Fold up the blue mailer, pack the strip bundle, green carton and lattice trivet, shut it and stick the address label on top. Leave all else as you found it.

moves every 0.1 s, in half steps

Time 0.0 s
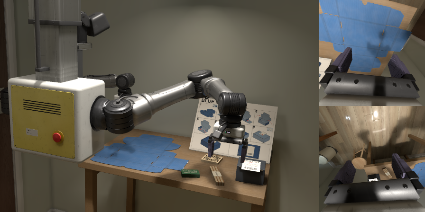C514 R559608522500600500406500535094e545561602 L462619664500600500406500535094e384584686

hold
R500496500 L500496500
R500484500e500484500 L500484500e500484500
R500468500e500468500 L500468500e500468500
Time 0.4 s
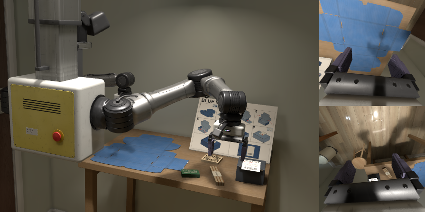C514 R559606522500600500406500535094e545560602 L462616664500600500406500535094e384583686

R500456500e500456500 L500454500e500456500
R500446500e498452500 L500446500e500452500
R500452500e500456500 L500452500e500456500
R500456500e500458500 L500458500e500458500
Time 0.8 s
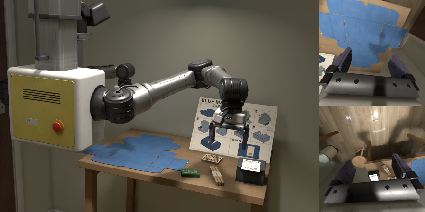C514 R559596522500600500406500535094e544550602 L462606664500600500406500535094e384573686

R500460500e500460500 L500460500e500458500
R500460500e500460500 L500460500e500458500
R500460500e500460500 L500460500e500460500
R500460500e500458500 L500460500e500460500
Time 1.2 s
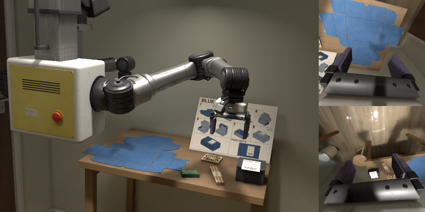C514 R559587522500600500406500535094e544542602 L462597664500600500406500535094e384565686

R500460500e500458500 L500460500e500460500
R500462500e500460500 L500464500e500460500
R500472500e502466500 L500472500e500466500
Re502480500
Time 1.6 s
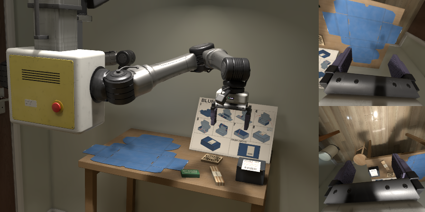C514 R559580522500600500406500535094e545534602 L462591664500600500406500535094e384557686

hold
hold
hold
hold
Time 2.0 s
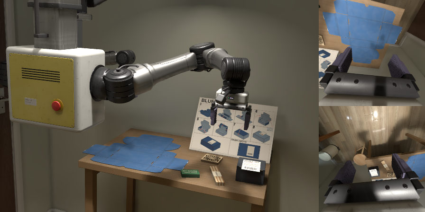C514 R559581522500600500406500535094e545533602 L462591664500600500406500535094e384556686

B501500500
B510500500
B523500500
B534500501
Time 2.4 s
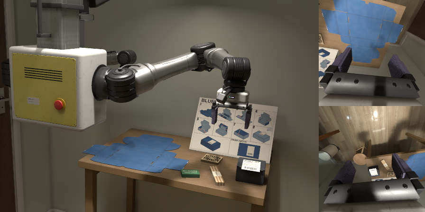C514 R561581527500600500406500535094e546533606 L464591669500600500406500535094e385556689

B534500501
B522500500
hold
hold
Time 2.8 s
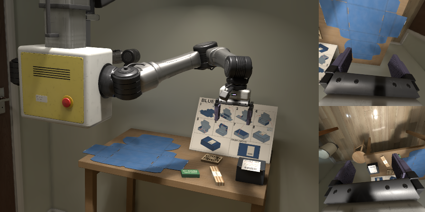C514 R564581535500600500406500535094e550533615 L467591677500600500406500535094e389556699

hold
hold
hold
hold
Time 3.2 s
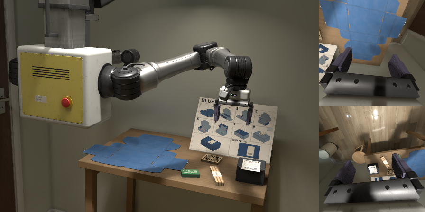C514 R564581534500600500406500535094e549533615 L467591677500600500406500535094e388556698

hold
hold
R500500498498500500500
R498500496496500502500
R498498496496500502500
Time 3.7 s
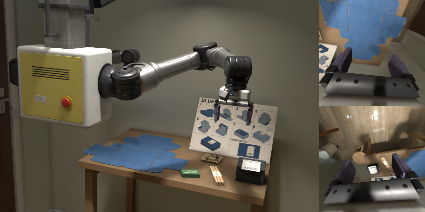C514 R564581534499600499406500535094e549534615 L467591677500600500406500535094e388556698

R498498494494500502500
R496496492492500502500e502518504
R494496490490500504500e504524502
R493496488490500504500e504524504
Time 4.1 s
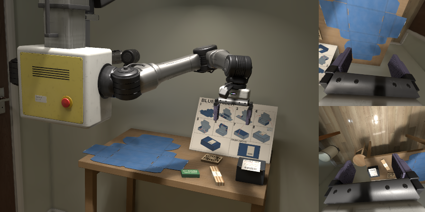C514 R563580532497600494406500535094e550537616 L467591677500600500406500535094e388556698

R493496486488500505500e502522506
R493494486486500507500e502526506
R491492484484500507500e502532508
R491492484484500507500e502534508
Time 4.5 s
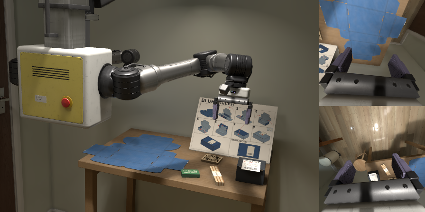C514 R562579530493598484406499535094e550542617 L467591677500600500406500535094e388556698

R491490482482500509500e504536502
R491488482480500509500e502538504
R489486481478500509500e502544504
R487486481479500511500e502548504
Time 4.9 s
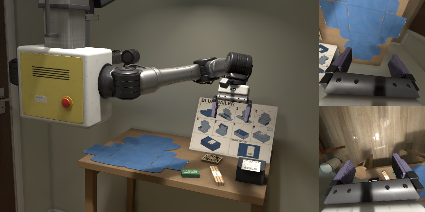C514 R560576526487595471406498535094e551550618 L467591677500600500406500535094e388556698

R489482481477500511500e502550502
R489480481477500511500e502554500
R487478483475500511500e500552498
R487476483473500513500e500556494
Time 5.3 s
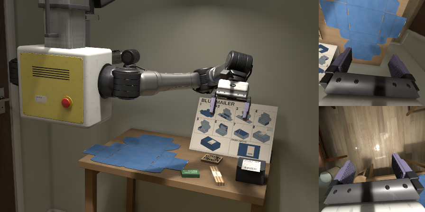C514 R557572522480587455407497536094e551561618 L467591677500600500406500535094e388556698

R489472483471500513500e498558496
R489470485471500513500e498562492
R489466487469502514500e497564486
R487464489467502516500e495566484
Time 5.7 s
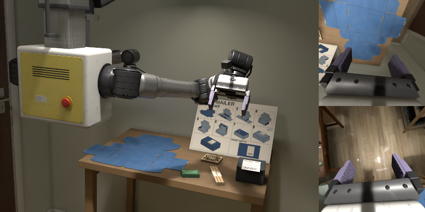C514 R555566519472573438407496537094e551573616 L467591677500600500406500535094e388556698

R490462491467502516500e495568480
R490460493467500516500e493570478
R492458496465502518500e493568472
R492456500463502518500e490566468
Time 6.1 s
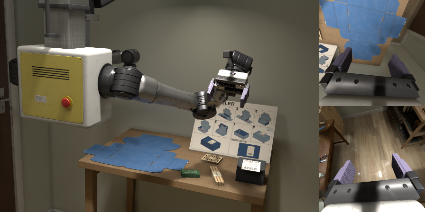C514 R553558517464552423408494539094e550587611 L467591677500600500406500535094e388556698

R494454504463502518500e488570465
R494454508461502518500e486568461
R497454514461502518500e486568457
R497454518461504518500e484568453
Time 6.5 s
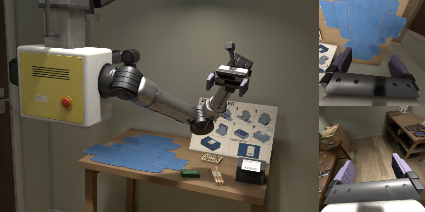C514 R552548519458524413409494542094e547601603 L467591677500600500406500535094e388556698

R499454522459504518500e483564443
R499454528457504518500e479562441
R502458534457504518500e477560439
R504460540457504520500e477556435
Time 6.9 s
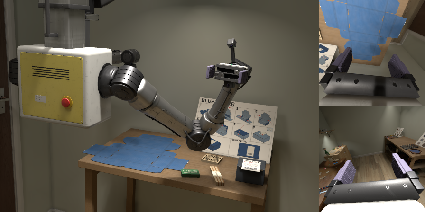C514 R551539525454491411411496546094e543614592 L467591677500600500406500535094e388556698

R506462544455504520500e474554429
R506466550455506518500e474548423
R509472554453506518500e472544419
R511478558453506518500e470540417
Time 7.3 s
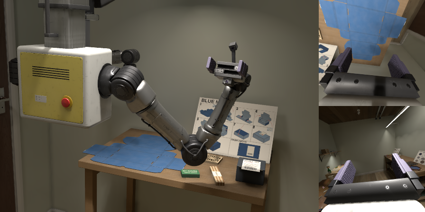C514 R553532535455457422413500550094e538624576 L467591677500600500406500535094e388556698

R511484562453506518500e470534415
R511488568453506518500e470526411
R511496570451506518500e467520407
R512504574451504518500e467512405
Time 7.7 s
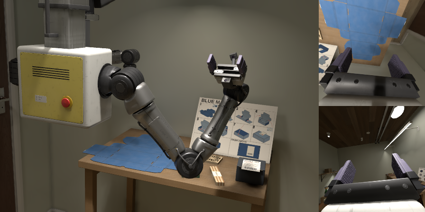C514 R555529549460428443415506553094e531630558 L467591677500600500406500535094e388556698

R512510580451500518500e471504405
R513516591453494520500e477492407
R510520614457482526500e489478408
R502526630464470534500e504466424
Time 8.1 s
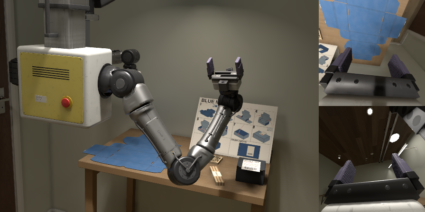C514 R558532568475408469411509545094e527629539 L467591677500600500406500535094e388556698

R498532632470464540500e515464445
R496538628474462545500e524462467
R494542624474460547500e531462482
R494548620472458549500e536464494
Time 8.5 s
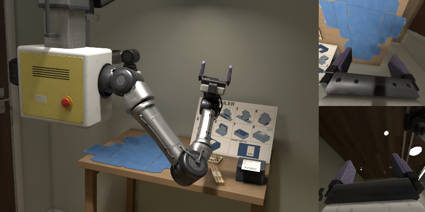C514 R557540595511401487403487520094e531622531 L467591677500600500406500535094e388556698

R494554618472456549500e540466506
R494560618472454551500e543464516
R492562617472454551500e545462524
R488566617470452550500e548460530
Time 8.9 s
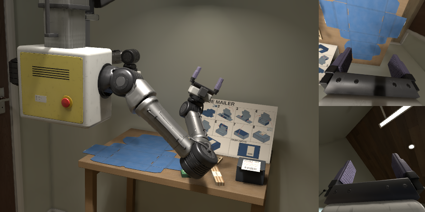C514 R555553619545412515411454495094e539615534 L467591677500600500406500535094e388556698

R480570617466450544500e548460534
R466568624462446536500e546460540
R444558633459438520500e540466546
R426538634462432504500e535472552
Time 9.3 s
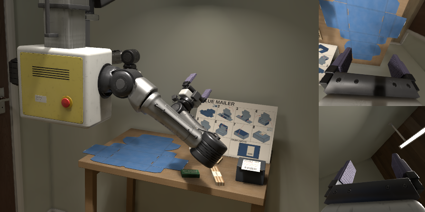C514 R548567645551433555431431480094e548608542 L467591677500600500406500535094e388556698

R418520618470432491500
R417508600475436485500
R418504584477440481500
R422506574477444477500e512492543
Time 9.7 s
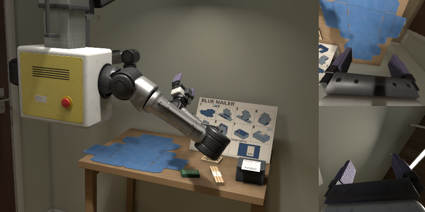C514 R531571666514444582437431464094e552605552 L467591677500600500406500535094e389556698

R425510566475448477500e510494544
R427516558473452477500e510492544
R432522549469456478500e510488544
R438528543467460476500e510486542
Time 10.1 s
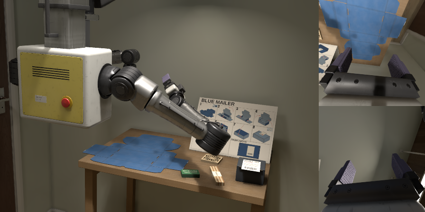C514 R516575678477462589440433456094e554604561 L467591677500600500406500535094e388556698

R446534539465464476500
R454536532465466476500e510482542
R465538526463470476500e506488540
R471540521461474476500e506488540
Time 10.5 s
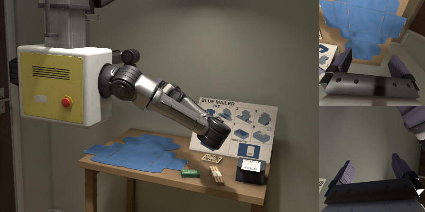C514 R506583685451491587439432459094e555601569 L467591677500600500406500535094e389556698

R479542517461480474500e508480538
R489542513461482474500e508478536
R494542508459486476500e508478534
R502542504459490476500e508478532
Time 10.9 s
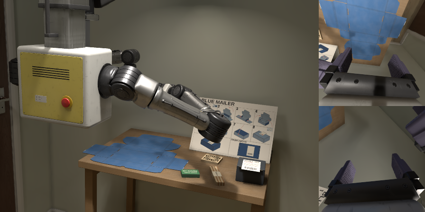C514 R503592688442524578432434469094e557597577 L467591677500600500406500535094e388556698

R508542498461492476500e505478530
R514542493461494476500e505480526
R515540489461498476500e503482526
R517538485463500476500e501486524
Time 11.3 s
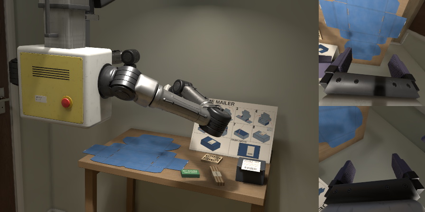C514 R505601687446554564422440484094e558593582 L467591677500600500406500535094e388556698

R519538481463500476500e501486522
R521538477463502476500e501488518
R523536473465504476500e501490516
R522536469467506478500e500494510
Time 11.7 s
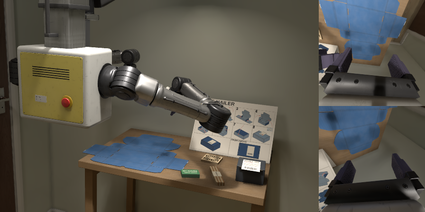C514 R509609682458577548412452500094e558591586 L467591677500600500406500535094e388556698

R520534467469506478500e500496508
R518534467469508478500e498498510
R518530467471508477500e498500510
R518528465473508479500e498502506
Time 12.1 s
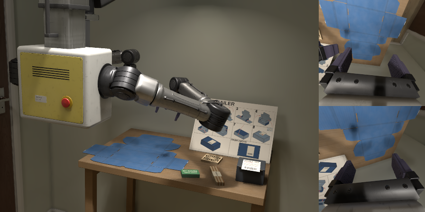C514 R514616675474591531406468514094e558590588 L467591677500600500406500535094e388556698

R518524463475508481500e498502504
R516522465477508481500e496504504
R514520467479508481500e496504504
R515518469481508483500e496504504
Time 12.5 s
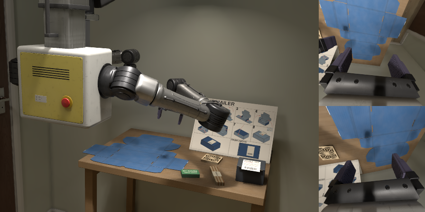C514 R517620668488598516404485523094e557591588 L467591677500600500406500535094e388556698

R515516471483508483500e498504502
R513514473483506485500e498506502
R511510475485506487500e498506502
R509508478487506489500e498504502
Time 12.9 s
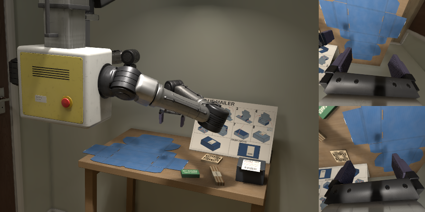C514 R520623662500600505404498529094e557592588 L467591677500600500406500535094e388556698

R509506480489506489500e498504500
R507506484492504490500
R505504488494504492500
R506504490494504492500
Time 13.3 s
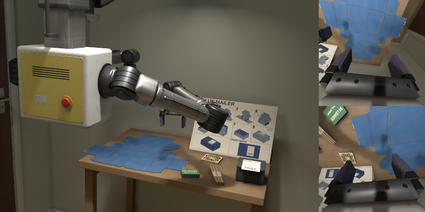C514 R521624659507600499406507532094e557593589 L467591677500600500406500535094e388556698

R504502492496502494500
R502502494
R502500496500500498500
hold
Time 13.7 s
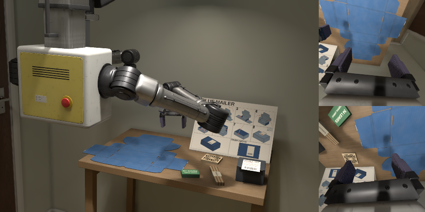C514 R522625657510599497406510533094e557592588 L467591677500600500406500535094e388556698

hold
R512508535498500500460e497490526 L481528523500500502460
R525520567498502500460e490492547 L462558548500500504460
R528542577500502500460e482506547 L451574560502498504460
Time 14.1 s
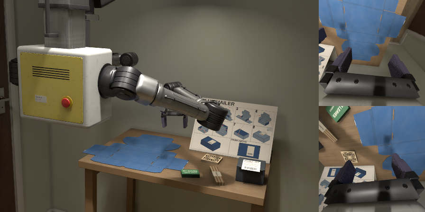C514 R525627664510599496406511533094e556591593 L463596681499600500406499535094e384559699

R521562563 L453574556
R516580541 L454578550502500504500
R511590527 L456580550502500504460
R507596516 L460582548502500504460
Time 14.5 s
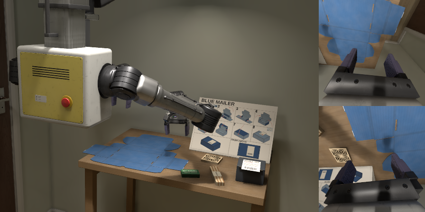C514 R528642674510599496406511534087e551597599 L453612693496600501406496535066e374568700

R502590508500500500460 L462586546502498504460
R500562502500500500460 L466588542502498504460
R500528502502500500460 L470590538502500504460
R502506502502500500460 L476594531502500504461e486538493
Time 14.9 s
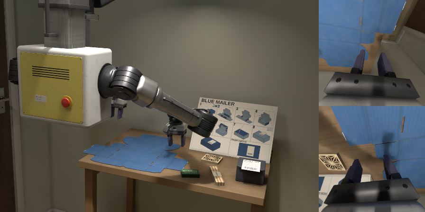C514 R529655675510599496406511534051e548602599 L446631701493600502406493534030e368577699

R500500500500500500460 L479596525502500504500e496538492
R500500498500500500460 L485598517e504542490
R500500500500500500467 L491594510502498504500
L496562504
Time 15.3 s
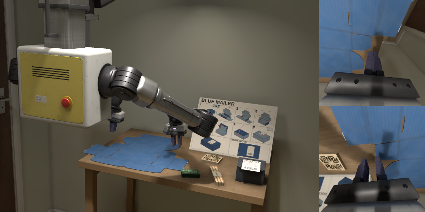C514 R529655675510599496406511534015e549602599 L443651705490599503406490533000e368585697

R500500500 L500528502500500500500
hold
hold
L500500500
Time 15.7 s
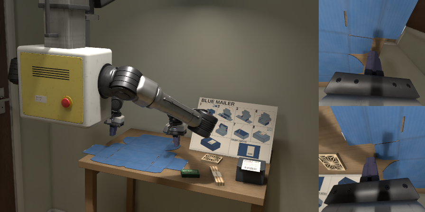C514 R529655675510599496406511534000e549602599 L443655706490599503406490533000e369587697

hold
hold
hold
R512526497 L524524491498500494500
R520550495 L541546486498500490500
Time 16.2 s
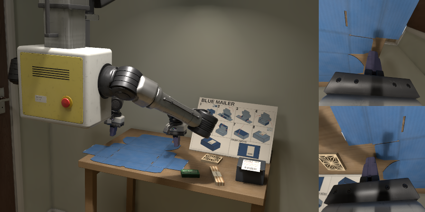C514 R529656675510599496407510534000e548602599 L444656706492600503406491533000e369588696

R516562491 L535560484498500492500
R506554496 L514554495
R498540502 L500540502
R498526502 L500526502
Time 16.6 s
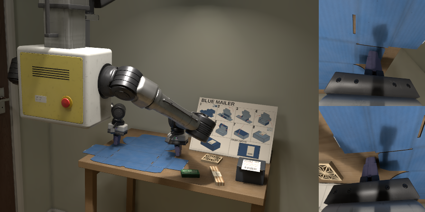C514 R531668674510599496406510534000e546606598 L448667704495600502406495533000e374595693

R502516500 L502520500
R502510500 L500518498
R500508500 L500516498
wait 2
R490506502e498498506
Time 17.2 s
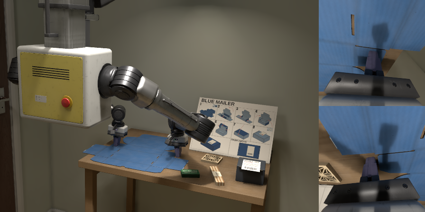C514 R531669674510599496406510534000e546607598 L449668704495600502406495533000e374596693

R482502505
R480492505
R486482503
R492468502502500506500
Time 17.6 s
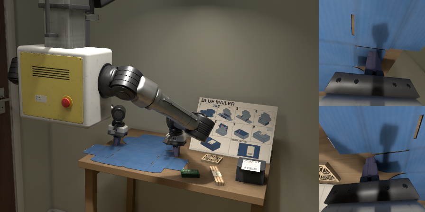C514 R529667675510599496407511534000e546606599 L449668704495600502406495534000e374596693

R486462505502500510500
R480458507505500514500
R472458509507500518500
R461460512507500518500
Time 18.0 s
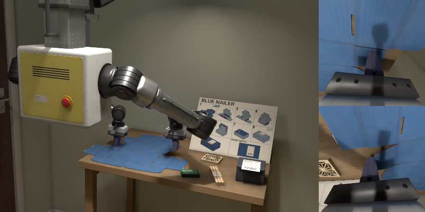C514 R527659676502600499406502534000e548604598 L449668704495600502406495534000e374596693

R451464516507498516500
R441476521505498514500
R435492523505500512500
R433506523504500510500
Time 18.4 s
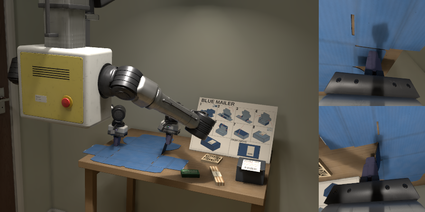C514 R516654680493600502406493534000e546605601 L449668704495600502406495534000e374596692

R439514519
R445524517502500504500
R451534516500500504500 L498512498
R461540512500500506500 L496500498
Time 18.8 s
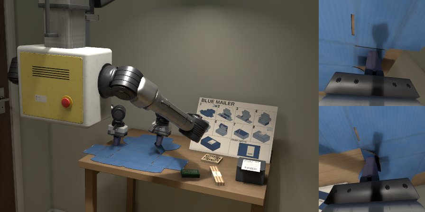C514 R504658684489599504407489534000e540609606 L449668704495600502406495534000e374596693

R468542510502500506500 L486484503e489482511
R480536505 L459478512502500506500
R488530505e492506504 L435480525504500510500
R494520502 L443500521502500508500
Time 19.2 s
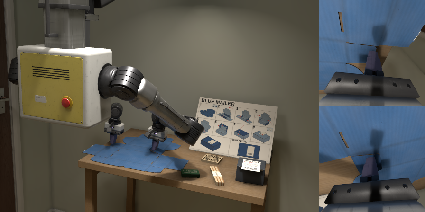C514 R500666686487599504407486534000e536613608 L441665706492600503406491533000e368592695

R498512500 L469512512
R502508498 L490524500
R502508498 L498526500
L502518498
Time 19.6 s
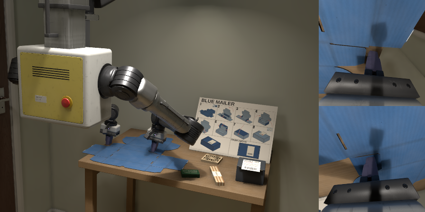C514 R499667686486599505407486534000e536613608 L437669708490599504406490533000e366594694

hold
hold
L510504496
L516500493
L518492493
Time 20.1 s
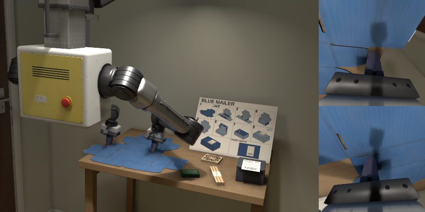C514 R499667686486599505407486534000e536613608 L438669707490599503406490534000e367594694

L508482498
L506470498498500496500
L510462496498500492500
L516456493495500486500
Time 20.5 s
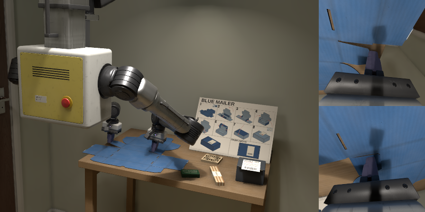C514 R499667686487599505407486534000e536613608 L440664707492600503406492533000e366592695

L524456491493500482500
L535460486493500482500
L545464484495500484500e512488503
L557474479495500486500
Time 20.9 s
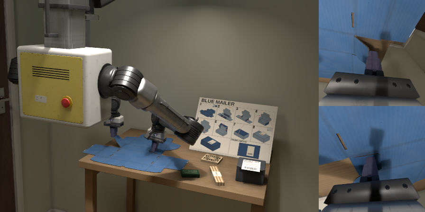C514 R500667686487599505407486534000e536613608 L446655705503600499406504533000e365590696

L563490477496500490500
L561504475498500492500
L559514477498500494500
L555526479498500494500
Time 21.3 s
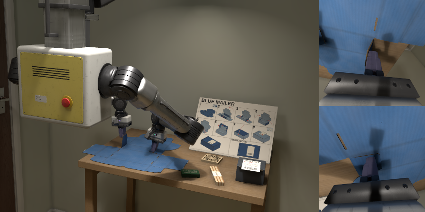C514 R500667686487599505407486534000e536613608 L458655700509600497406510533000e374592694

L551532481
R498500498 L539538484500500496500
R498492500 L529542489500500496500
R502478498498500498500 L518538493498500496500
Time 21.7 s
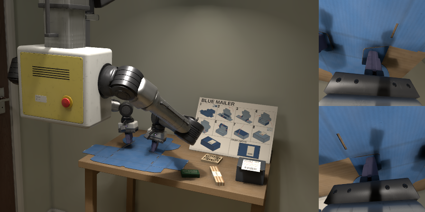C514 R499666686487599504407486534000e536613608 L467662697512599496407513533000e383597691

R512466495498500496500 L510530496e512510491
R532454490498500494500 L504520498
R549450484498500492500 L502512500
R563460477497500488500
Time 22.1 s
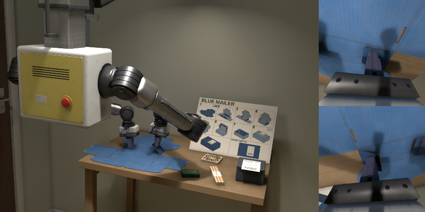C514 R505658684491600503406490534000e540608607 L469667697513599495407514533000e385598689

R569476471495500488500 L500506500
R557488447496500490500
R540492424496500492500 L498502500
R521498407496500492500 L492484500502500502500
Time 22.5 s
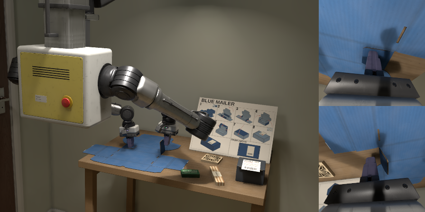C514 R517654673498600500406498534000e548604597 L469667697513599495407514533000e384598689

R509502405498500494500 L484462505502500504500
R499504406498500494500 L467446514502500506500
R495506406498500494500 L451446518502500508500
R491510406498500494500 L437460523503500512500
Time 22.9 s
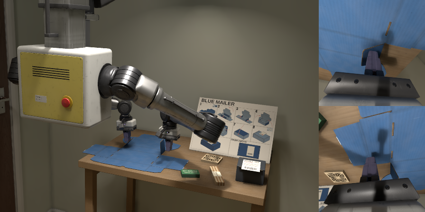C514 R518654654503600499406503534000e554602582 L462658699510599497406510533000e378593693

R489516406496500494500e519480439 L429476520503500514500e451472518
R487520409496500494500 L428488494502500510500e445480515
R486528413498500494500 L430492463502500506500
R484544423498500496500 L437498437502500506500
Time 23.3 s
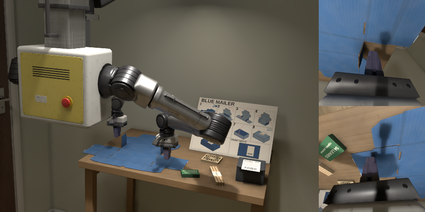C514 R515658635507600498406508534000e557598569 L448654698503600499406503533000e367589696

R487556437498500496500 L448502424
R494548466498500496500 L458504420500500504500
R499534488 L464506416500500504500e482510495
R500520500 L468510413500500504500
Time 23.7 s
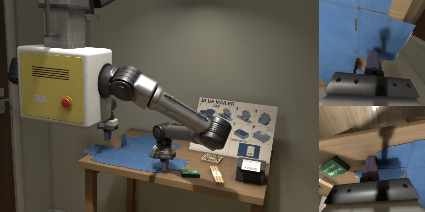C514 R513668626510599496406510534000e556600565 L438654681500600500406500533000e359591695

R500512500 L472512415500500504500
R500506500 L474520415500500506500
L478526417
L482542427500500504500e513538483
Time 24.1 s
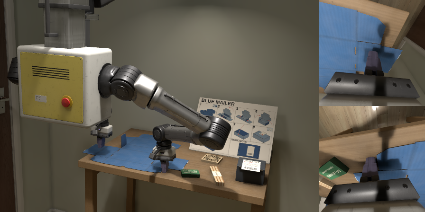C514 R514669626510599496406510534000e556601565 L433658664497600501406497533000e359597693

L485554441502500504500e515538483
L490548466
L495534488
L500524500
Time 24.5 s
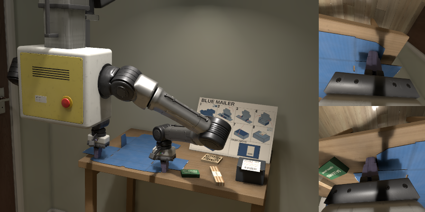C514 R514669626510599496406510534000e556601565 L431667656495600502406495533000e361603690

L500520500
L500514500
hold
hold
R492502502
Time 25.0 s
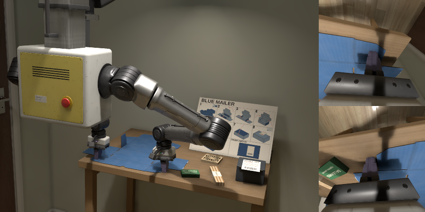C514 R514669626510599496406511534000e556601565 L431668656495600502406495533000e361604689

R484500507
R484492507 L500512500500500500500
R492480502
R490468502502500506500
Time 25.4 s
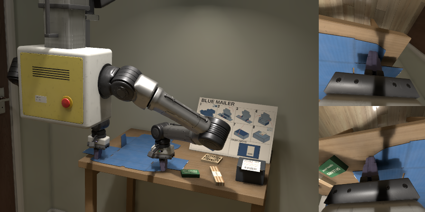C514 R512667627510599496407511534000e555602566 L431668656495600502406495533000e361604690

R486462505504500510500
R480458509505500514500
R473456511507500518500
R463460514507500518500
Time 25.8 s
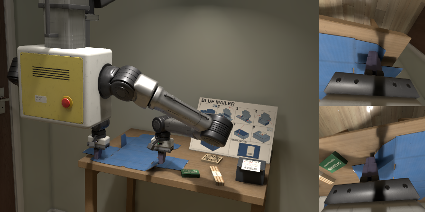C514 R508658628501600499406501534000e557598565 L431668656495600502406495533000e361604689

R453466516507500518500
R441476521505500514500
R435490523505500512500
R433508525504500510500
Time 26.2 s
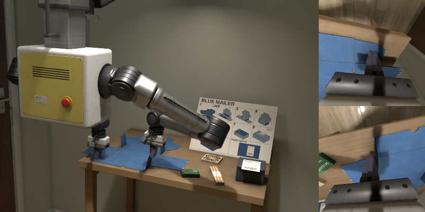C514 R497654633492600502406492534000e555602569 L431668656495600502406495533000e361604689

R439514521502500506500
R445524519502500504500e474536535
R449532517502500506500 L500510500
R461538514502500506500 L498498500
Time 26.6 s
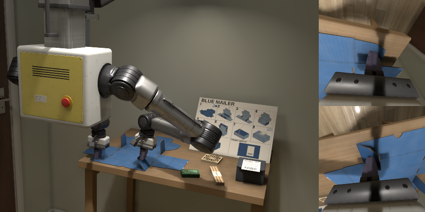C514 R486659637488599504407488534000e550610577 L431668656495600502406495533000e361604689

R470542509 L490484504
R480536507 L463478514502500506500
R488530505500500502500 L437482525504500510500
R494520502 L443498521502500508500
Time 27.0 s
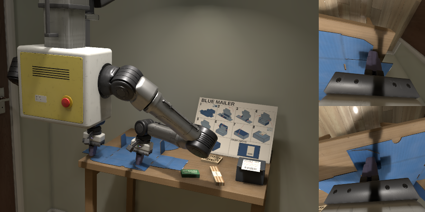C514 R482666638487599504407486534000e546615578 L422665659491600504406490533000e356601691

R500514500 L469512512
R502508500 L490524502e496502498
L500526500
L502516500
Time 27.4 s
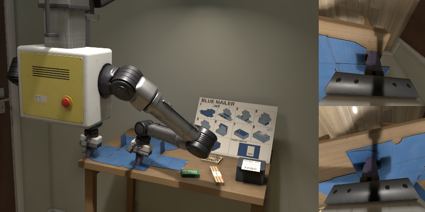C514 R482667638486599504407486534000e545615578 L420669660490599503406490533000e352600690

hold
hold
L510504498
L516500495
L518492495
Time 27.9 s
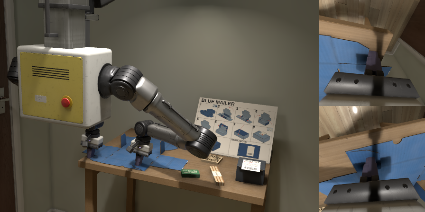C514 R482667638486599504407486534000e546615578 L422669659490599503406490533000e354601690

L508482500
L506470500500502496500
R500508498500500500500 L510462498498500492500
L518458493495500486500
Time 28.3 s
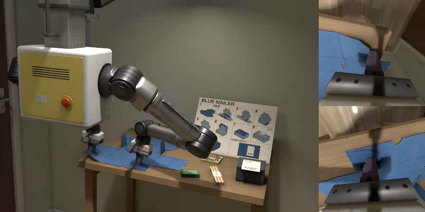C514 R482667638486599505407486534000e546615578 L423663659493600502406493533000e354599691

L524456491493500482500
L535458488493500482500
L545464484495500484500
L557474479495500486500e538500504
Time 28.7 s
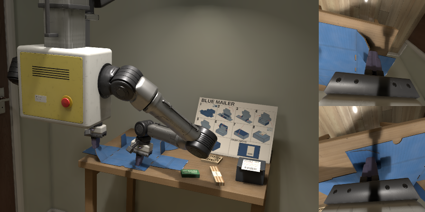C514 R482667638487599505407486534000e546615578 L430654657504600498406504534000e354597692

L563490477495500488500
L563502477498500492500
L559512477498500494500
L555524479498500494500
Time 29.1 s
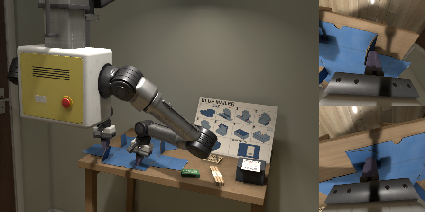C514 R482667638486599505407486534000e546615578 L443655652509599496406510533000e365600691

R500506498 L549534482498500494500
R500500500 L539540484500500494500
R500490500 L527542489500500496500e523520485
R504476498500500498500 L518538493
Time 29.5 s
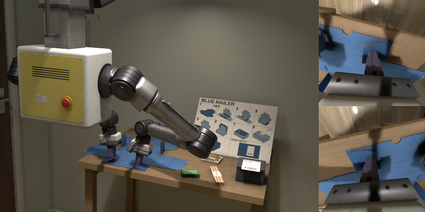C514 R482665638487599504407486534000e546615578 L450664649512599496407513533000e372606688

R512464495498500496500 L510528498
R530456491498500494500 L506520498500500498500
R547452484498500492500 L502512498
R565462477495500488500 L500508500
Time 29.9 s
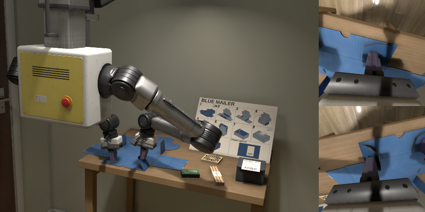C514 R489656635491600503406491534000e550610577 L451667649513599495407514533000e373608686

R569472481495500486500
R557458511495500488500
R534438548496500490540 L498502500
R502442572498500494540 L494484502500500502500
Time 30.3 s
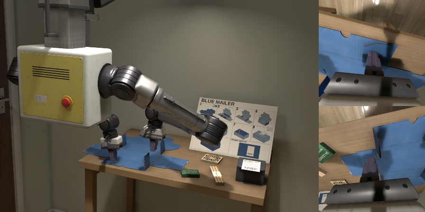C514 R499646640500600500406500534000e554603577 L451667649513599495407514533000e372608686

R475464571498500498540 L484462505502500504500
R459480568500500500540 L467446512502500506500
R455486568500500500540 L451446516502500508500
R451494568500500500540e462514580 L437460523503500512500e459462524
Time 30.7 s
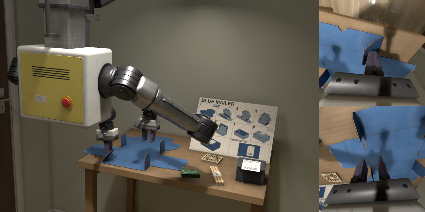C514 R491642654500600499406500534032e548606593 L444656652509600497406509534000e368603690

R453502564500500500540 L431478521505500514500e457468518
R462520548500500500540 L440492501e464486508
R473538529500500500540 L455500472502500506500e478504499
R483552515500500500538 L468508452e496516492
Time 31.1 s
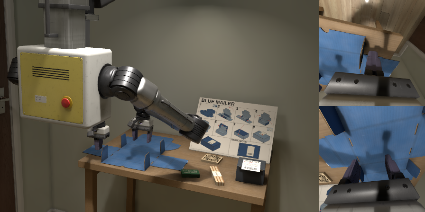C514 R484647663500600499406500534068e541610605 L432655650503600499406503534000e361599692

R489554511 L479514445
R492556508502500500500 L491518446500500502500
R494556504 L501524448500500504500
R498558502 L518528459
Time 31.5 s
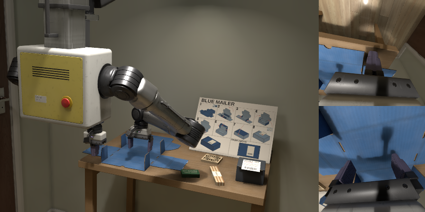C514 R482659665500600499406500534093e537614604 L431659639501600500406501534000e364605689

R500556502 L529530473500500502500
R498548500 L523520489
R500538500 L510508500
R498528500
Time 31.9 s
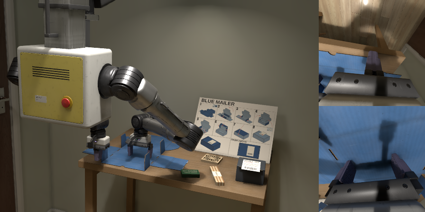C514 R482668665500600499406500534093e535618603 L435662637500600500406500534000e370609686

R500518500
R500516500
R500518500
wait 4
L496498500
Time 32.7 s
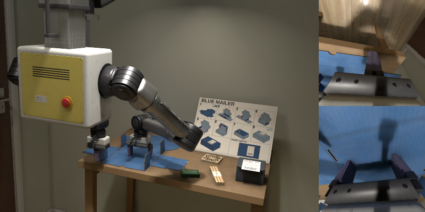C514 R482668665500600500406500534093e534618603 L435662637500600500406500534000e369609686

hold
hold
hold
L502500508
L505498516
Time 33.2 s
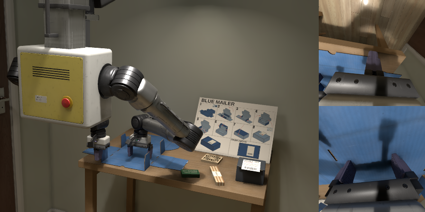C514 R482668665500600500406500534093e535618603 L435662638500600500406500534000e369608686

L505494516
L503490512
L500486510
L501482512
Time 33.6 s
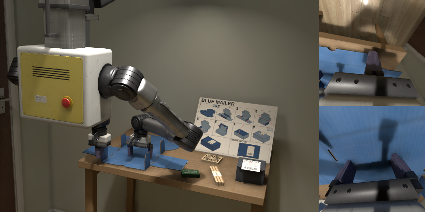C514 R482668665500600500406500534093e535618603 L436660640500600499406500534000e369607687

L505476518e505478512
L507472524
L510470532
L512472537
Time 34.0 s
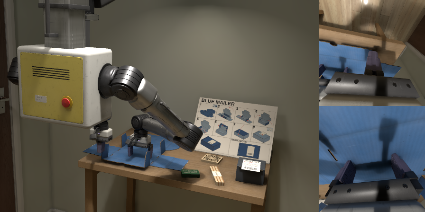C514 R482668665500600500406500535092e534618603 L437654644500600499406501534000e369602690

L514474545
L516480549
L517486555
L517496555
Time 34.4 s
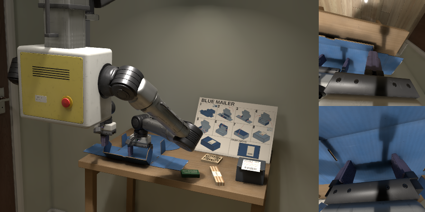C514 R482668665500600500406500535092e534618603 L441649654500600499406501534000e369597692

L517504555
L517512553
L514520547e502492504
L510524540
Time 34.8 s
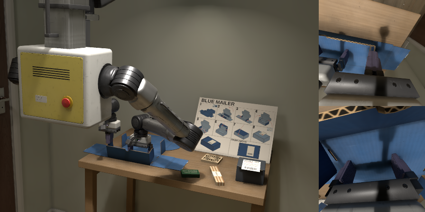C514 R482668665500600500406500535092e534618603 L445651664501600500406501534000e368595694

L507524530
L503522520
L500518510
L498514504
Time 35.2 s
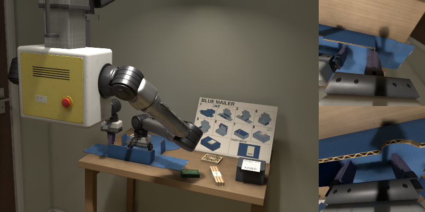C514 R482668665500600500406500535092e534618603 L446652668500600499406501534000e369594694

L496498498
L496480498
L498462498
L500462504
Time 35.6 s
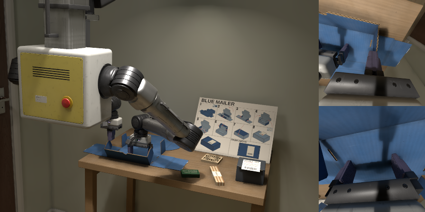C514 R482668665500600500406500535092e534618603 L446647668500600499406501534000e369593695

L512470535
L523484569
L530492587e514476507
L530496589e518474507
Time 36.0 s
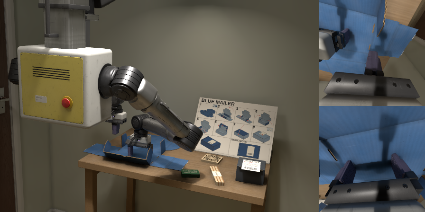C514 R482668665500600500406500535092e534618603 L451643682500600500406500534000e370588696

L530496589
L530496589
L530496589
L530500589
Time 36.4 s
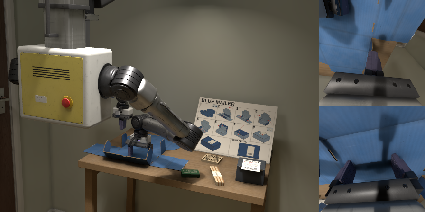C514 R482668665500600500406500535092e534618603 L457643701500600499406500534000e375585697

L530506587
L530514585
L526534575502500500500
L521558561
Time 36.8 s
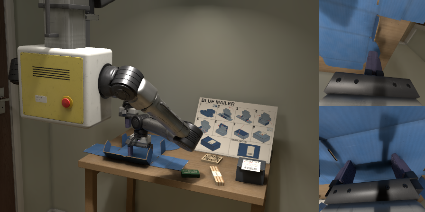C514 R482668665500600500406500535092e534618603 L463647718500600499406500534000e385585695

L512580535e543530476
L505586514e531534476
L498558500
hold
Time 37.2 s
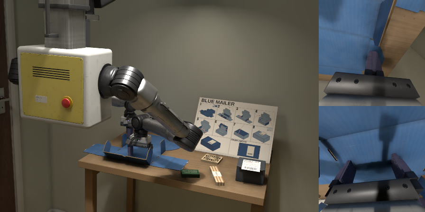C514 R482668666500600500406500535092e534618603 L465660721500600500406500534000e392591690

L498502500
hold
L498504496
L497508484500502500500
L495512474500504500500
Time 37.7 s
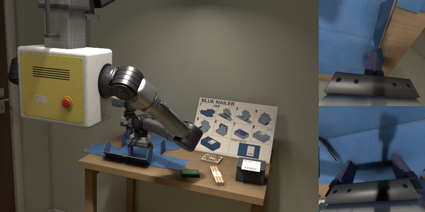C514 R482668666500600500406500535092e534618603 L465661720500600500406500534000e391592690

L493508474
L493502482
L495496488
L496492490
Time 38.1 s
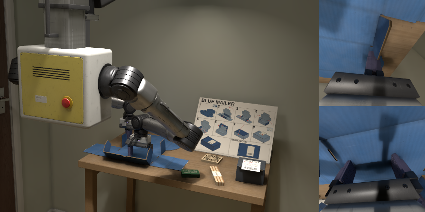C514 R482668666500600500406500535092e534618603 L464662716500600500406500535000e389593691

L494488490
L493484486
L491480480500500500500
L491476474504502500500
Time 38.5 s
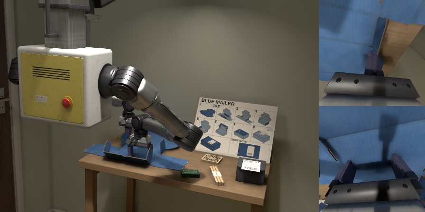C514 R482668665500600500406500535092e534618603 L463658714501600501406500535000e386591692

L486472467512502497500
L484472459518500493500
L482476451520500491500e457484514
L479482445522500491500
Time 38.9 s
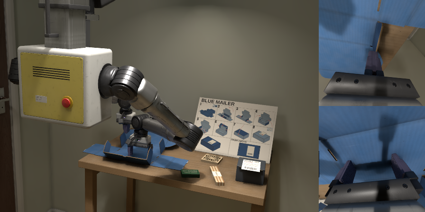C514 R482668665500600500406500534092e535618603 L461650709506599514407500536000e378587695

L475492439522500493500
L473500437522500493500
L475510437522500493500
L475518441522500491500
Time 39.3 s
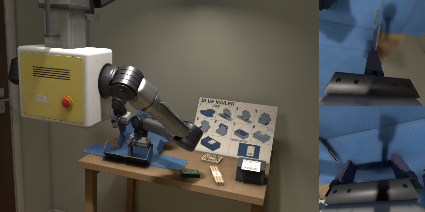C514 R482668665500600500406500534092e534618603 L457647698512594531407500536000e372587696

L477524447520500493500
L480528455516500493500e492518494
L484528465512500495500e498518494
L487526477508500498500
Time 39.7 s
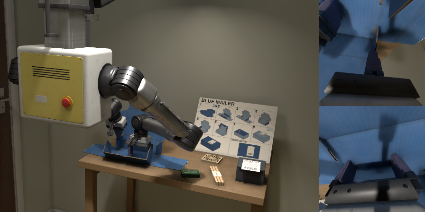C514 R482668665500600500406500534092e534618603 L454649689517589542407501536000e370590695

L491520488
hold
L498508502502500500500
hold
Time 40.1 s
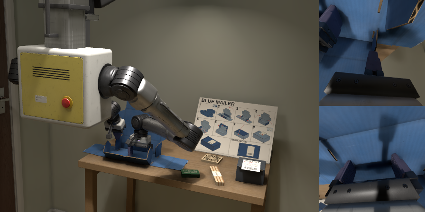C514 R482668665500600500406500534092e534618603 L453651687517589543407500536000e370591695

hold
R497504488500500500460 L496510500
R497490478500500500460 L496512496
R497476472500500500460 L496514494
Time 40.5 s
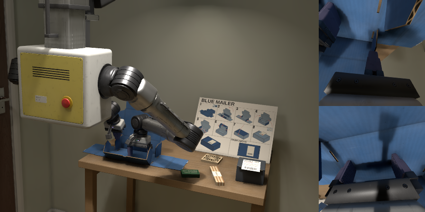C514 R482668663500600500406500534088e535618602 L452651686517588544407500536000e370592695

R501468476500502500460 L498514494
R501472474500502500460 L498512496
R498482466498500500460 L498514496
R496488460498500500460
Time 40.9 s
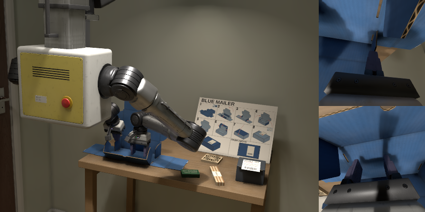C514 R482662657500600500406500535052e538617598 L452652685517588544407500536000e370593694

R500490460500500500460 L498510500
R512494465500500500460
R522498469500500500466
R527502471e524482469
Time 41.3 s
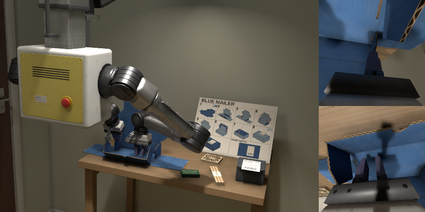C514 R484661650500600500406500535016e542616593 L452652685517588544407500536000e370593694

R525504473
R517510483
R506514496
R505514512
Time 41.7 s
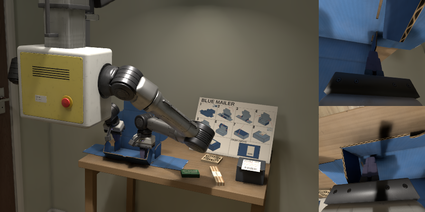C514 R487662646500600500406500535000e545614588 L452652685517588544407500536000e370593694

R507510526
R512514533
R512518535
R512518531
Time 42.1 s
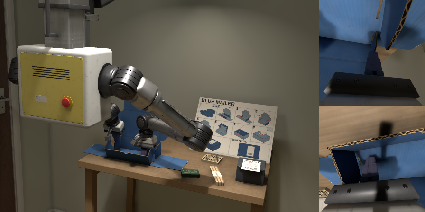C514 R490664653500600500406500535000e543614591 L452652685517588544407500536000e370593694

R511516527
R509516526
R507518526
R507518524
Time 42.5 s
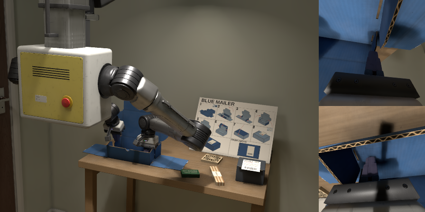C514 R492667659501600499406501535000e542614595 L452652685517588544407500536000e370593694

R507518522
R505518514
R500516504
R498516500
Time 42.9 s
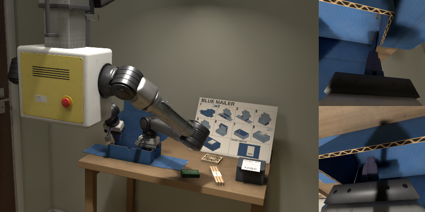C514 R493668662501600499406501535000e541615596 L452652685517588544407500536000e370593694

R498518498
R498520498
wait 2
L462496500490498504500
L424486502478498507500
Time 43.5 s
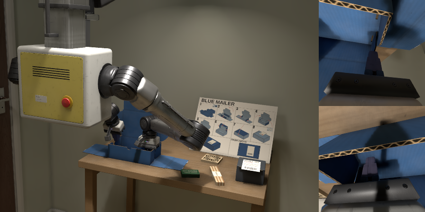C514 R493668662501600499406501534000e540615596 L450652684516589542407500536000e368593695

L400486511474500509500e405466513
L401496515474500509500
L401510521475500511500
L403522523475498511500
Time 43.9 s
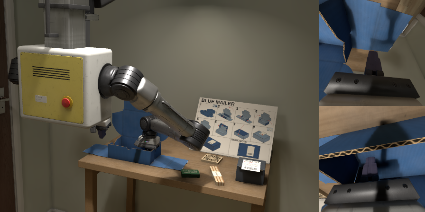C514 R493668662501600499406501534000e541615596 L430651687510596525406500535000e348587696

L407536523474498509500
L417548520472498509500e435494485
L433566517474500509500e465504488
L455574512476500509500
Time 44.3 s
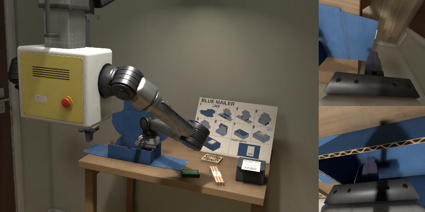C514 R493668662501600499406501534000e541615596 L413661692503600507406501535000e335586693

L474560503484500507500
L490534500
hold
L498504500
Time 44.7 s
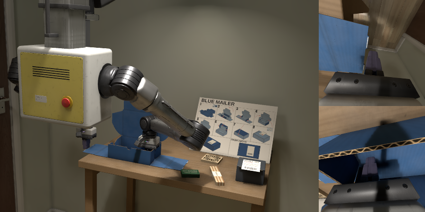C514 R493668662501600499406501534000e541615596 L410670692500600500406500535000e335590691

hold
hold
L500498498
L504496496
L508496496
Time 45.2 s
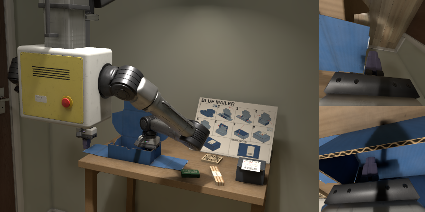C514 R493668662501600499406501534000e541615596 L410669692500600500406500535000e335590691

L512498495
L510500496
L506500496
L504496498
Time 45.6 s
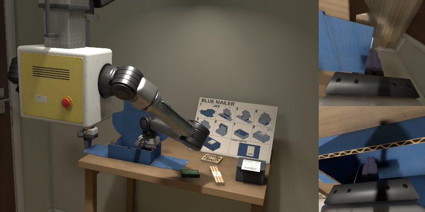C514 R493668662501600499406501534000e541615596 L412669691500600500406500534000e337590692

L504492498
L504486498
L504480496
L508470496
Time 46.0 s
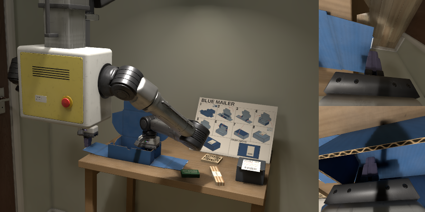C514 R493668662501600499406501534000e541615596 L412666691500600500406500534000e336589692

L512464493
L520458491
L529458487
L539460484
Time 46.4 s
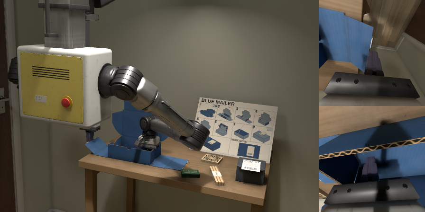C514 R493668662501600499406501534000e541615596 L416657690499600500406499534000e338586694

L545468482500500498500
L549478480e543494512
L549490480
L541504484
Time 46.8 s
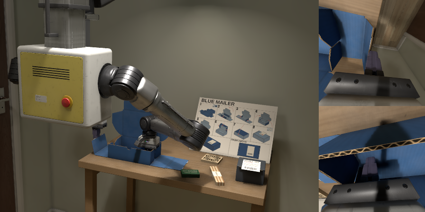C514 R493668662501600499406501534000e541615596 L425653687500600500406500534000e346585696

L531510486500500498514
L529500487498500492500
L531482486493500486530
L531474486491500480500
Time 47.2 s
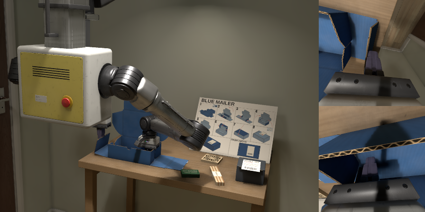C514 R493668662501600499406501534000e541615596 L432651684506600497406507534002e350586696

L529474487491500476540
L529482487491500474540
L527488489491500474540
L516500493491500474540
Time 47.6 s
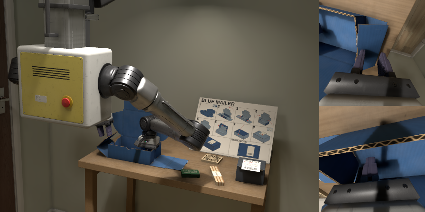C514 R493668662501600499406501535000e540615596 L438648682524597491409525533038e347588695

L504510498493500476538
L498510500495500486500
L498506500
hold
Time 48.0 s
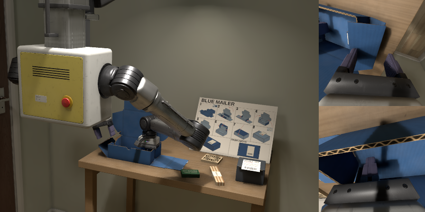C514 R493668662501600499406501535000e541615596 L438649682532594489412534532072e343591693

hold
L527514489498500492500e520514499
L557524477495500488494e542526498
L569522473498500496500e566522503
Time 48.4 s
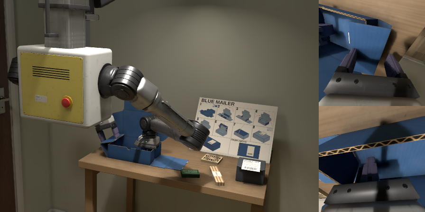C514 R493668662501600499406501535000e541615596 L445652679537592487414539532072e346593693

L559510477504500510484
L547508482509500524500
L535510486512500533484
L518518493514500537500
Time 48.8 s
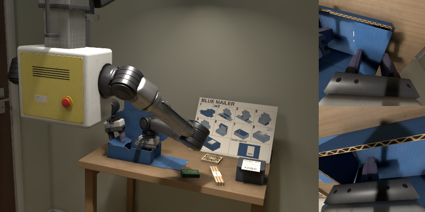C514 R493668662501600499406502535000e541615596 L454654676519598493408520533047e364593694

L502522498514500535486
L498524498509500528500
L498528498507500518484
L496530498502500508500
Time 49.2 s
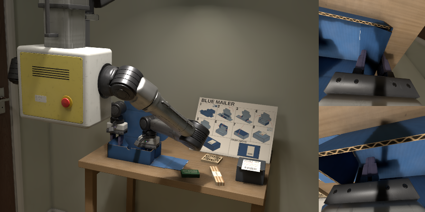C514 R493668662502600499406502535000e541615596 L451657677499600500406499534026e374591694

L496530498500500500490
L492530498500500498490
L490528498500500498487
L488528499
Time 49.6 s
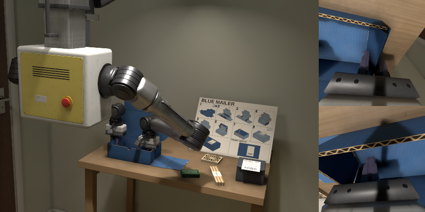C514 R493668662501600499406502535000e541615596 L450660678500600501406499534014e373593694

L490526498
L492524498
L492524498
L490524498500500506500
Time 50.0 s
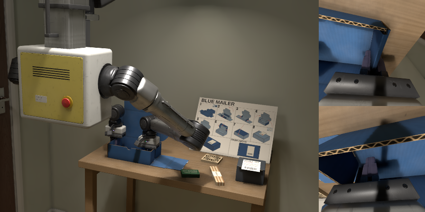C514 R493668662501600499406501535000e541615596 L450662678500600501406500534010e372594694

L488530499503500512505
L486534501505500514500
L484538501505500514500e520506495
L484540501505500514500
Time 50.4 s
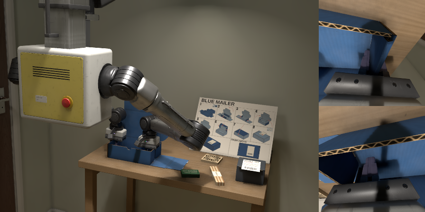C514 R493668662501600499406501535000e540615596 L449666678492600503406492534016e375594693

L486538501503498512500
L488532501
L488530501
hold
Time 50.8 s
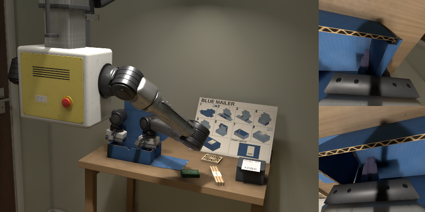C514 R493668662501600499406501535000e541615596 L449667678490599504407489534016e377594693

hold
hold
hold
hold
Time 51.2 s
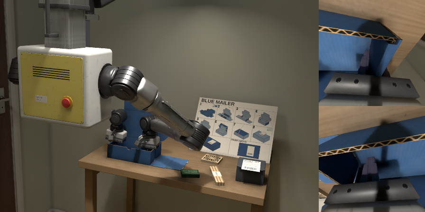C514 R493668662501600499406501535000e541615596 L449667678490599504407489534016e377594693

R498478498
R502438496e520472503
R510404496
R520402491
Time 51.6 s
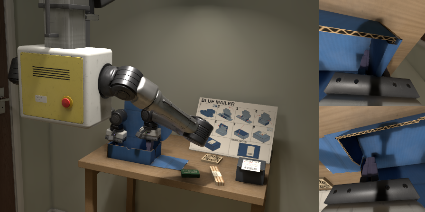C514 R495655661500600500406500535000e544610597 L449667678490599504407489534016e377594693

R541424482
R567450473
R584474466
R590490464
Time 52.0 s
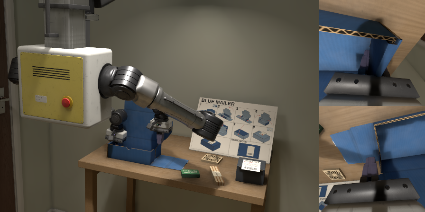C514 R509645656500600500406500535000e552602589 L449667678490599504407489534016e377594693

R590502464
R590512464
R586526464
R584538466
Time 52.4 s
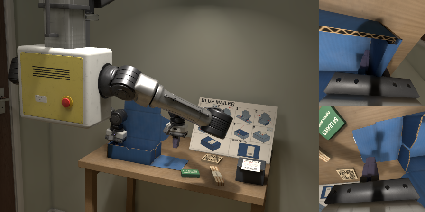C514 R528648649500600500406500535000e558595575 L449667678490599504407489534016e377594693

R575554470
R563566473
R545580480
R529586487
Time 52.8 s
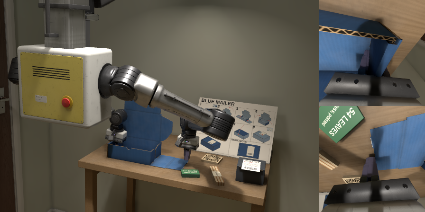C514 R540663645500600500406500535000e559594568 L449667678490599504407489534016e377594693

R512566493e492516504
R502536496
R500512498
hold
hold
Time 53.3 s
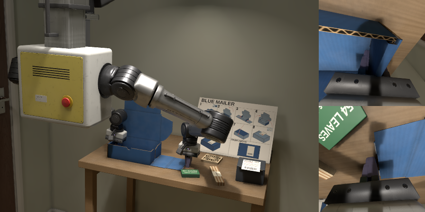C514 R541669644500600500406500535000e558596569 L449667678490599504407489534016e377594693

R488504501
R478500503
R478498503
R488492501
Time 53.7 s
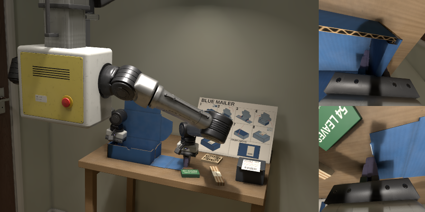C514 R539669645501600500406501535000e558597569 L449667678490599504407489534016e377594693

R492486500
R490480500
R486472503
R482464505
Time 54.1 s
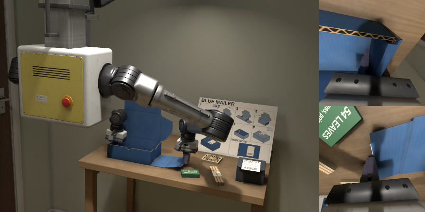C514 R539664645501600499406501535000e558595569 L449667678490599504407489534016e377594693

R474460507
R466458510
R457462514
R451468516
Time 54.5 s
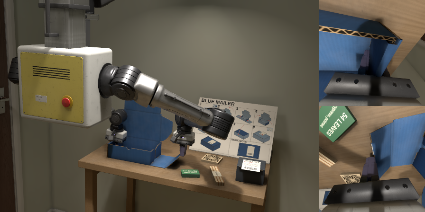C514 R533655647501600499406501535000e559594571 L449667678490599504407489534016e377594693

R449480519
R447492519
R453506516
R462510510502500504514
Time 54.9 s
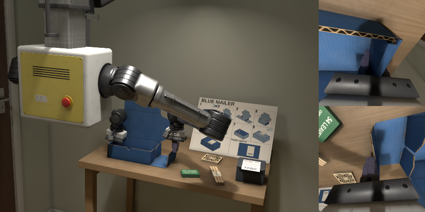C514 R524653651500600500406500535000e557597576 L449667678490599504407489534016e377594693

R468498508502502508500
R464484510505500514530
R465476512507500520500
R467476512509500524537
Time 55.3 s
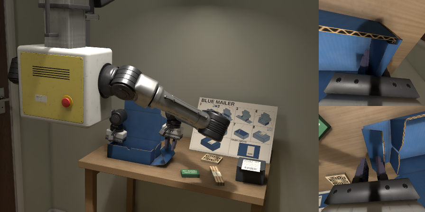C514 R518650653489599503407489535026e556598577 L449667678490599504407489534016e377594693

R468480510509500526500
R470488509511500527540
R480502505509500526532
R492512500509502522500
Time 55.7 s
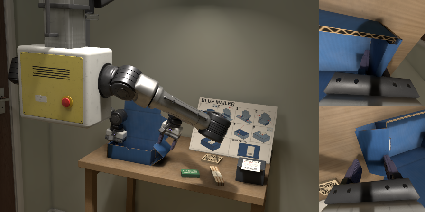C514 R513648655472595510411470533062e557598575 L449667678490599504407489534016e377594693

R498512498505502514500
R500506498502500506500
hold
hold
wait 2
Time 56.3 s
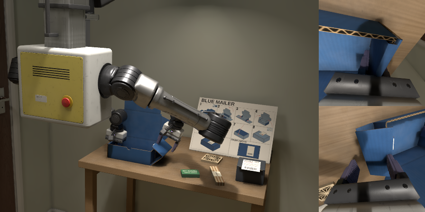C514 R514649655468594512412465533072e557598573 L449667678490599504407489534016e377594693

R468514508502500506500
R441524519505500512494
R427522524500500504500
R437512521496500490484e479526553
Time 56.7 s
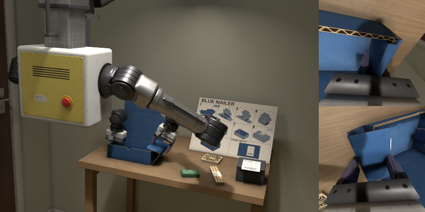C514 R505652658464592513414462533067e553604577 L449667678490599504407489534016e377594693

R447508517491500476500
R461512512488500469486
R478518505486500465500
R494522500486500465485
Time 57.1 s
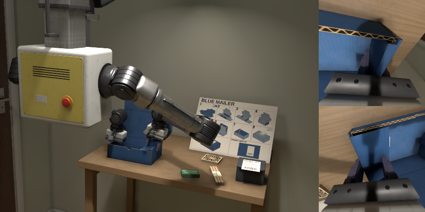C514 R498654660484599506408483535047e549607589 L449667678490599504407489534016e377594693

R498526498489500473500
R496530498493500482484
R498532496498500492500 L488532499500500504500
R496532496502500502485
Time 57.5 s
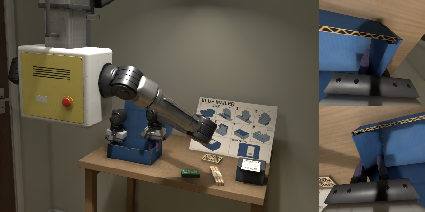C514 R500657660502600499406502535027e547608594 L449667678490599504407489534016e377594693

R500532494
R500532492500502504490
R502532492
R500530492
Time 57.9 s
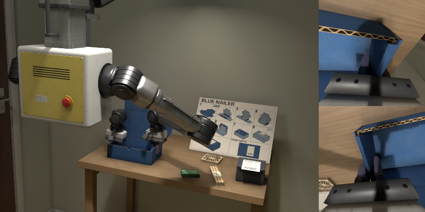C514 R502659659500600500406500534014e547608592 L449667678490599504407489534016e377594693

R500528492500502500495
R500524492500502500493
R500528492498502496500
R502534492496502490507
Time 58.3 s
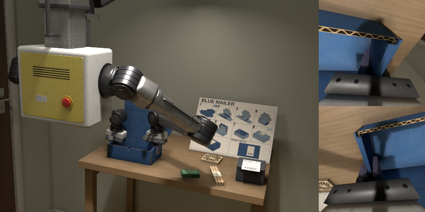C514 R502661659501600500406501535009e547608592 L449667678490599504407489534016e377594693

R504544490493502486500
R506550490493502484500
R505552488493502486500
R506534492496502490500
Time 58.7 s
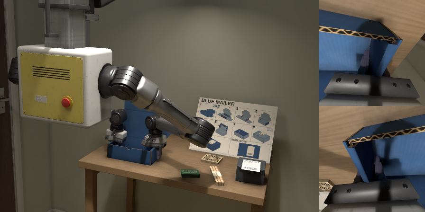C514 R503666659509600497407509535017e545610593 L449667678490599505407489534016e377594693

R504530492
R504530492
hold
hold
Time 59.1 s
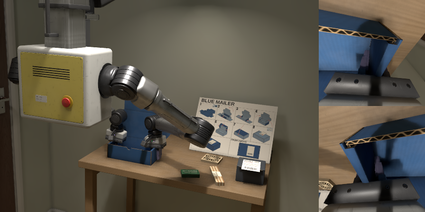C514 R503667659510599497407511535017e545611594 L449667678490599505407489534016e377594693

hold
hold
hold
hold
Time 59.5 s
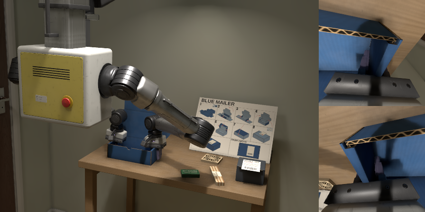C514 R503667659511599497407511535017e545611594 L449667678490599505407489534016e377594693

R498514494500500508509 L494514498496500494510
R494494494503500516500 L500494498493502486500
R492462496505500516500 L502462498493502484500
R494430500505502512500 L504430500495500488500
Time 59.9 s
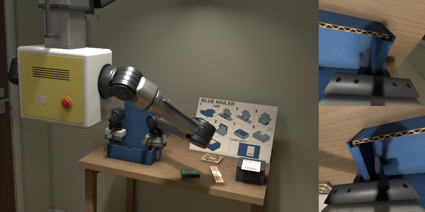C514 R502664658503600498406503535022e547610592 L449664678497600501406497535020e373594694

R500408504e522462505 L504410502
R506410500500500504534e522458507 L500410502498500498474e489450519
R529424485500494502500 L482428501492498496500e471458515
R555446469500490500500 L464450502488494497500
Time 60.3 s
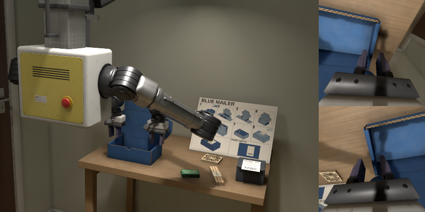C514 R504646658500600500406500534044e552601591 L448646678501600499406502534025e369585697

R574466460500488500500 L454462504484492495500
R584478458498488500500 L456462508484492495500
R588484460498488500500 L459460516484492495500
R588488460500488500500 L463462522484492495500
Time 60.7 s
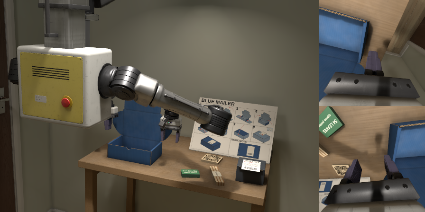C514 R521639649500600500403500526060e559591577 L439637680505599488404509528000e356581698

R588490458500490500500 L469464530484492493500
R588494454500490500500 L476466537484492493500
R586498452500488500500 L484470547484494495500
R586500450500488500500 L490476551484494495500
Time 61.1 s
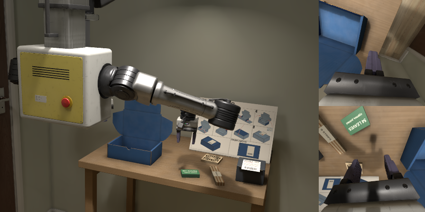C514 R539638640499600500402499518060e563581563 L434629688511597477404516522000e347579698

R584502448500488500500 L501482554484492495500
R581508444500488498500 L507486556484492495500
R577516442500488498500 L513490557484492495500
R575524442500490500500 L515494553486494495500
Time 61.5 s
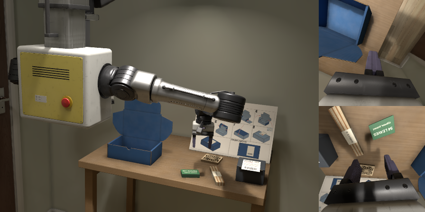C514 R556639629500600500400500509060e564572550 L435626699516593466404522514000e347579698

R569536443500490500500 L510498534492496496500
R563548447500488500500
R548566460500488500500
R533576472500490500500
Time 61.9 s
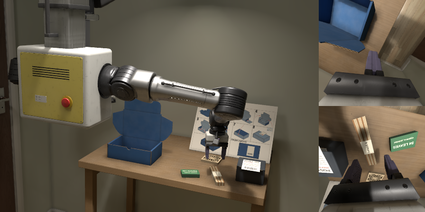C514 R569649618499600500400499501060e563568545 L436625703519591463404524511000e349579698

R515560487
R504532496500498498500 L500500502
R500510500
hold
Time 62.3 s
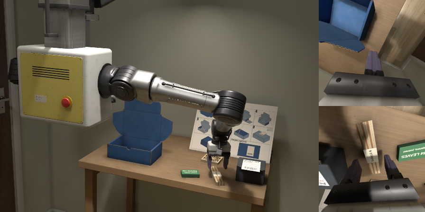C514 R571657616500600500400500498060e563571546 L436625703518591463404524511000e349579698

hold
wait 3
L502502500
hold
hold
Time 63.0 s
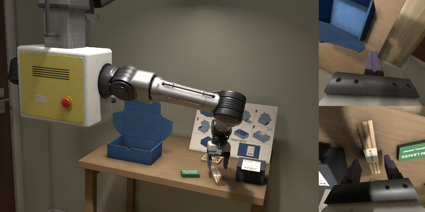C514 R571657616500600500400500498060e563571546 L436626703518591463404524512000e349579698

hold
R502522502500498500500
R502542502
R500548502
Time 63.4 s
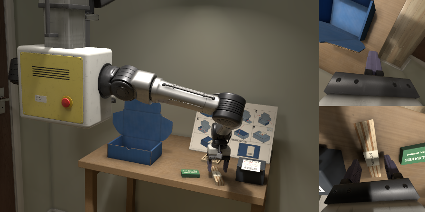C514 R571662617500600500400500497060e563573547 L436626704518591463404524512000e349579698

R500536500
R500524500
R500514498
hold
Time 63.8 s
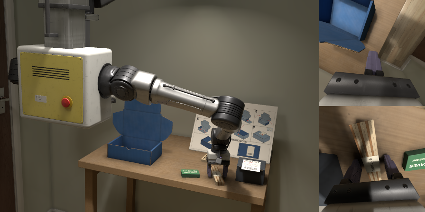C514 R571667617500600500400500497060e563577549 L436626703518591463404524512000e349579698

R500502500
R500502500500500502471
hold
R500500500500500500500
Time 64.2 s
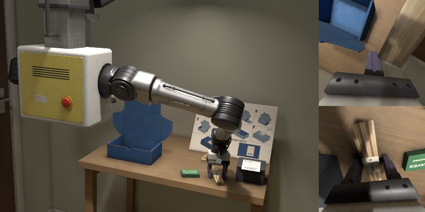C514 R571667617499600500400499497051e563577549 L436626703518591463404524512000e349579698

hold
hold
hold
hold
hold
R500500500500500500492
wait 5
R500500500500500500504
hold
hold
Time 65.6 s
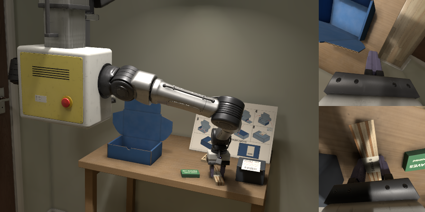C514 R571667617500600500400500497035e563577549 L436626703518591463404524512000e349579698

R500460500500500500492
R500418500
R504394500
R498398502500498500500
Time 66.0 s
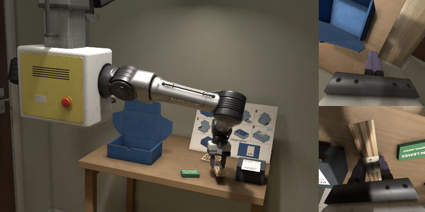C514 R571654617500600500400500498035e563569545 L436626703519591463404524511000e349579698

R480406509500488500500
R459418518500476500500
R435442529500470502500
R420464536500470502500
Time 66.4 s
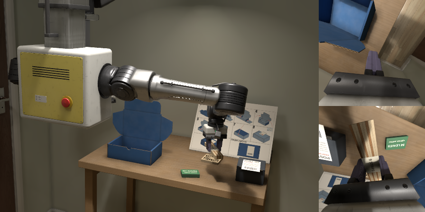C514 R564637620500600500401500484035e563564543 L436626703519591463404524511000e349579698

R410482540500470500500
R408490541500470500500
R408498541500470500500e504540550
R408502541500470502500e503544554
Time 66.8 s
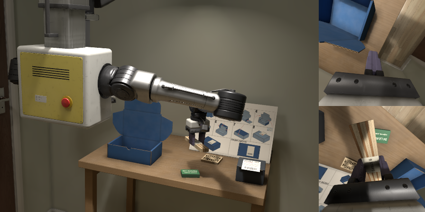C514 R545634628500600500407500463035e564571551 L436626703518591463404524512000e349579698

R408504541500470500500
R408506541498470500500
R408506543500470500500
R408506543500470502500 L500500500
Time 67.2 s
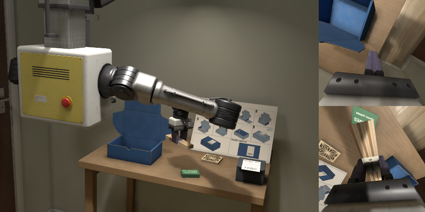C514 R526635637500600500418500443035e563583564 L436626703518591463404524512000e349579698

R408508541500470502500
R408508541500472500500
R408508541500472500500
R408506543500470500500
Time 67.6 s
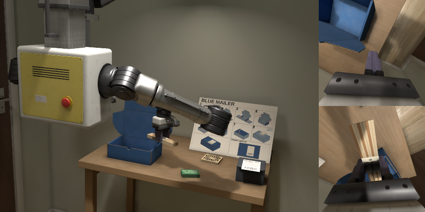C514 R506637645500600500431500428035e558594582 L436626703518591463404524512000e349579698

R410508542500470500500
R410508542500470500500
R410510542502470502500e452528584
R410514540502470502500
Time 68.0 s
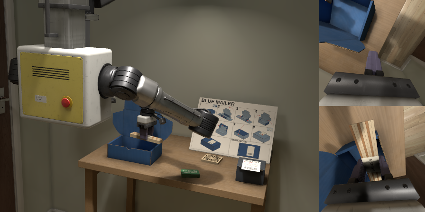C514 R487639654500600500449500414035e548602600 L436626703518591463404524512000e349579698

R414526540500470500500
R424534534500472500500
R453530520500482500500
R484520507
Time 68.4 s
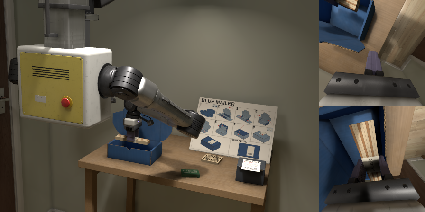C514 R472645661500600500465500406035e538607612 L436626704518591463404524512000e349579698

R502510500
hold
hold
hold
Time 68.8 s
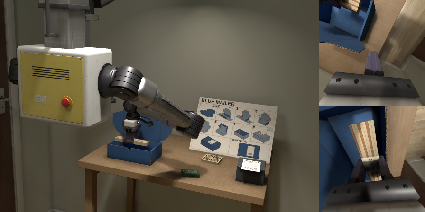C514 R472646661500600500465500406035e538608612 L436626703518591463404524512000e349579698

hold
R500534500500500500504
R500568500
R498586498
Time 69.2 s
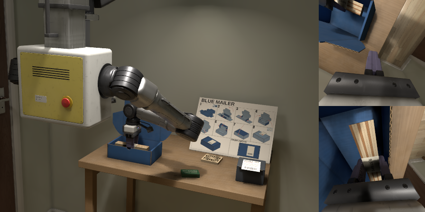C514 R472655661500600499465499406035e537610610 L436626703518591463404524512000e349579698

R498580498
R500560500 L500500500
R500534500
R500516500
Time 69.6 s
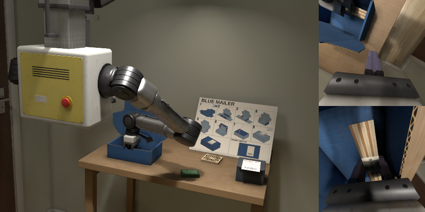C514 R472666660500600500465500406035e535615608 L436626703518591463404524512000e349579698

R500508500500500500510
R500502500500500500508
hold
hold
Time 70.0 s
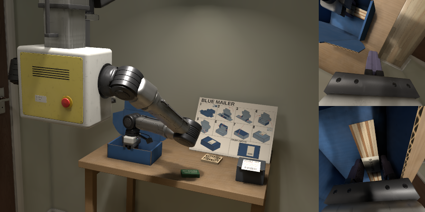C514 R472666660500600500465500406044e534615608 L436626703518591463404524512000e349579698

hold
hold
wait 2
R500458500
R500418500
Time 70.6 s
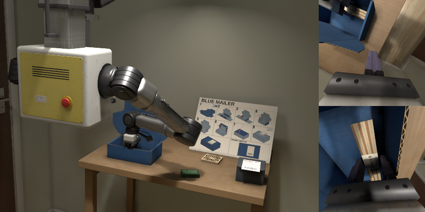C514 R472661660500600500465500406043e535614608 L436626703518591463404524511000e349579698

R502396502
R504400498500502500540
R521414481500514500540
R542434464502528502540
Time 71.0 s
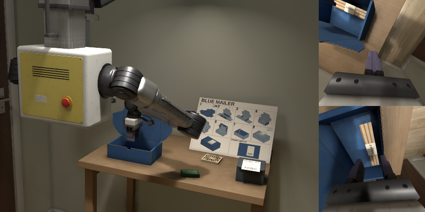C514 R475642658500600501460500409043e539607610 L436626704518591463404524511000e349579698

R566458455502536502540
R580476454502536502540
R588488456502536502540
R590494456502536502536
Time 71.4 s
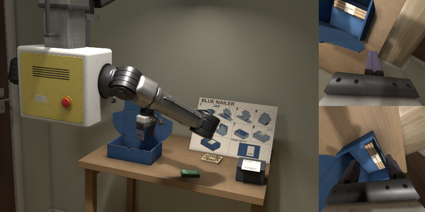C514 R491637649498600503437501422072e550602595 L436626703519591463404524511000e349579698

R590498456502536502500
R588500456502534502500
R586502454502534502500
R586504452502536502500
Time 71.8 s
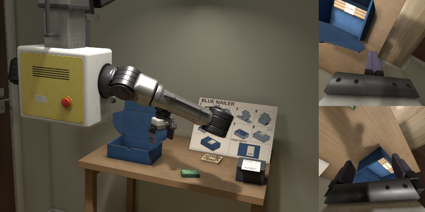C514 R510637639498600505420501440094e559593574 L436626703519591463404524511000e349579698

R586508450502536502500
R584512448502534502500
R581518446502534502500
R580524448502536502500
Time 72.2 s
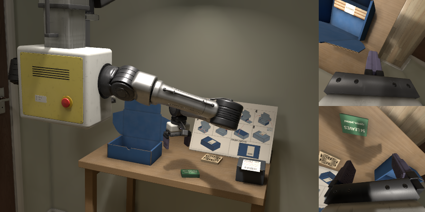C514 R527640629498600507407501463094e563580555 L436626703519591463404524511000e349579698

R576536450502536502500
R568548453504536502500
R552566463504534502500
R537576474502532502500
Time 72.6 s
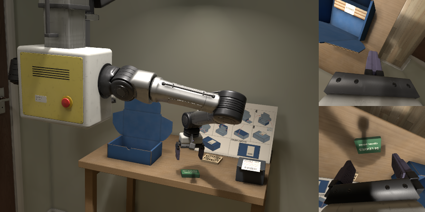C514 R540651620498599510401500487094e563571545 L436626703519591463404524511000e349579698

R517560487500522500500
R506530496
R500510500
hold
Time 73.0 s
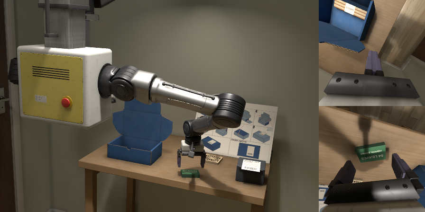C514 R541658619499599510400500494094e563573545 L436626703518591463404524511000e349579698

hold
hold
R500520500
R500540498
R500546496
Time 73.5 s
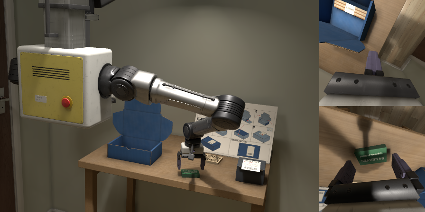C514 R541661619499600510400500494094e562576546 L436626703518591463404524512000e349579698

R500536498
R500522500
R500514500
hold
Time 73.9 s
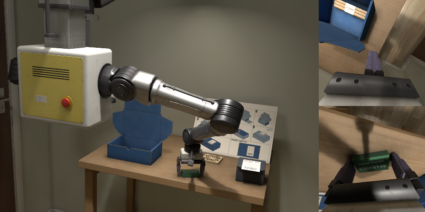C514 R541667619499599510400500494094e562579547 L436626703518591463404524512000e349579698

hold
hold
R500500500500500500480
hold
hold
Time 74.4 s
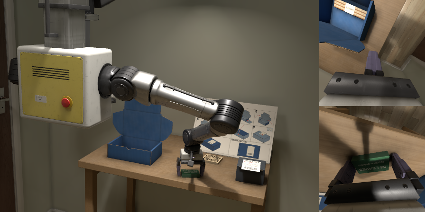C514 R541667619499599510400500494092e562579547 L436626703518591463404524512000e349579698

hold
hold
R500500500500500500492
hold
hold
R500500500500500500504
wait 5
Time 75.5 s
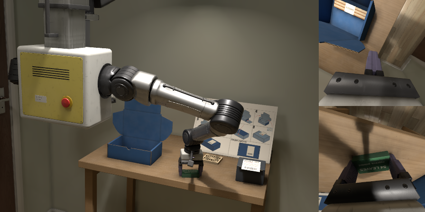C514 R541667619499599510400500494078e562579547 L436626703518591463404524512000e349579698

R500460500500500500492
R500418500
R502396500
R500398502
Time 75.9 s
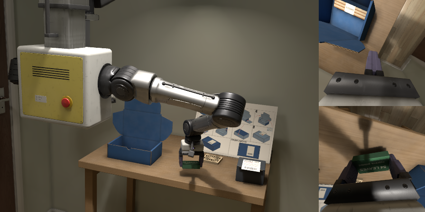C514 R541654618500599510400500494078e563571544 L436626703519591463404524511000e349579698

R485406513500504502500
R469418524500510502500
R448440541500512500500
R430462551500512500500e505554554
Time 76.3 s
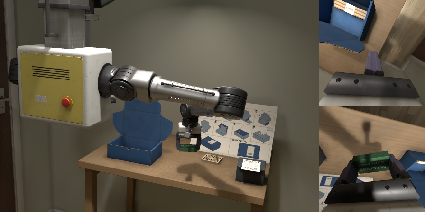C514 R535637623500599510400500499078e563568545 L436626703519591463404524511000e349579698

R421482558500514500500
R421492562500514500500
R423502560500512500500
R423506562500512500500
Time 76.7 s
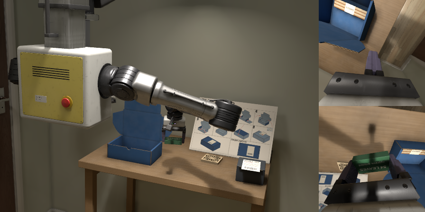C514 R519634635501599510400500509078e562584561 L436626703518591463404524512000e349579698

R423508562500512500500
R423508564500512500500
R425510564502512500500
R425510566502514500500
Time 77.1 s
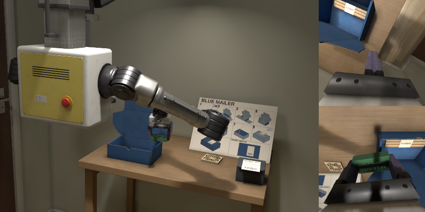C514 R503636648502599510402500518078e555599582 L436626703518591463404524512000e349579698

R425510566500514500500e451544597
R427510566500512500500
R429512566500512500500
R431516565500512502500
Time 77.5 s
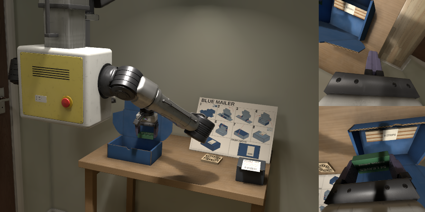C514 R488639662503599510404500527078e544608601 L436626703518591463404524512000e349579698

R435528563502512500500
R443538555502512500500
R464534532
R489520511
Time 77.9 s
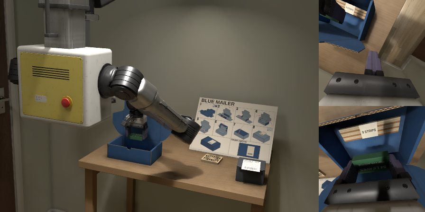C514 R476645673503599510406500534078e532614612 L436626703518591463404524512000e349579698

R504508500
hold
hold
hold
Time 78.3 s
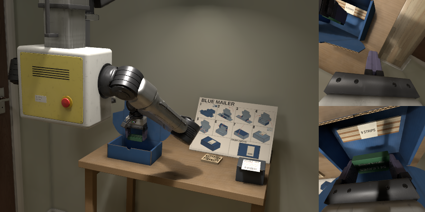C514 R477646673503599510406500534078e532614611 L436626703518591463404524512000e349579698

R500500500
hold
R500506500500502500504
R500534500
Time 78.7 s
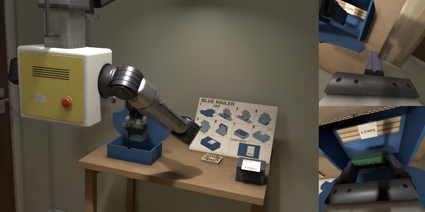C514 R477646673503599510406500535078e532614611 L436626703518591463404524512000e349579698

R500566500
R500584498
R500580498500498500500
R500560500
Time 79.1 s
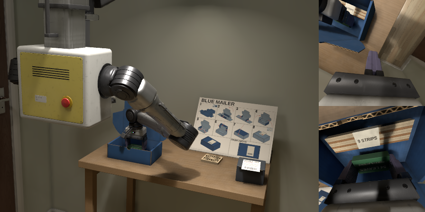C514 R477661672503599510406500534078e530619608 L436626703518591463404524511000e349579698

R500536500
R500516500
R500506500500500500512
R500502500
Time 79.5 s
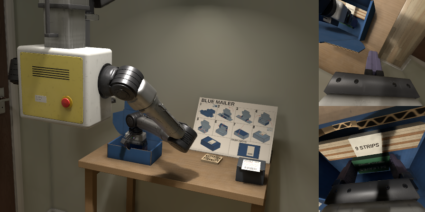C514 R477667673503599510406500534087e529621607 L436626703518591463404524512000e349579698

hold
hold
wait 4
R500458500e511482511
R500416500e519470519
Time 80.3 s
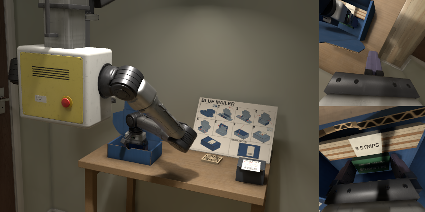C514 R477664672503599509406500534090e530620607 L436626703518591463404524511000e349579698

R502394504e519464525
R504400498500502500504
R521416475498502500500
R542436452e553460473
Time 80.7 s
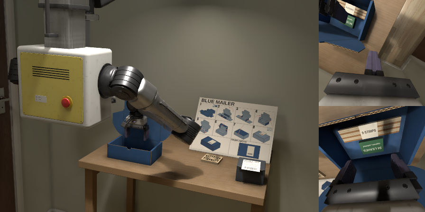C514 R478644671503599510406500535090e534613610 L436626704518591463404524512000e349579698

R565460439496502500500e572448450
R577474440496504502500e573450432
R585486444
R588492448498502502500
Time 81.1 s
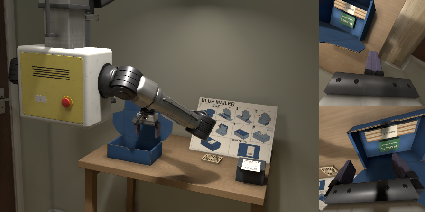C514 R493637659503600508407499537094e548604597 L436626703519591463404524512000e349579698

R592496455496502500500
R596498463496502500500
R599500471496504500500
R599502479
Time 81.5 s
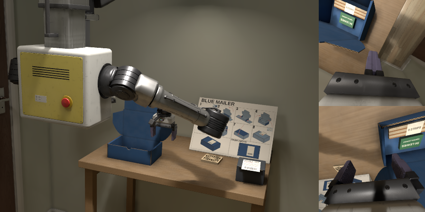C514 R513637651502600506408500538094e557595581 L436626703519591463404524511000e349579698

R600504491498502500500
R602504503498502500500
R603506511498504502500
R601508519498504500500
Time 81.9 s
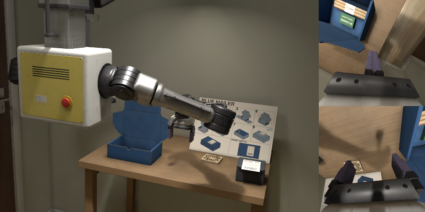C514 R534638651501600504408500540094e561589572 L436626703519591463404524511000e349579698

R597512525498502500500
R594516531498502500500
R592520538498502500500
R590526540498502500500
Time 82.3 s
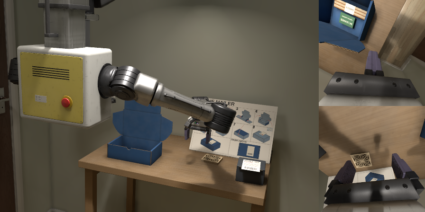C514 R554641657501600502409500541094e561588575 L436626703518591463404524511000e349579698

R586534540498504500500
R578546540498504500500
R562566533
R545576526498502498500
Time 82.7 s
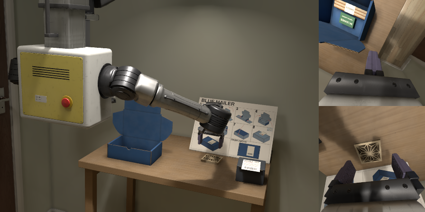C514 R570650665499600501410499543094e558593584 L436626703518591463404524512000e349579698

R523558513
R506532506
hold
R498504500500500500500
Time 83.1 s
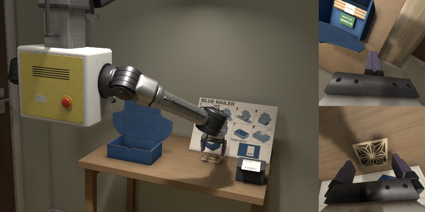C514 R573659666500600500410500544094e555596588 L436626703518591463404524512000e349579698

hold
hold
hold
R498522500
R496542502
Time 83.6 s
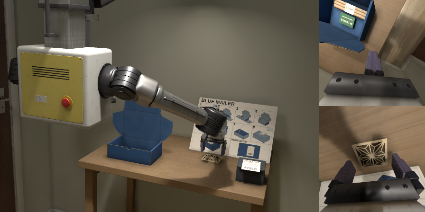C514 R573660666500600500410500544094e555597588 L436626703519591463404524512000e349579698

R496546500
R498534500
R502522500
R502514500
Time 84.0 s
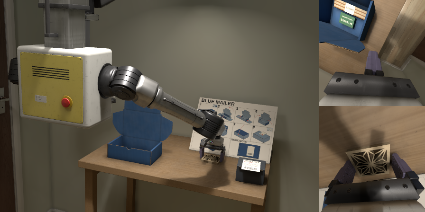C514 R573668666500600500410500544094e553600590 L436626703518591463404524512000e349579698

R500508500
hold
R500500500
R500500500500500500489
hold
R500500500
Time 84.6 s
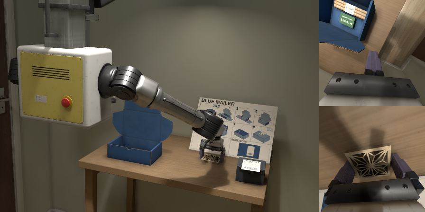C514 R573669666500600500410500544094e552600590 L436626703518591463404524512000e349579698

hold
hold
hold
hold
R500500500500500500493
R500500500500500500504
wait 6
R500458500500500500492
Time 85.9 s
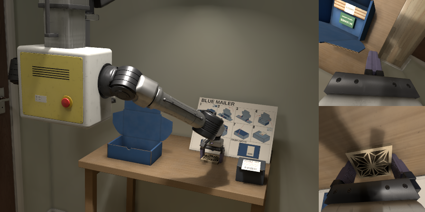C514 R573669666500600500410500544087e552600590 L436626703518591463404524512000e349579698

R500418500
R504394500
R498398498
R477404489500498500500
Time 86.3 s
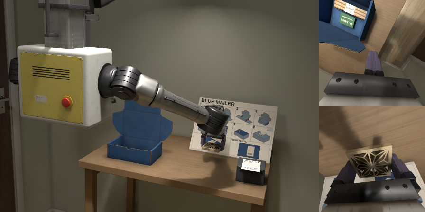C514 R573650666500600500410500544087e557593586 L436626703519591463404524512000e349579698

R455416478e522464465
R432440465e518470457 Le500494502
R414462458498498502500
R402480455498496502500
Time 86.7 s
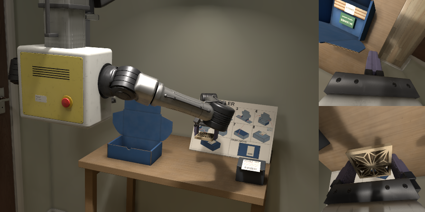C514 R560636660501600500410501543087e561588578 L436626703519591463404524512000e349578698

R398490457500496502500
R398496461500496502500
R396502467
R393506475
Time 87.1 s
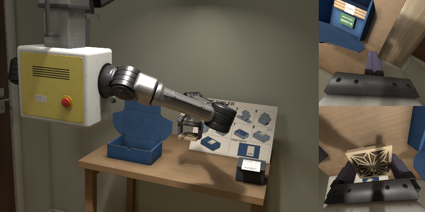C514 R539635652501600500409500540087e561588573 L436626703518591463404524511000e349579698

R389508481500496502500
R390508493
R392510503
R393510515498498500500
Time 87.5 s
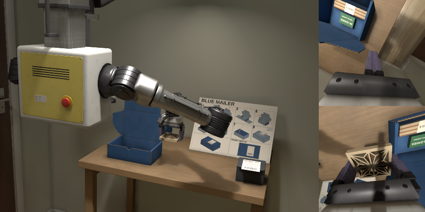C514 R517637650500600501408500539087e558595579 L436626703518591463404524512000e349579698

R393512523498496500500e466544574
R398510533500496500500
R400512541
R402514547500498502500
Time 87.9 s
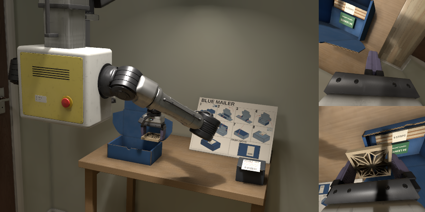C514 R495639656500600500407500537087e549604595 L436626703518591463404524512000e349579698

R404518549500496502500
R414528550
R424538546500496500500
R453534528
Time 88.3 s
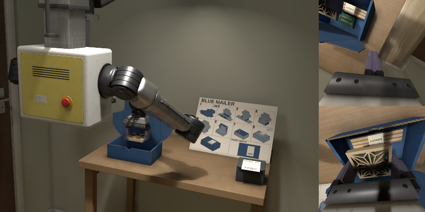C514 R477645666500600499406500535087e535612610 L436626703518591463404524512000e349579698

R482520509
R502508500
hold
hold
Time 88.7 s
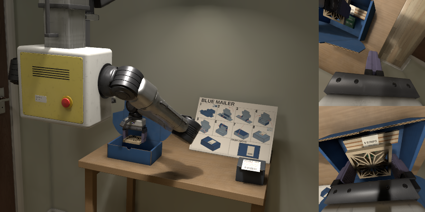C514 R475647667500600500406500534087e533613611 L436626703518591463404524512000e349579698

R500500500
hold
hold
R500526500500500500504
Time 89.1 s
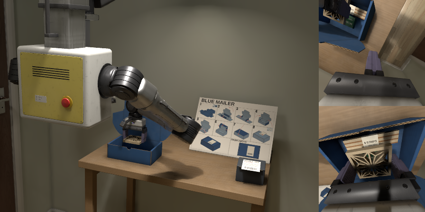C514 R475647667500600500406500534087e533613611 L436626703518591463404524512000e349579698

R500552500
R498564498
R498560498502502500500
R500546500
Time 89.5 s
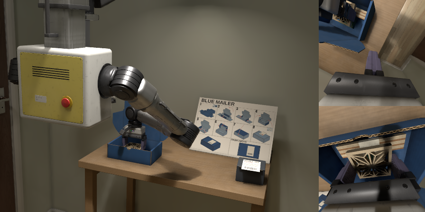C514 R475659667500600500406500535087e531617609 L436626703518591463404524512000e349579698

R502532500
R500516502
R500508500500500500510
R500502500
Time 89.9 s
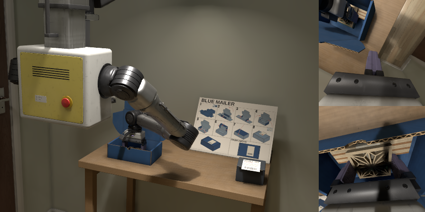C514 R475663667500600500406500535087e531619608 L436626703518591463404524512000e349579698

hold
hold
hold
hold
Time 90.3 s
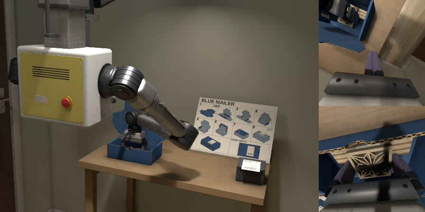C514 R475664667500600500406500535094e531619607 L436626703518591463404524512000e349579698

hold
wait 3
R500456500e511480513
R500412500500500500460
R502388504506500498460
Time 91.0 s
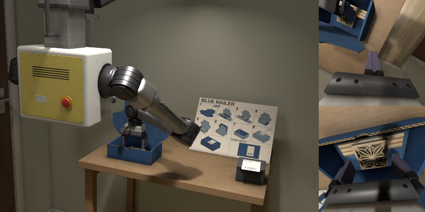C514 R475652667500600501406500535094e533615610 L436626703519591463404524511000e349579698

R502392504512500495460e523452527
R500392504514500493500e530432537
R502392506514500493500e534412542
R502392508514500495500e534400542
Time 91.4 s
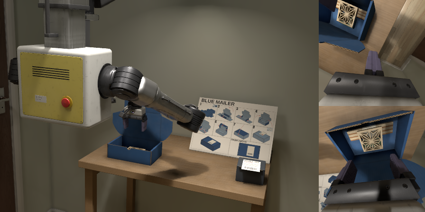C514 R475630668504599511406500535082e538602616 L436626703519591463404524512000e349579698

R504394510516498495460e530396537
R505394514516500495460e524398533
R507394518514500495460e517394529
R509396528514500495460e509406526
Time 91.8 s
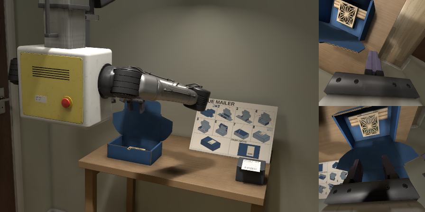C514 R476608671508597522406500535046e544581623 L436626703518591463404524511000e349579698

R514404539514500493460e507412520
R523434561514500493460e503428514
R528464575514500495500e498454510
R521490555510500498500e498490504
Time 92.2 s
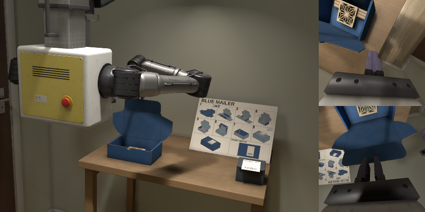C514 R481596684512594531406500535010e544566627 L436626703518591463404524512000e349579698

R507508522e500506500
R500520502
R500524498
R500516500
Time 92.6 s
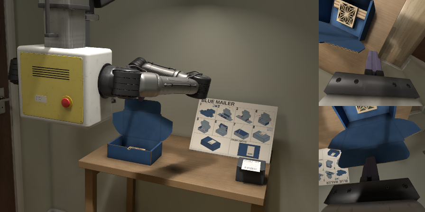C514 R481599685512594532406500535000e544568627 L436626703518591463404524512000e349579698

hold
R500502500
hold
hold
R500504500
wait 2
R493506486
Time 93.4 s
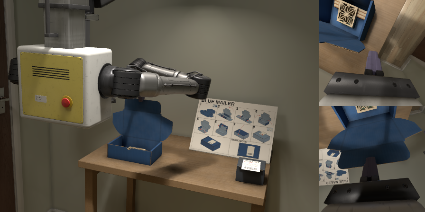C514 R481599685512594533406500535000e544568626 L436626703518591463404524512000e349579698

R489506475
R486508467
R484510463
R484514459498498500500
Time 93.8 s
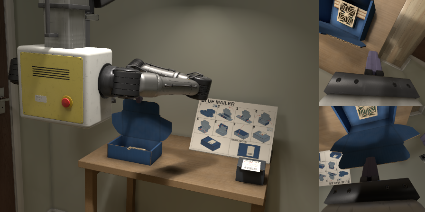C514 R479600678512594533406500535000e545569626 L436626703519591463404524512000e349579698

R482520457
R484526463
R486532469
R489540475
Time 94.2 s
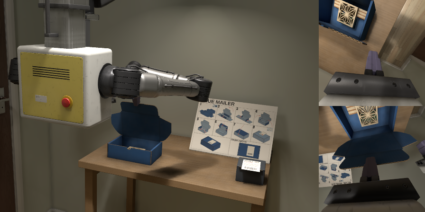C514 R476602671512593533406500534000e545571625 L436626703519591463404524512000e349579698

R491548476
R493550482
R496548490
R498548496e500518494
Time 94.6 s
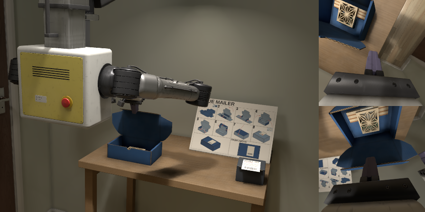C514 R475612668512594532406500534000e545576623 L436626703519591463404524512000e349579698

R498548500e500520494
R502544508
R505540514
R507536520
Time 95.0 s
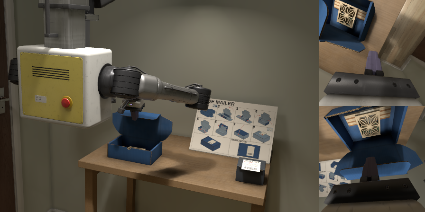C514 R475620669512594532406500534000e545580622 L436626703518591463404524512000e349579698

R509534522
R509530524
R507524518
R498492498
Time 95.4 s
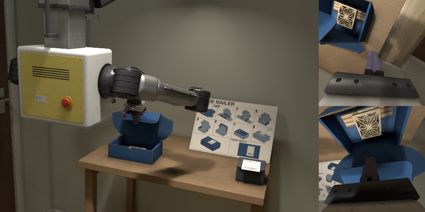C514 R477625673512594532406500534000e544583621 L436626703518591463404524512000e349579698

R491456480
R493426480e504460510
R498414490e505452512
R502410506e503446514
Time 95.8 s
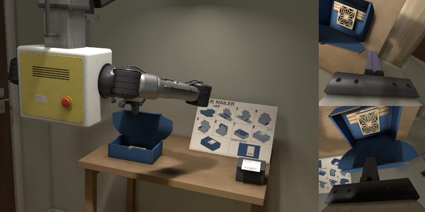C514 R476610670512594532406500534000e545576623 L436626703519591463404524511000e349579698

R511418513498500502500
R544444498491502510500
R579472474481506519500
R602492463477508523500
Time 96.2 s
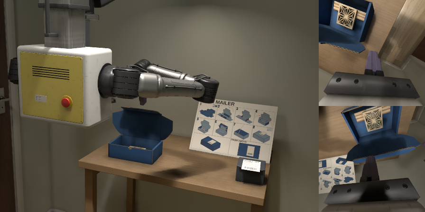C514 R487600668504597523407495537000e551569617 L436626703519591463404524511000e349579698

R605500469477506525500
R603508479477506525500
R601516487475506523500
R600528495475506523500
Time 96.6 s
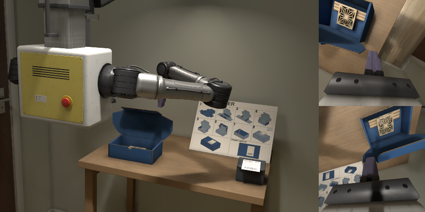C514 R508602664487599507411485542000e560570597 L436626703519591463404524511000e349579698

R594540503475508523500
R581556514477508523500 L504500500
R565572525477506523500e494522508 L508500502
R544586532477506525500 L512500501500498500500
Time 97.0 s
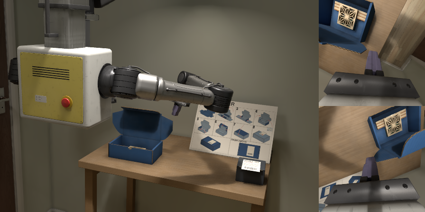C514 R524615668470595491416478550000e561573593 L437626703519591463404524511000e350579698

R524586533477506523500 L510500502
R509564522485504513500 L506498500
R500532510
hold
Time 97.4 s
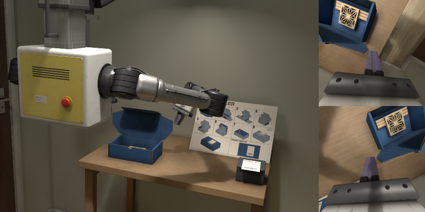C514 R526626671461591483419476554000e558579599 L438626703519591463404524511000e351579698

R500502500
hold
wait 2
R492500506500496500500 L504500494500498500500
R485500513500494500500 L507500488498494500500
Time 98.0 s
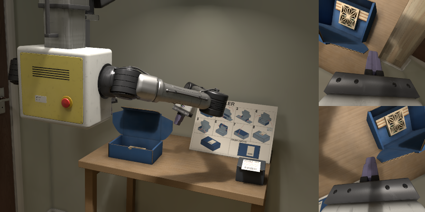C514 R526626672462591483419476553000e558580599 L439626703519591463404524510000e351579698

R483500513 L509500488
R488500507 L510500494
R494500502 L508502496
hold
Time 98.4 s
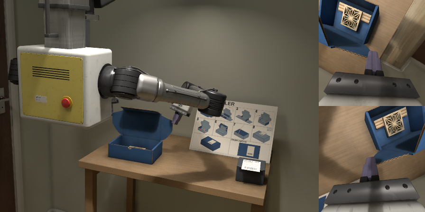C514 R523626673462591482418476552000e557580601 L440626701520591463403524508000e352579698

hold
hold
R496502496 L500502496
R494504492 L500504490
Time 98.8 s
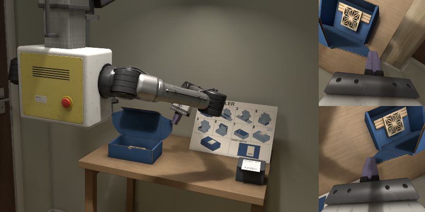C514 R523626673462591482418476552000e557580601 L440626701520591463403524508000e352579698

R491504484 L497506482
R487506479 L495508476
R485508473 L497508470
R481510471 L498508466
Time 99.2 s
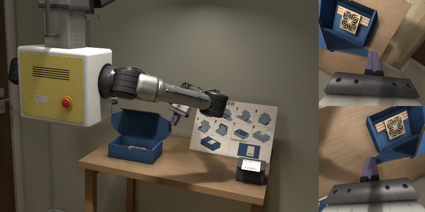C514 R521626669463591483418476552000e558580598 L439626697520591463403524508000e350580698

R477510471 L500508462
R473510471 L504508460500500498500
R469508474 L508508462e502502500
R465508480 L514506463
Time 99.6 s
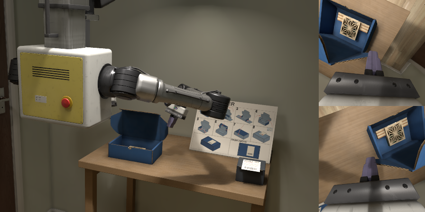C514 R516627663463591483418476552000e559581594 L440627689520591463403525508000e349581698

R463504488 L521504469
R462502494 L527500473
R460500500 L531500476
R458500504 L535500478
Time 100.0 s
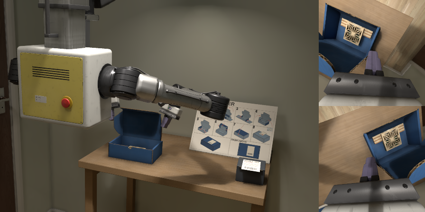C514 R509627662462591482418476552000e559582595 L445627683520591463403525508000e353582698

R456502506e493502518 L537500480
R460502508 L537500482
R474500505 L525500489
R490500502
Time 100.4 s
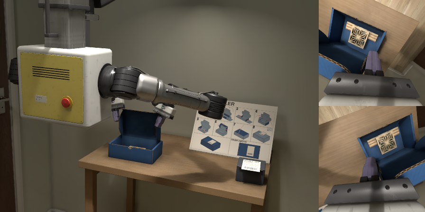C514 R502627663462591482418476552000e557582599 L451627681520591463403525508000e360582698

hold
hold
R496510492510500498500 L498510494510500498500
R491522484520500495500 L493522484520500493500
R489532475526500491500 L489530475526500491500
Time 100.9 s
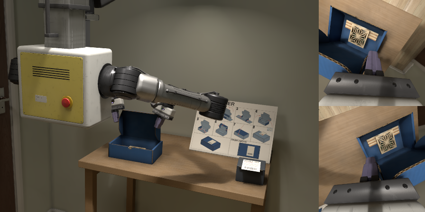C514 R502629662464593489417474550000e558583596 L451629679522593469404526510000e359583698

R486536469530500491500 L488534469530500491500
R486538467532500490500 L488538467532500490500
R486542465531500488500 L488542465532500490500
R488546467529500489500 L488546467530500491500
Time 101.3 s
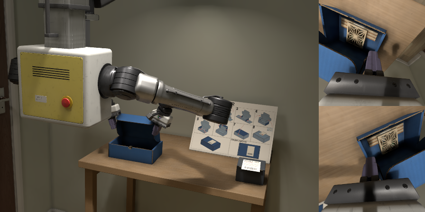C514 R500636656471595510415470544000e560585585 L448636673529595491406531516000e356585697

R489548471530500491500 L489548471532500490500e498528490
R491550476532500490500 L491550476532500490500e501532488
R493548480530500491500 L493548480530500491500e501538486
R495530486518500493500 L495532486518500493500e502528490
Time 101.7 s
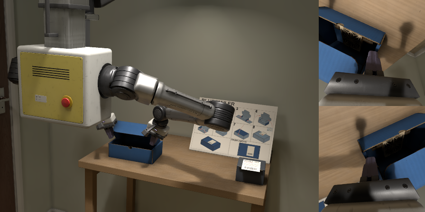C514 R498646650478592532413467536000e561588575 L446645668536592512409533524000e355592695

R498512494
L502502502
hold
hold
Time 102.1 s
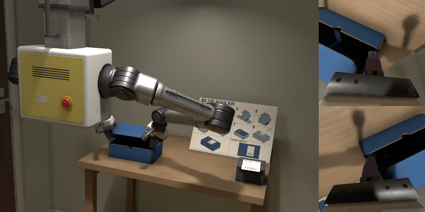C514 R498647650479592534413467536000e561589574 L446647667538591515409533525000e355593694

hold
L486480503500516504500
L474460507500530508500
L472446509502538508500
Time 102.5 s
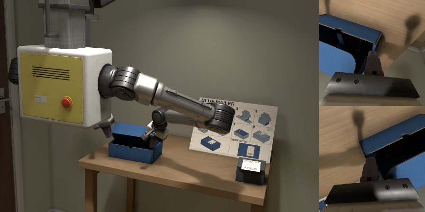C514 R497647650479592534413467536000e561589574 L443642668536593510412530537000e353589696

R498502502 L476444507502540508540
L484442503500540508540
L492440502500538508540
L502440502502538508540e513434513
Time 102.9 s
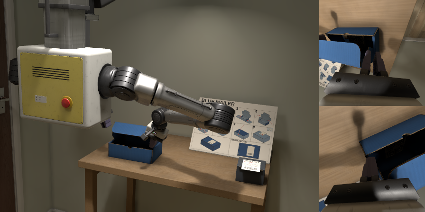C514 R497647650479592534413467536000e561589574 L440630669533594501424526560014e350576699

L508440500502538508540
L516442499502538510540
L524446497502538510540
L534452496502540508540
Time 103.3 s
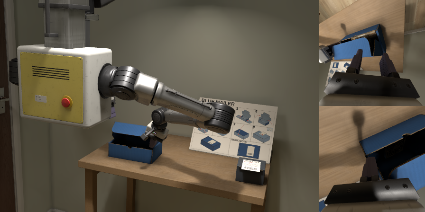C514 R497647650479592534413467536000e561589574 L444618668526596495443520580050e356564701

L540458496500540508540
L546468496500538508539
L552476495502538508500
L556492495502538508500
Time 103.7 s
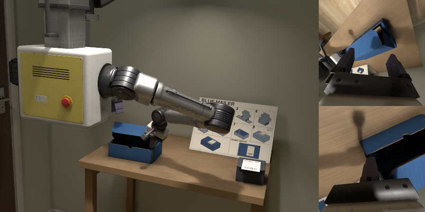C514 R497647650479592534413467536000e561589574 L454612668519598490466516593086e368559701

L556504495502538508500
L552520495502538508500
L548530498502538508500
L540542498502538508500
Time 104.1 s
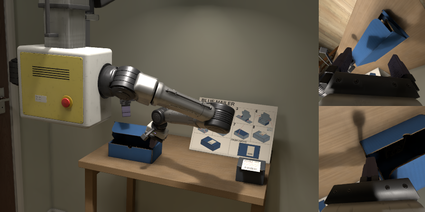C514 R497647650479592534413467536000e561589574 L465616667509599487492514599094e382560700

L530550499502538506500e547518488
L522556499502538506500
L516556501502538508500
L508560500502538508500
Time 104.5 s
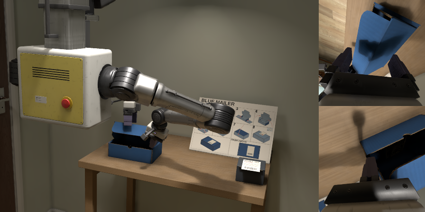C514 R497647650479592534413467536000e561589574 L469628667500599487519513597094e392565697

L504558500502536506489
L500542500504522504500
R500500500 L500522502508508500480
R510498496 L500512504516500495500
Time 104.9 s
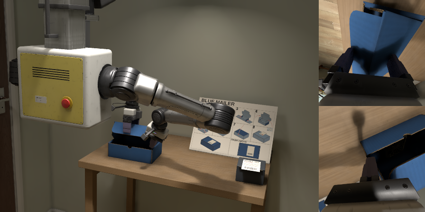C514 R498647650479592534413467536000e561589574 L470635667497600491532509594083e395569695

R522492493 L500514506526500491490
R529488489 L502516504529500489490
R533488488 L502516506531500488490
R534488490 L502514508532500490481
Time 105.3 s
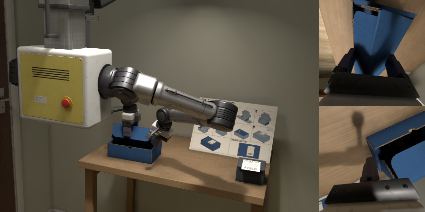C514 R504645648479592534413467536000e562585570 L470638668505599512532487594077e397567695

R534488490e507470476 L504512508528500491500e516488495
R522492493
L500502502506500498500
L498502498500500500497
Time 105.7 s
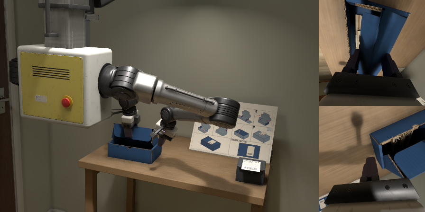C514 R507643647479592534413467536000e563581566 L471639669508597523531476592056e399566694

hold
hold
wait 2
Re496520490
Re491532482
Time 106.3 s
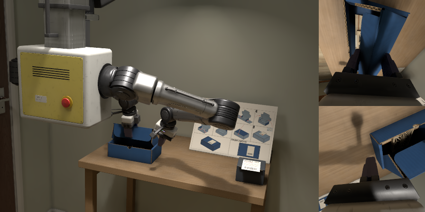C514 R507643647479592534413467536000e563583566 L470639669508597523531476592055e399566694

Re487538483
Re487536483
Re485540485
Re485540485
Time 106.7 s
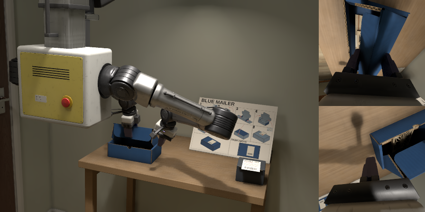C514 R507643647479592534413467536000e560591562 L470639669508597522531476592055e399566694

Re483542483
Re479544483
Re477546483
Re473550485
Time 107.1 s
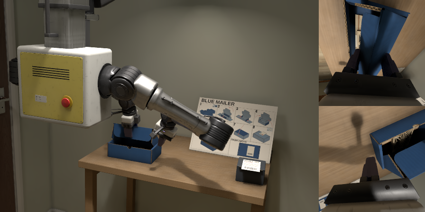C514 R507643647479592534413467536000e556599559 L470639669508597522531476592055e399566694

Re467556486
Re463558486
Re469546489
hold
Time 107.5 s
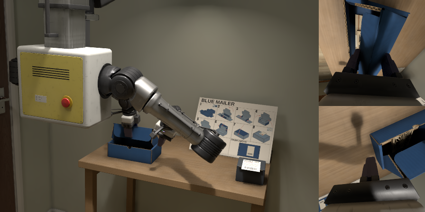C514 R507643646479592534413467536000e549610556 L470639669508597522531476592055e399566694

hold
R506498498502502500526 L500504498500500500500
R531488486510510506500 L498510494506500498500
R563480473521520513500 L498518490512500497503
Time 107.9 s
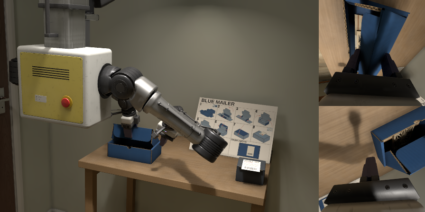C514 R511642645478589539415463538000e550608553 L470640669509596526531473591055e399566694

R578476462525524515500 L497524488520500495500
R576480458525524515500 L497528486524500493504
R556484467519518511500e529382444 L498524490520500493500
R539492476512512509500e527394473 L498518492512500495500
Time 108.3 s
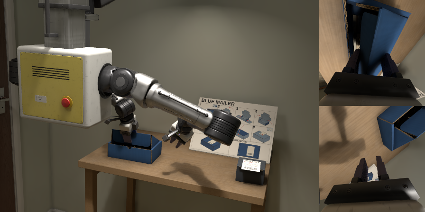C514 R525638638478580555425449543026e556586536 L470644667513591540529458586056e403568692

R529494485510510507500e519416483 L498514496508500498500
R527496483510510506500e507442482 L498512496508500498500
R525496481510508506500e493478470 L498514496508500498500
R535496476512512507500e465530436 L498510496500500500500
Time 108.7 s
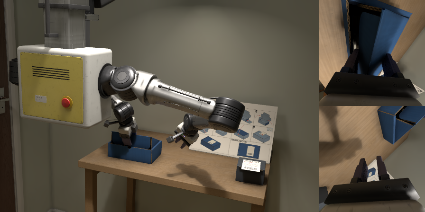C514 R531637634477575563431442544026e558574532 L470646666515588545528452583061e405570691

R556496461519518513500e431572401 L498506494486500505500
R570496449523524515500e404592389 L496502492474500509500
R577496442527526515500e399584403 L496502492470500509500
R573498444527526515500e402576425 L496502492472500509512
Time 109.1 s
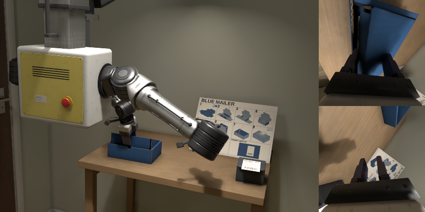C514 R545636624482561578445428543026e541590511 L469646665511594531530467590061e402570692

R573500442527526515500e407570444 L496504492474500509500
R571502442525524517500 L496502490474500509500
R573504442525524517500 L496502490474500509500
R573504444527526515500 L498506490474500509517
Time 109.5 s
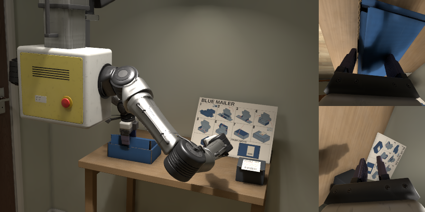C514 R561636612491544589462416537026e523604502 L468646663505599515531485594077e399571693

R571506444527526515500 L498510490476500507500
R571510444525524515500 L496514490480500505500e494512500
R573512444525524515500 L496518492486500505500
R575514444527526517500 L498520494492500504500
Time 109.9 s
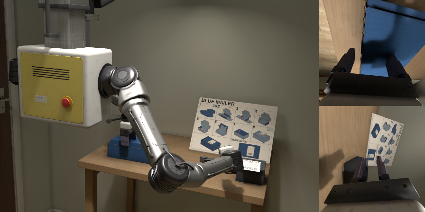C514 R576638600504526597477406526026e511616504 L468649662501600503532496595081e398573693

R573518444527526517500 L498522496494500502500
R575522446525526517500e488538535 L498518496
R576526450525526515500e498534540 L498512498
R574536462525526515500 L500508498
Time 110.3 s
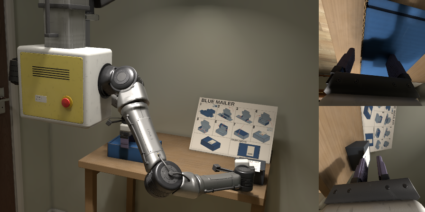C514 R592643589520509598492401511026e508625512 L468651661501600502532498595081e398576693

R567550483525526515500
R550546498519520513500 L500498498
R524526503510510507500 L500486498
L507474512
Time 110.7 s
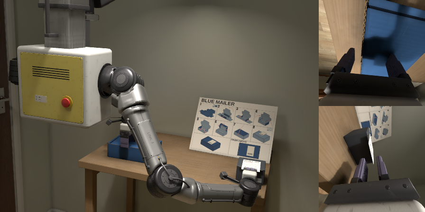C514 R600650588530499595500400499026e509632523 L468650661501600502532498595081e398575693

L520466537
L531464559498498500460
R500500502 L535466564498500502460
L535466562498500500460
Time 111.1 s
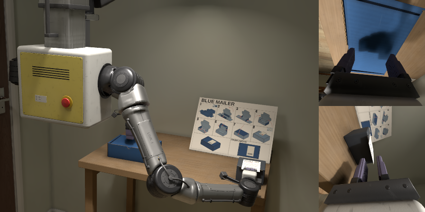C514 R600650588530500595500400499026e509632523 L474643673500600500532500595081e399572693

L533466562
L524472549500500500500
L513486525500500500460
L504498504500500500460
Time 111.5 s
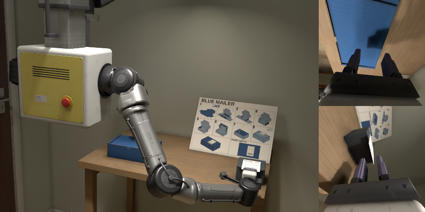C514 R600650588530500595500400500026e509632523 L478638681500600499532500595050e400569693

L500502500500500500460
L500500500502500500460
L500500500500500500460
L500500500500500500500e504492500
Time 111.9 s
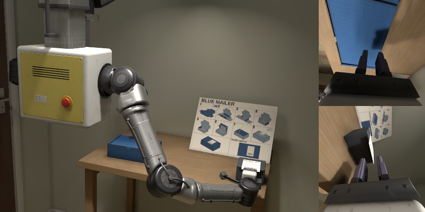C514 R600650588530500595500400500026e509632523 L478638681500600500532500595018e400569693

hold
hold
hold
hold
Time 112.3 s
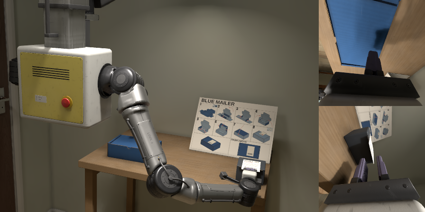C514 R600650588530500595500400500026e509632523 L478638681500600500532500595000e401568693

R509500528
R519500553
R519498559
R512498541498500500486
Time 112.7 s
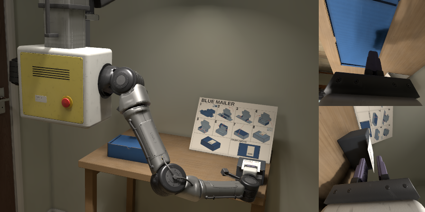C514 R603650598530499595500400499026e513633528 L478638681500600500532500595000e401568693

R505500522498500500500
R504500510
hold
L500500500
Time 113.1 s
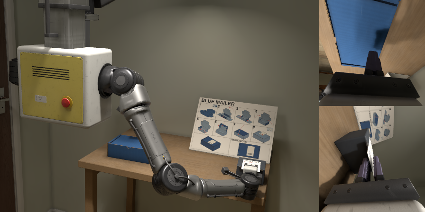C514 R604650600530500595500400500012e514633530 L478638681500600500532500595000e401568693

hold
R500500500500500500488
hold
hold
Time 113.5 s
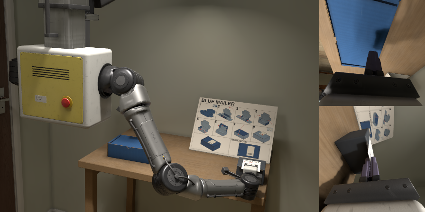C514 R604650600530500595500400500000e514633530 L478638681500600500532500595000e401568693

hold
hold
hold
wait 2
R498500494
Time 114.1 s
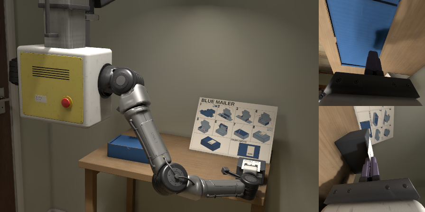C514 R604650600530500595500400500000e514633530 L478638681500600500532500595000e401568693

R495498484e495494484
R488490469
R486476459
R486460461
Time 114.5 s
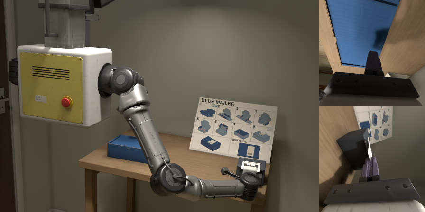C514 R602648594530500595500400500000e512632525 L478638681500600500532500595000e401568693

R485450471
R462448498500500500500
R433456529498500500500e458492456
R414470550e454494462
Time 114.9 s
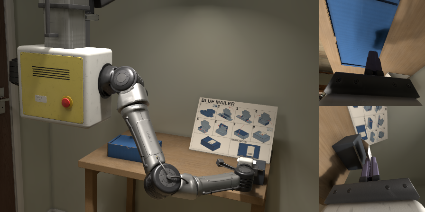C514 R594638594530501595500400501000e506629516 L478638681500600500532500595000e401569693

R411480558498500502500
R413486562
R413490562498500500500
R413494562498500500500
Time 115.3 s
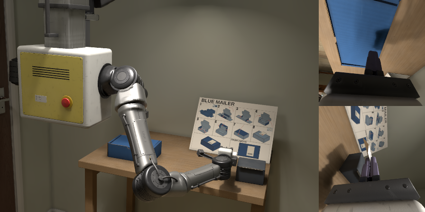C514 R576635606531503595501400503000e498628511 L478638681500600500532500595000e401568693

R413496560498500500500e491488480
R413498560498498500500e507480478
R413498560496498500500e525472479
R413498562e547464484
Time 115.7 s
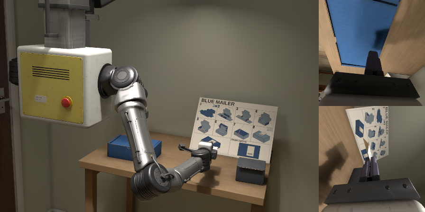C514 R557634619531505595501400505000e499624506 L478638681500600500532500595000e401568693

R411500562498500502500e578452490
R411502560e594452505
R411500556498500500500e589468524
R411502554496500500500e568492541
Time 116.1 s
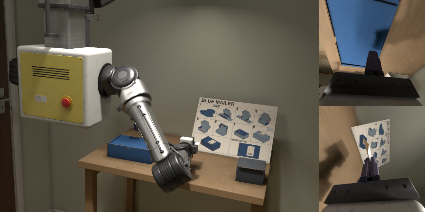C514 R539634631531506595502400506000e516616508 L478638681500600500532500595000e401568693

R409506555e545514552
R407506555496500502500e521534559
R407504555e499548562
R406506553496498500500e481556561
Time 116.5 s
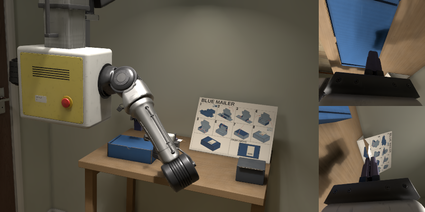C514 R520635642532509594503400509000e521622519 L478638681500600500532500595000e401568693

R404506551496498500500
R402508549
R402508545498500502500
R402508543496500502500
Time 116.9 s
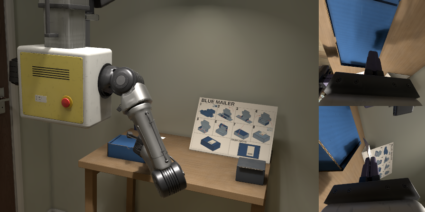C514 R500637652531511594503401511000e512635532 L478638681500600500532500595000e401568693

R402508539
R400510535
R405512529498500502500
R437512517
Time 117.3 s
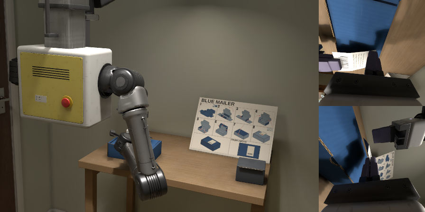C514 R479639660532513594504401512000e496645542 L478638681500600500532500595000e401568693

R478512507498498500500
R502508500
hold
hold
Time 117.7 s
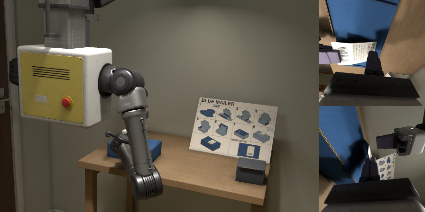C514 R476640660531514594504401513000e494646543 L478638681500600500532500595000e401568693

hold
hold
hold
hold
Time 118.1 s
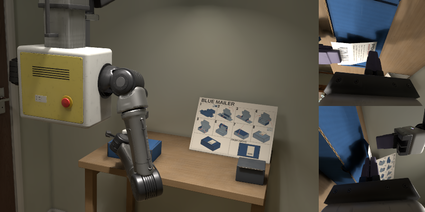C514 R476640660531514594504401513000e494646543 L478638681500600500532500595000e401568693

R500514500 L518514493
R500526500500502500500 L533530486
R500528498 L529538487
R500520498 L510536498
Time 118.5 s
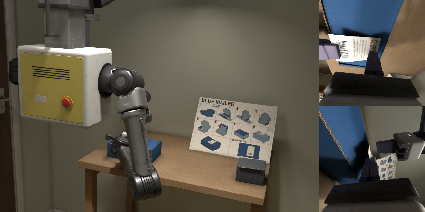C514 R476644660532514594504401513000e493646542 L483643679500600500532500595000e406572690

R498512500 L500534504
L500532502
L502526498
R500500500500500500512 L500520500
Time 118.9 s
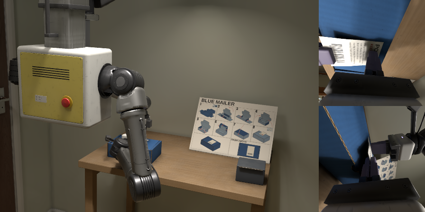C514 R476646660532514594504401513000e492646542 L483650679500600500532500595000e406576689

L498514500
L500510500
hold
hold
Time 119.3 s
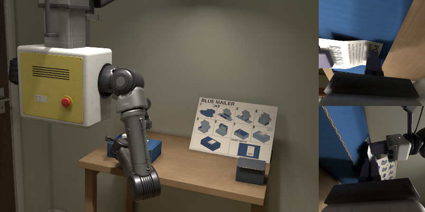C514 R476646661532514594504401513008e492646542 L483651679500600500532500595000e406577688

hold
hold
hold
hold
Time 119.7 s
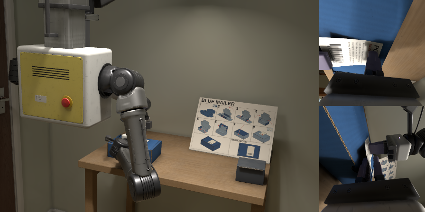C514 R476646661532514594504401513013e492646542 L483651679500600500532500595000e406577688

hold
R493496480e491496478
R488494461e488490461
R484488451 L498498498
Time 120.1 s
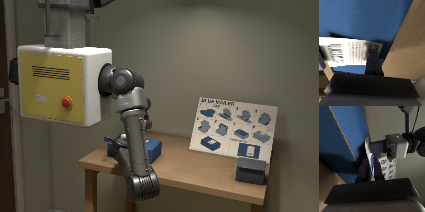C514 R475645657532514594504401513013e491645538 L483651679500600500532500595000e407577688

R492482456500500500528 L498488496500500500528
R522478465 L496474490
R561480471 L493468480
R581482474 L490476458e492476508
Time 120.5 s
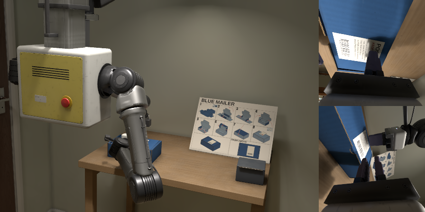C514 R479641649531514594505401513021e496641530 L482647677500600500532500595000e405575690

R581482472 L483490441
R579482472 L481508443
R579482474 L484520461
R581482474 L493524480
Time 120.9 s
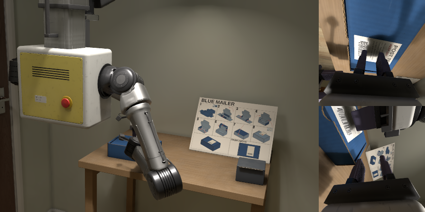C514 R496638643531514594505401513041e512632524 L479647667500600500532500595028e405574690

R575482476 L498524492
R547490484 L500522498
L500520500
R500500500 L498514500506500498500
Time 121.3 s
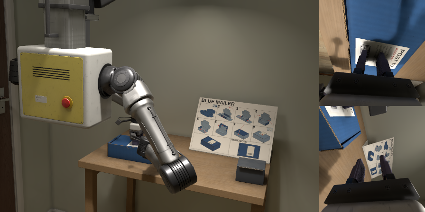C514 R506635640531514594504401513041e520624520 L479651666500600500532500595027e405577689

L496510500510500498500
L496510500512500495500
L496510500512500495500
hold
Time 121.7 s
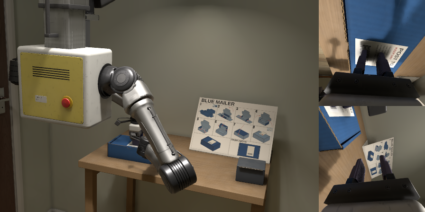C514 R506635640532514594504401513041e520624520 L479651666503600508532491595027e406576689

L498510500504500500500
hold
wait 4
R500502498
hold
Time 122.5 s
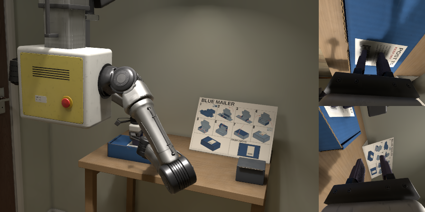C514 R506635640532514594504401513041e520624520 L479651666503600509532490594027e406575689

hold
R498500498
R502498496 L496508500
R515492489 L496496500498500500500
R533486480e521466479 L496478502494500502532
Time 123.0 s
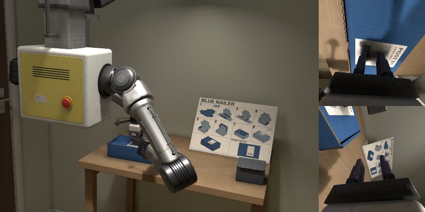C514 R508635639532514594504401513041e521623519 L478651666503600508532491594028e406575689

R541482476e525456473 L490442506494500502500
R545482476 L479414513496500502500
R543482478 L459410524496500502500e451440530
R541482478 L442420533496500502500e436440533
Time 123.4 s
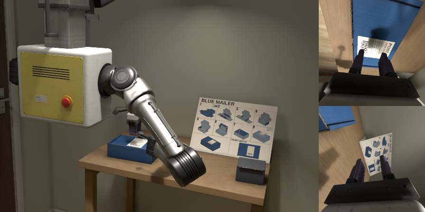C514 R516631634531514594504401513041e527613514 L474636668501600505532495595044e400566693

R541482476 L430432537494500502500e423452532
R539484478 L422444540e411460530
R525490487 L414452544494500502500e405468527
L418462542e411472518
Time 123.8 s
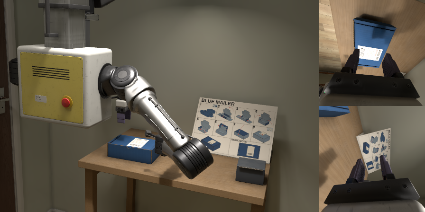C514 R524628630531514594504401513041e530604509 L458624676501600501532498595059e382557700

R500498500 L445476529
hold
L500500498
hold
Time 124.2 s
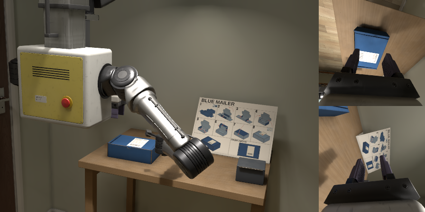C514 R524628630531514594504401513041e530604509 L452621679500600500532499595059e375555701

hold
hold
L500502500498500500500
hold
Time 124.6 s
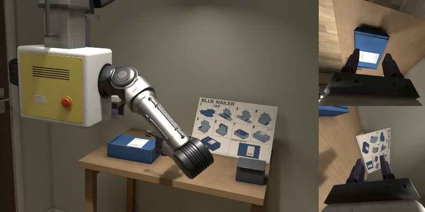C514 R524628630532514594504401513041e530604509 L451621680500600500532500595059e375555701

L500500500
hold
hold
hold
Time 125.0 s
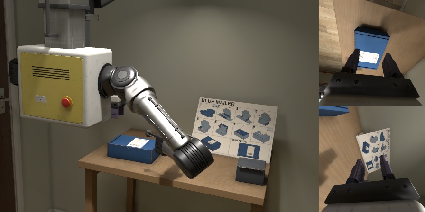C514 R524628630532514594504401513041e530604509 L451621680500600500532500595059e375555701

hold
hold
hold
hold
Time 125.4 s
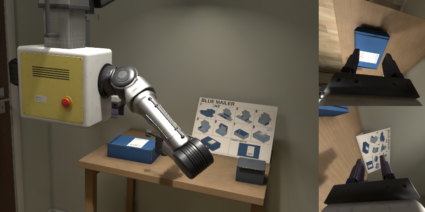C514 R524628630532514594504401513041e530604509 L451621680500600500532500595059e375555701

hold
hold
hold
hold
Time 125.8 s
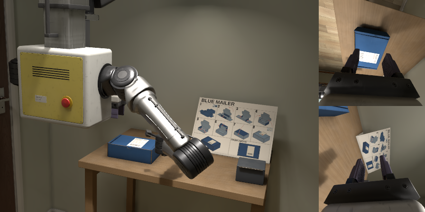C514 R524628630532514594504401513041e530604509 L451621680500600500532500595059e375555701

done
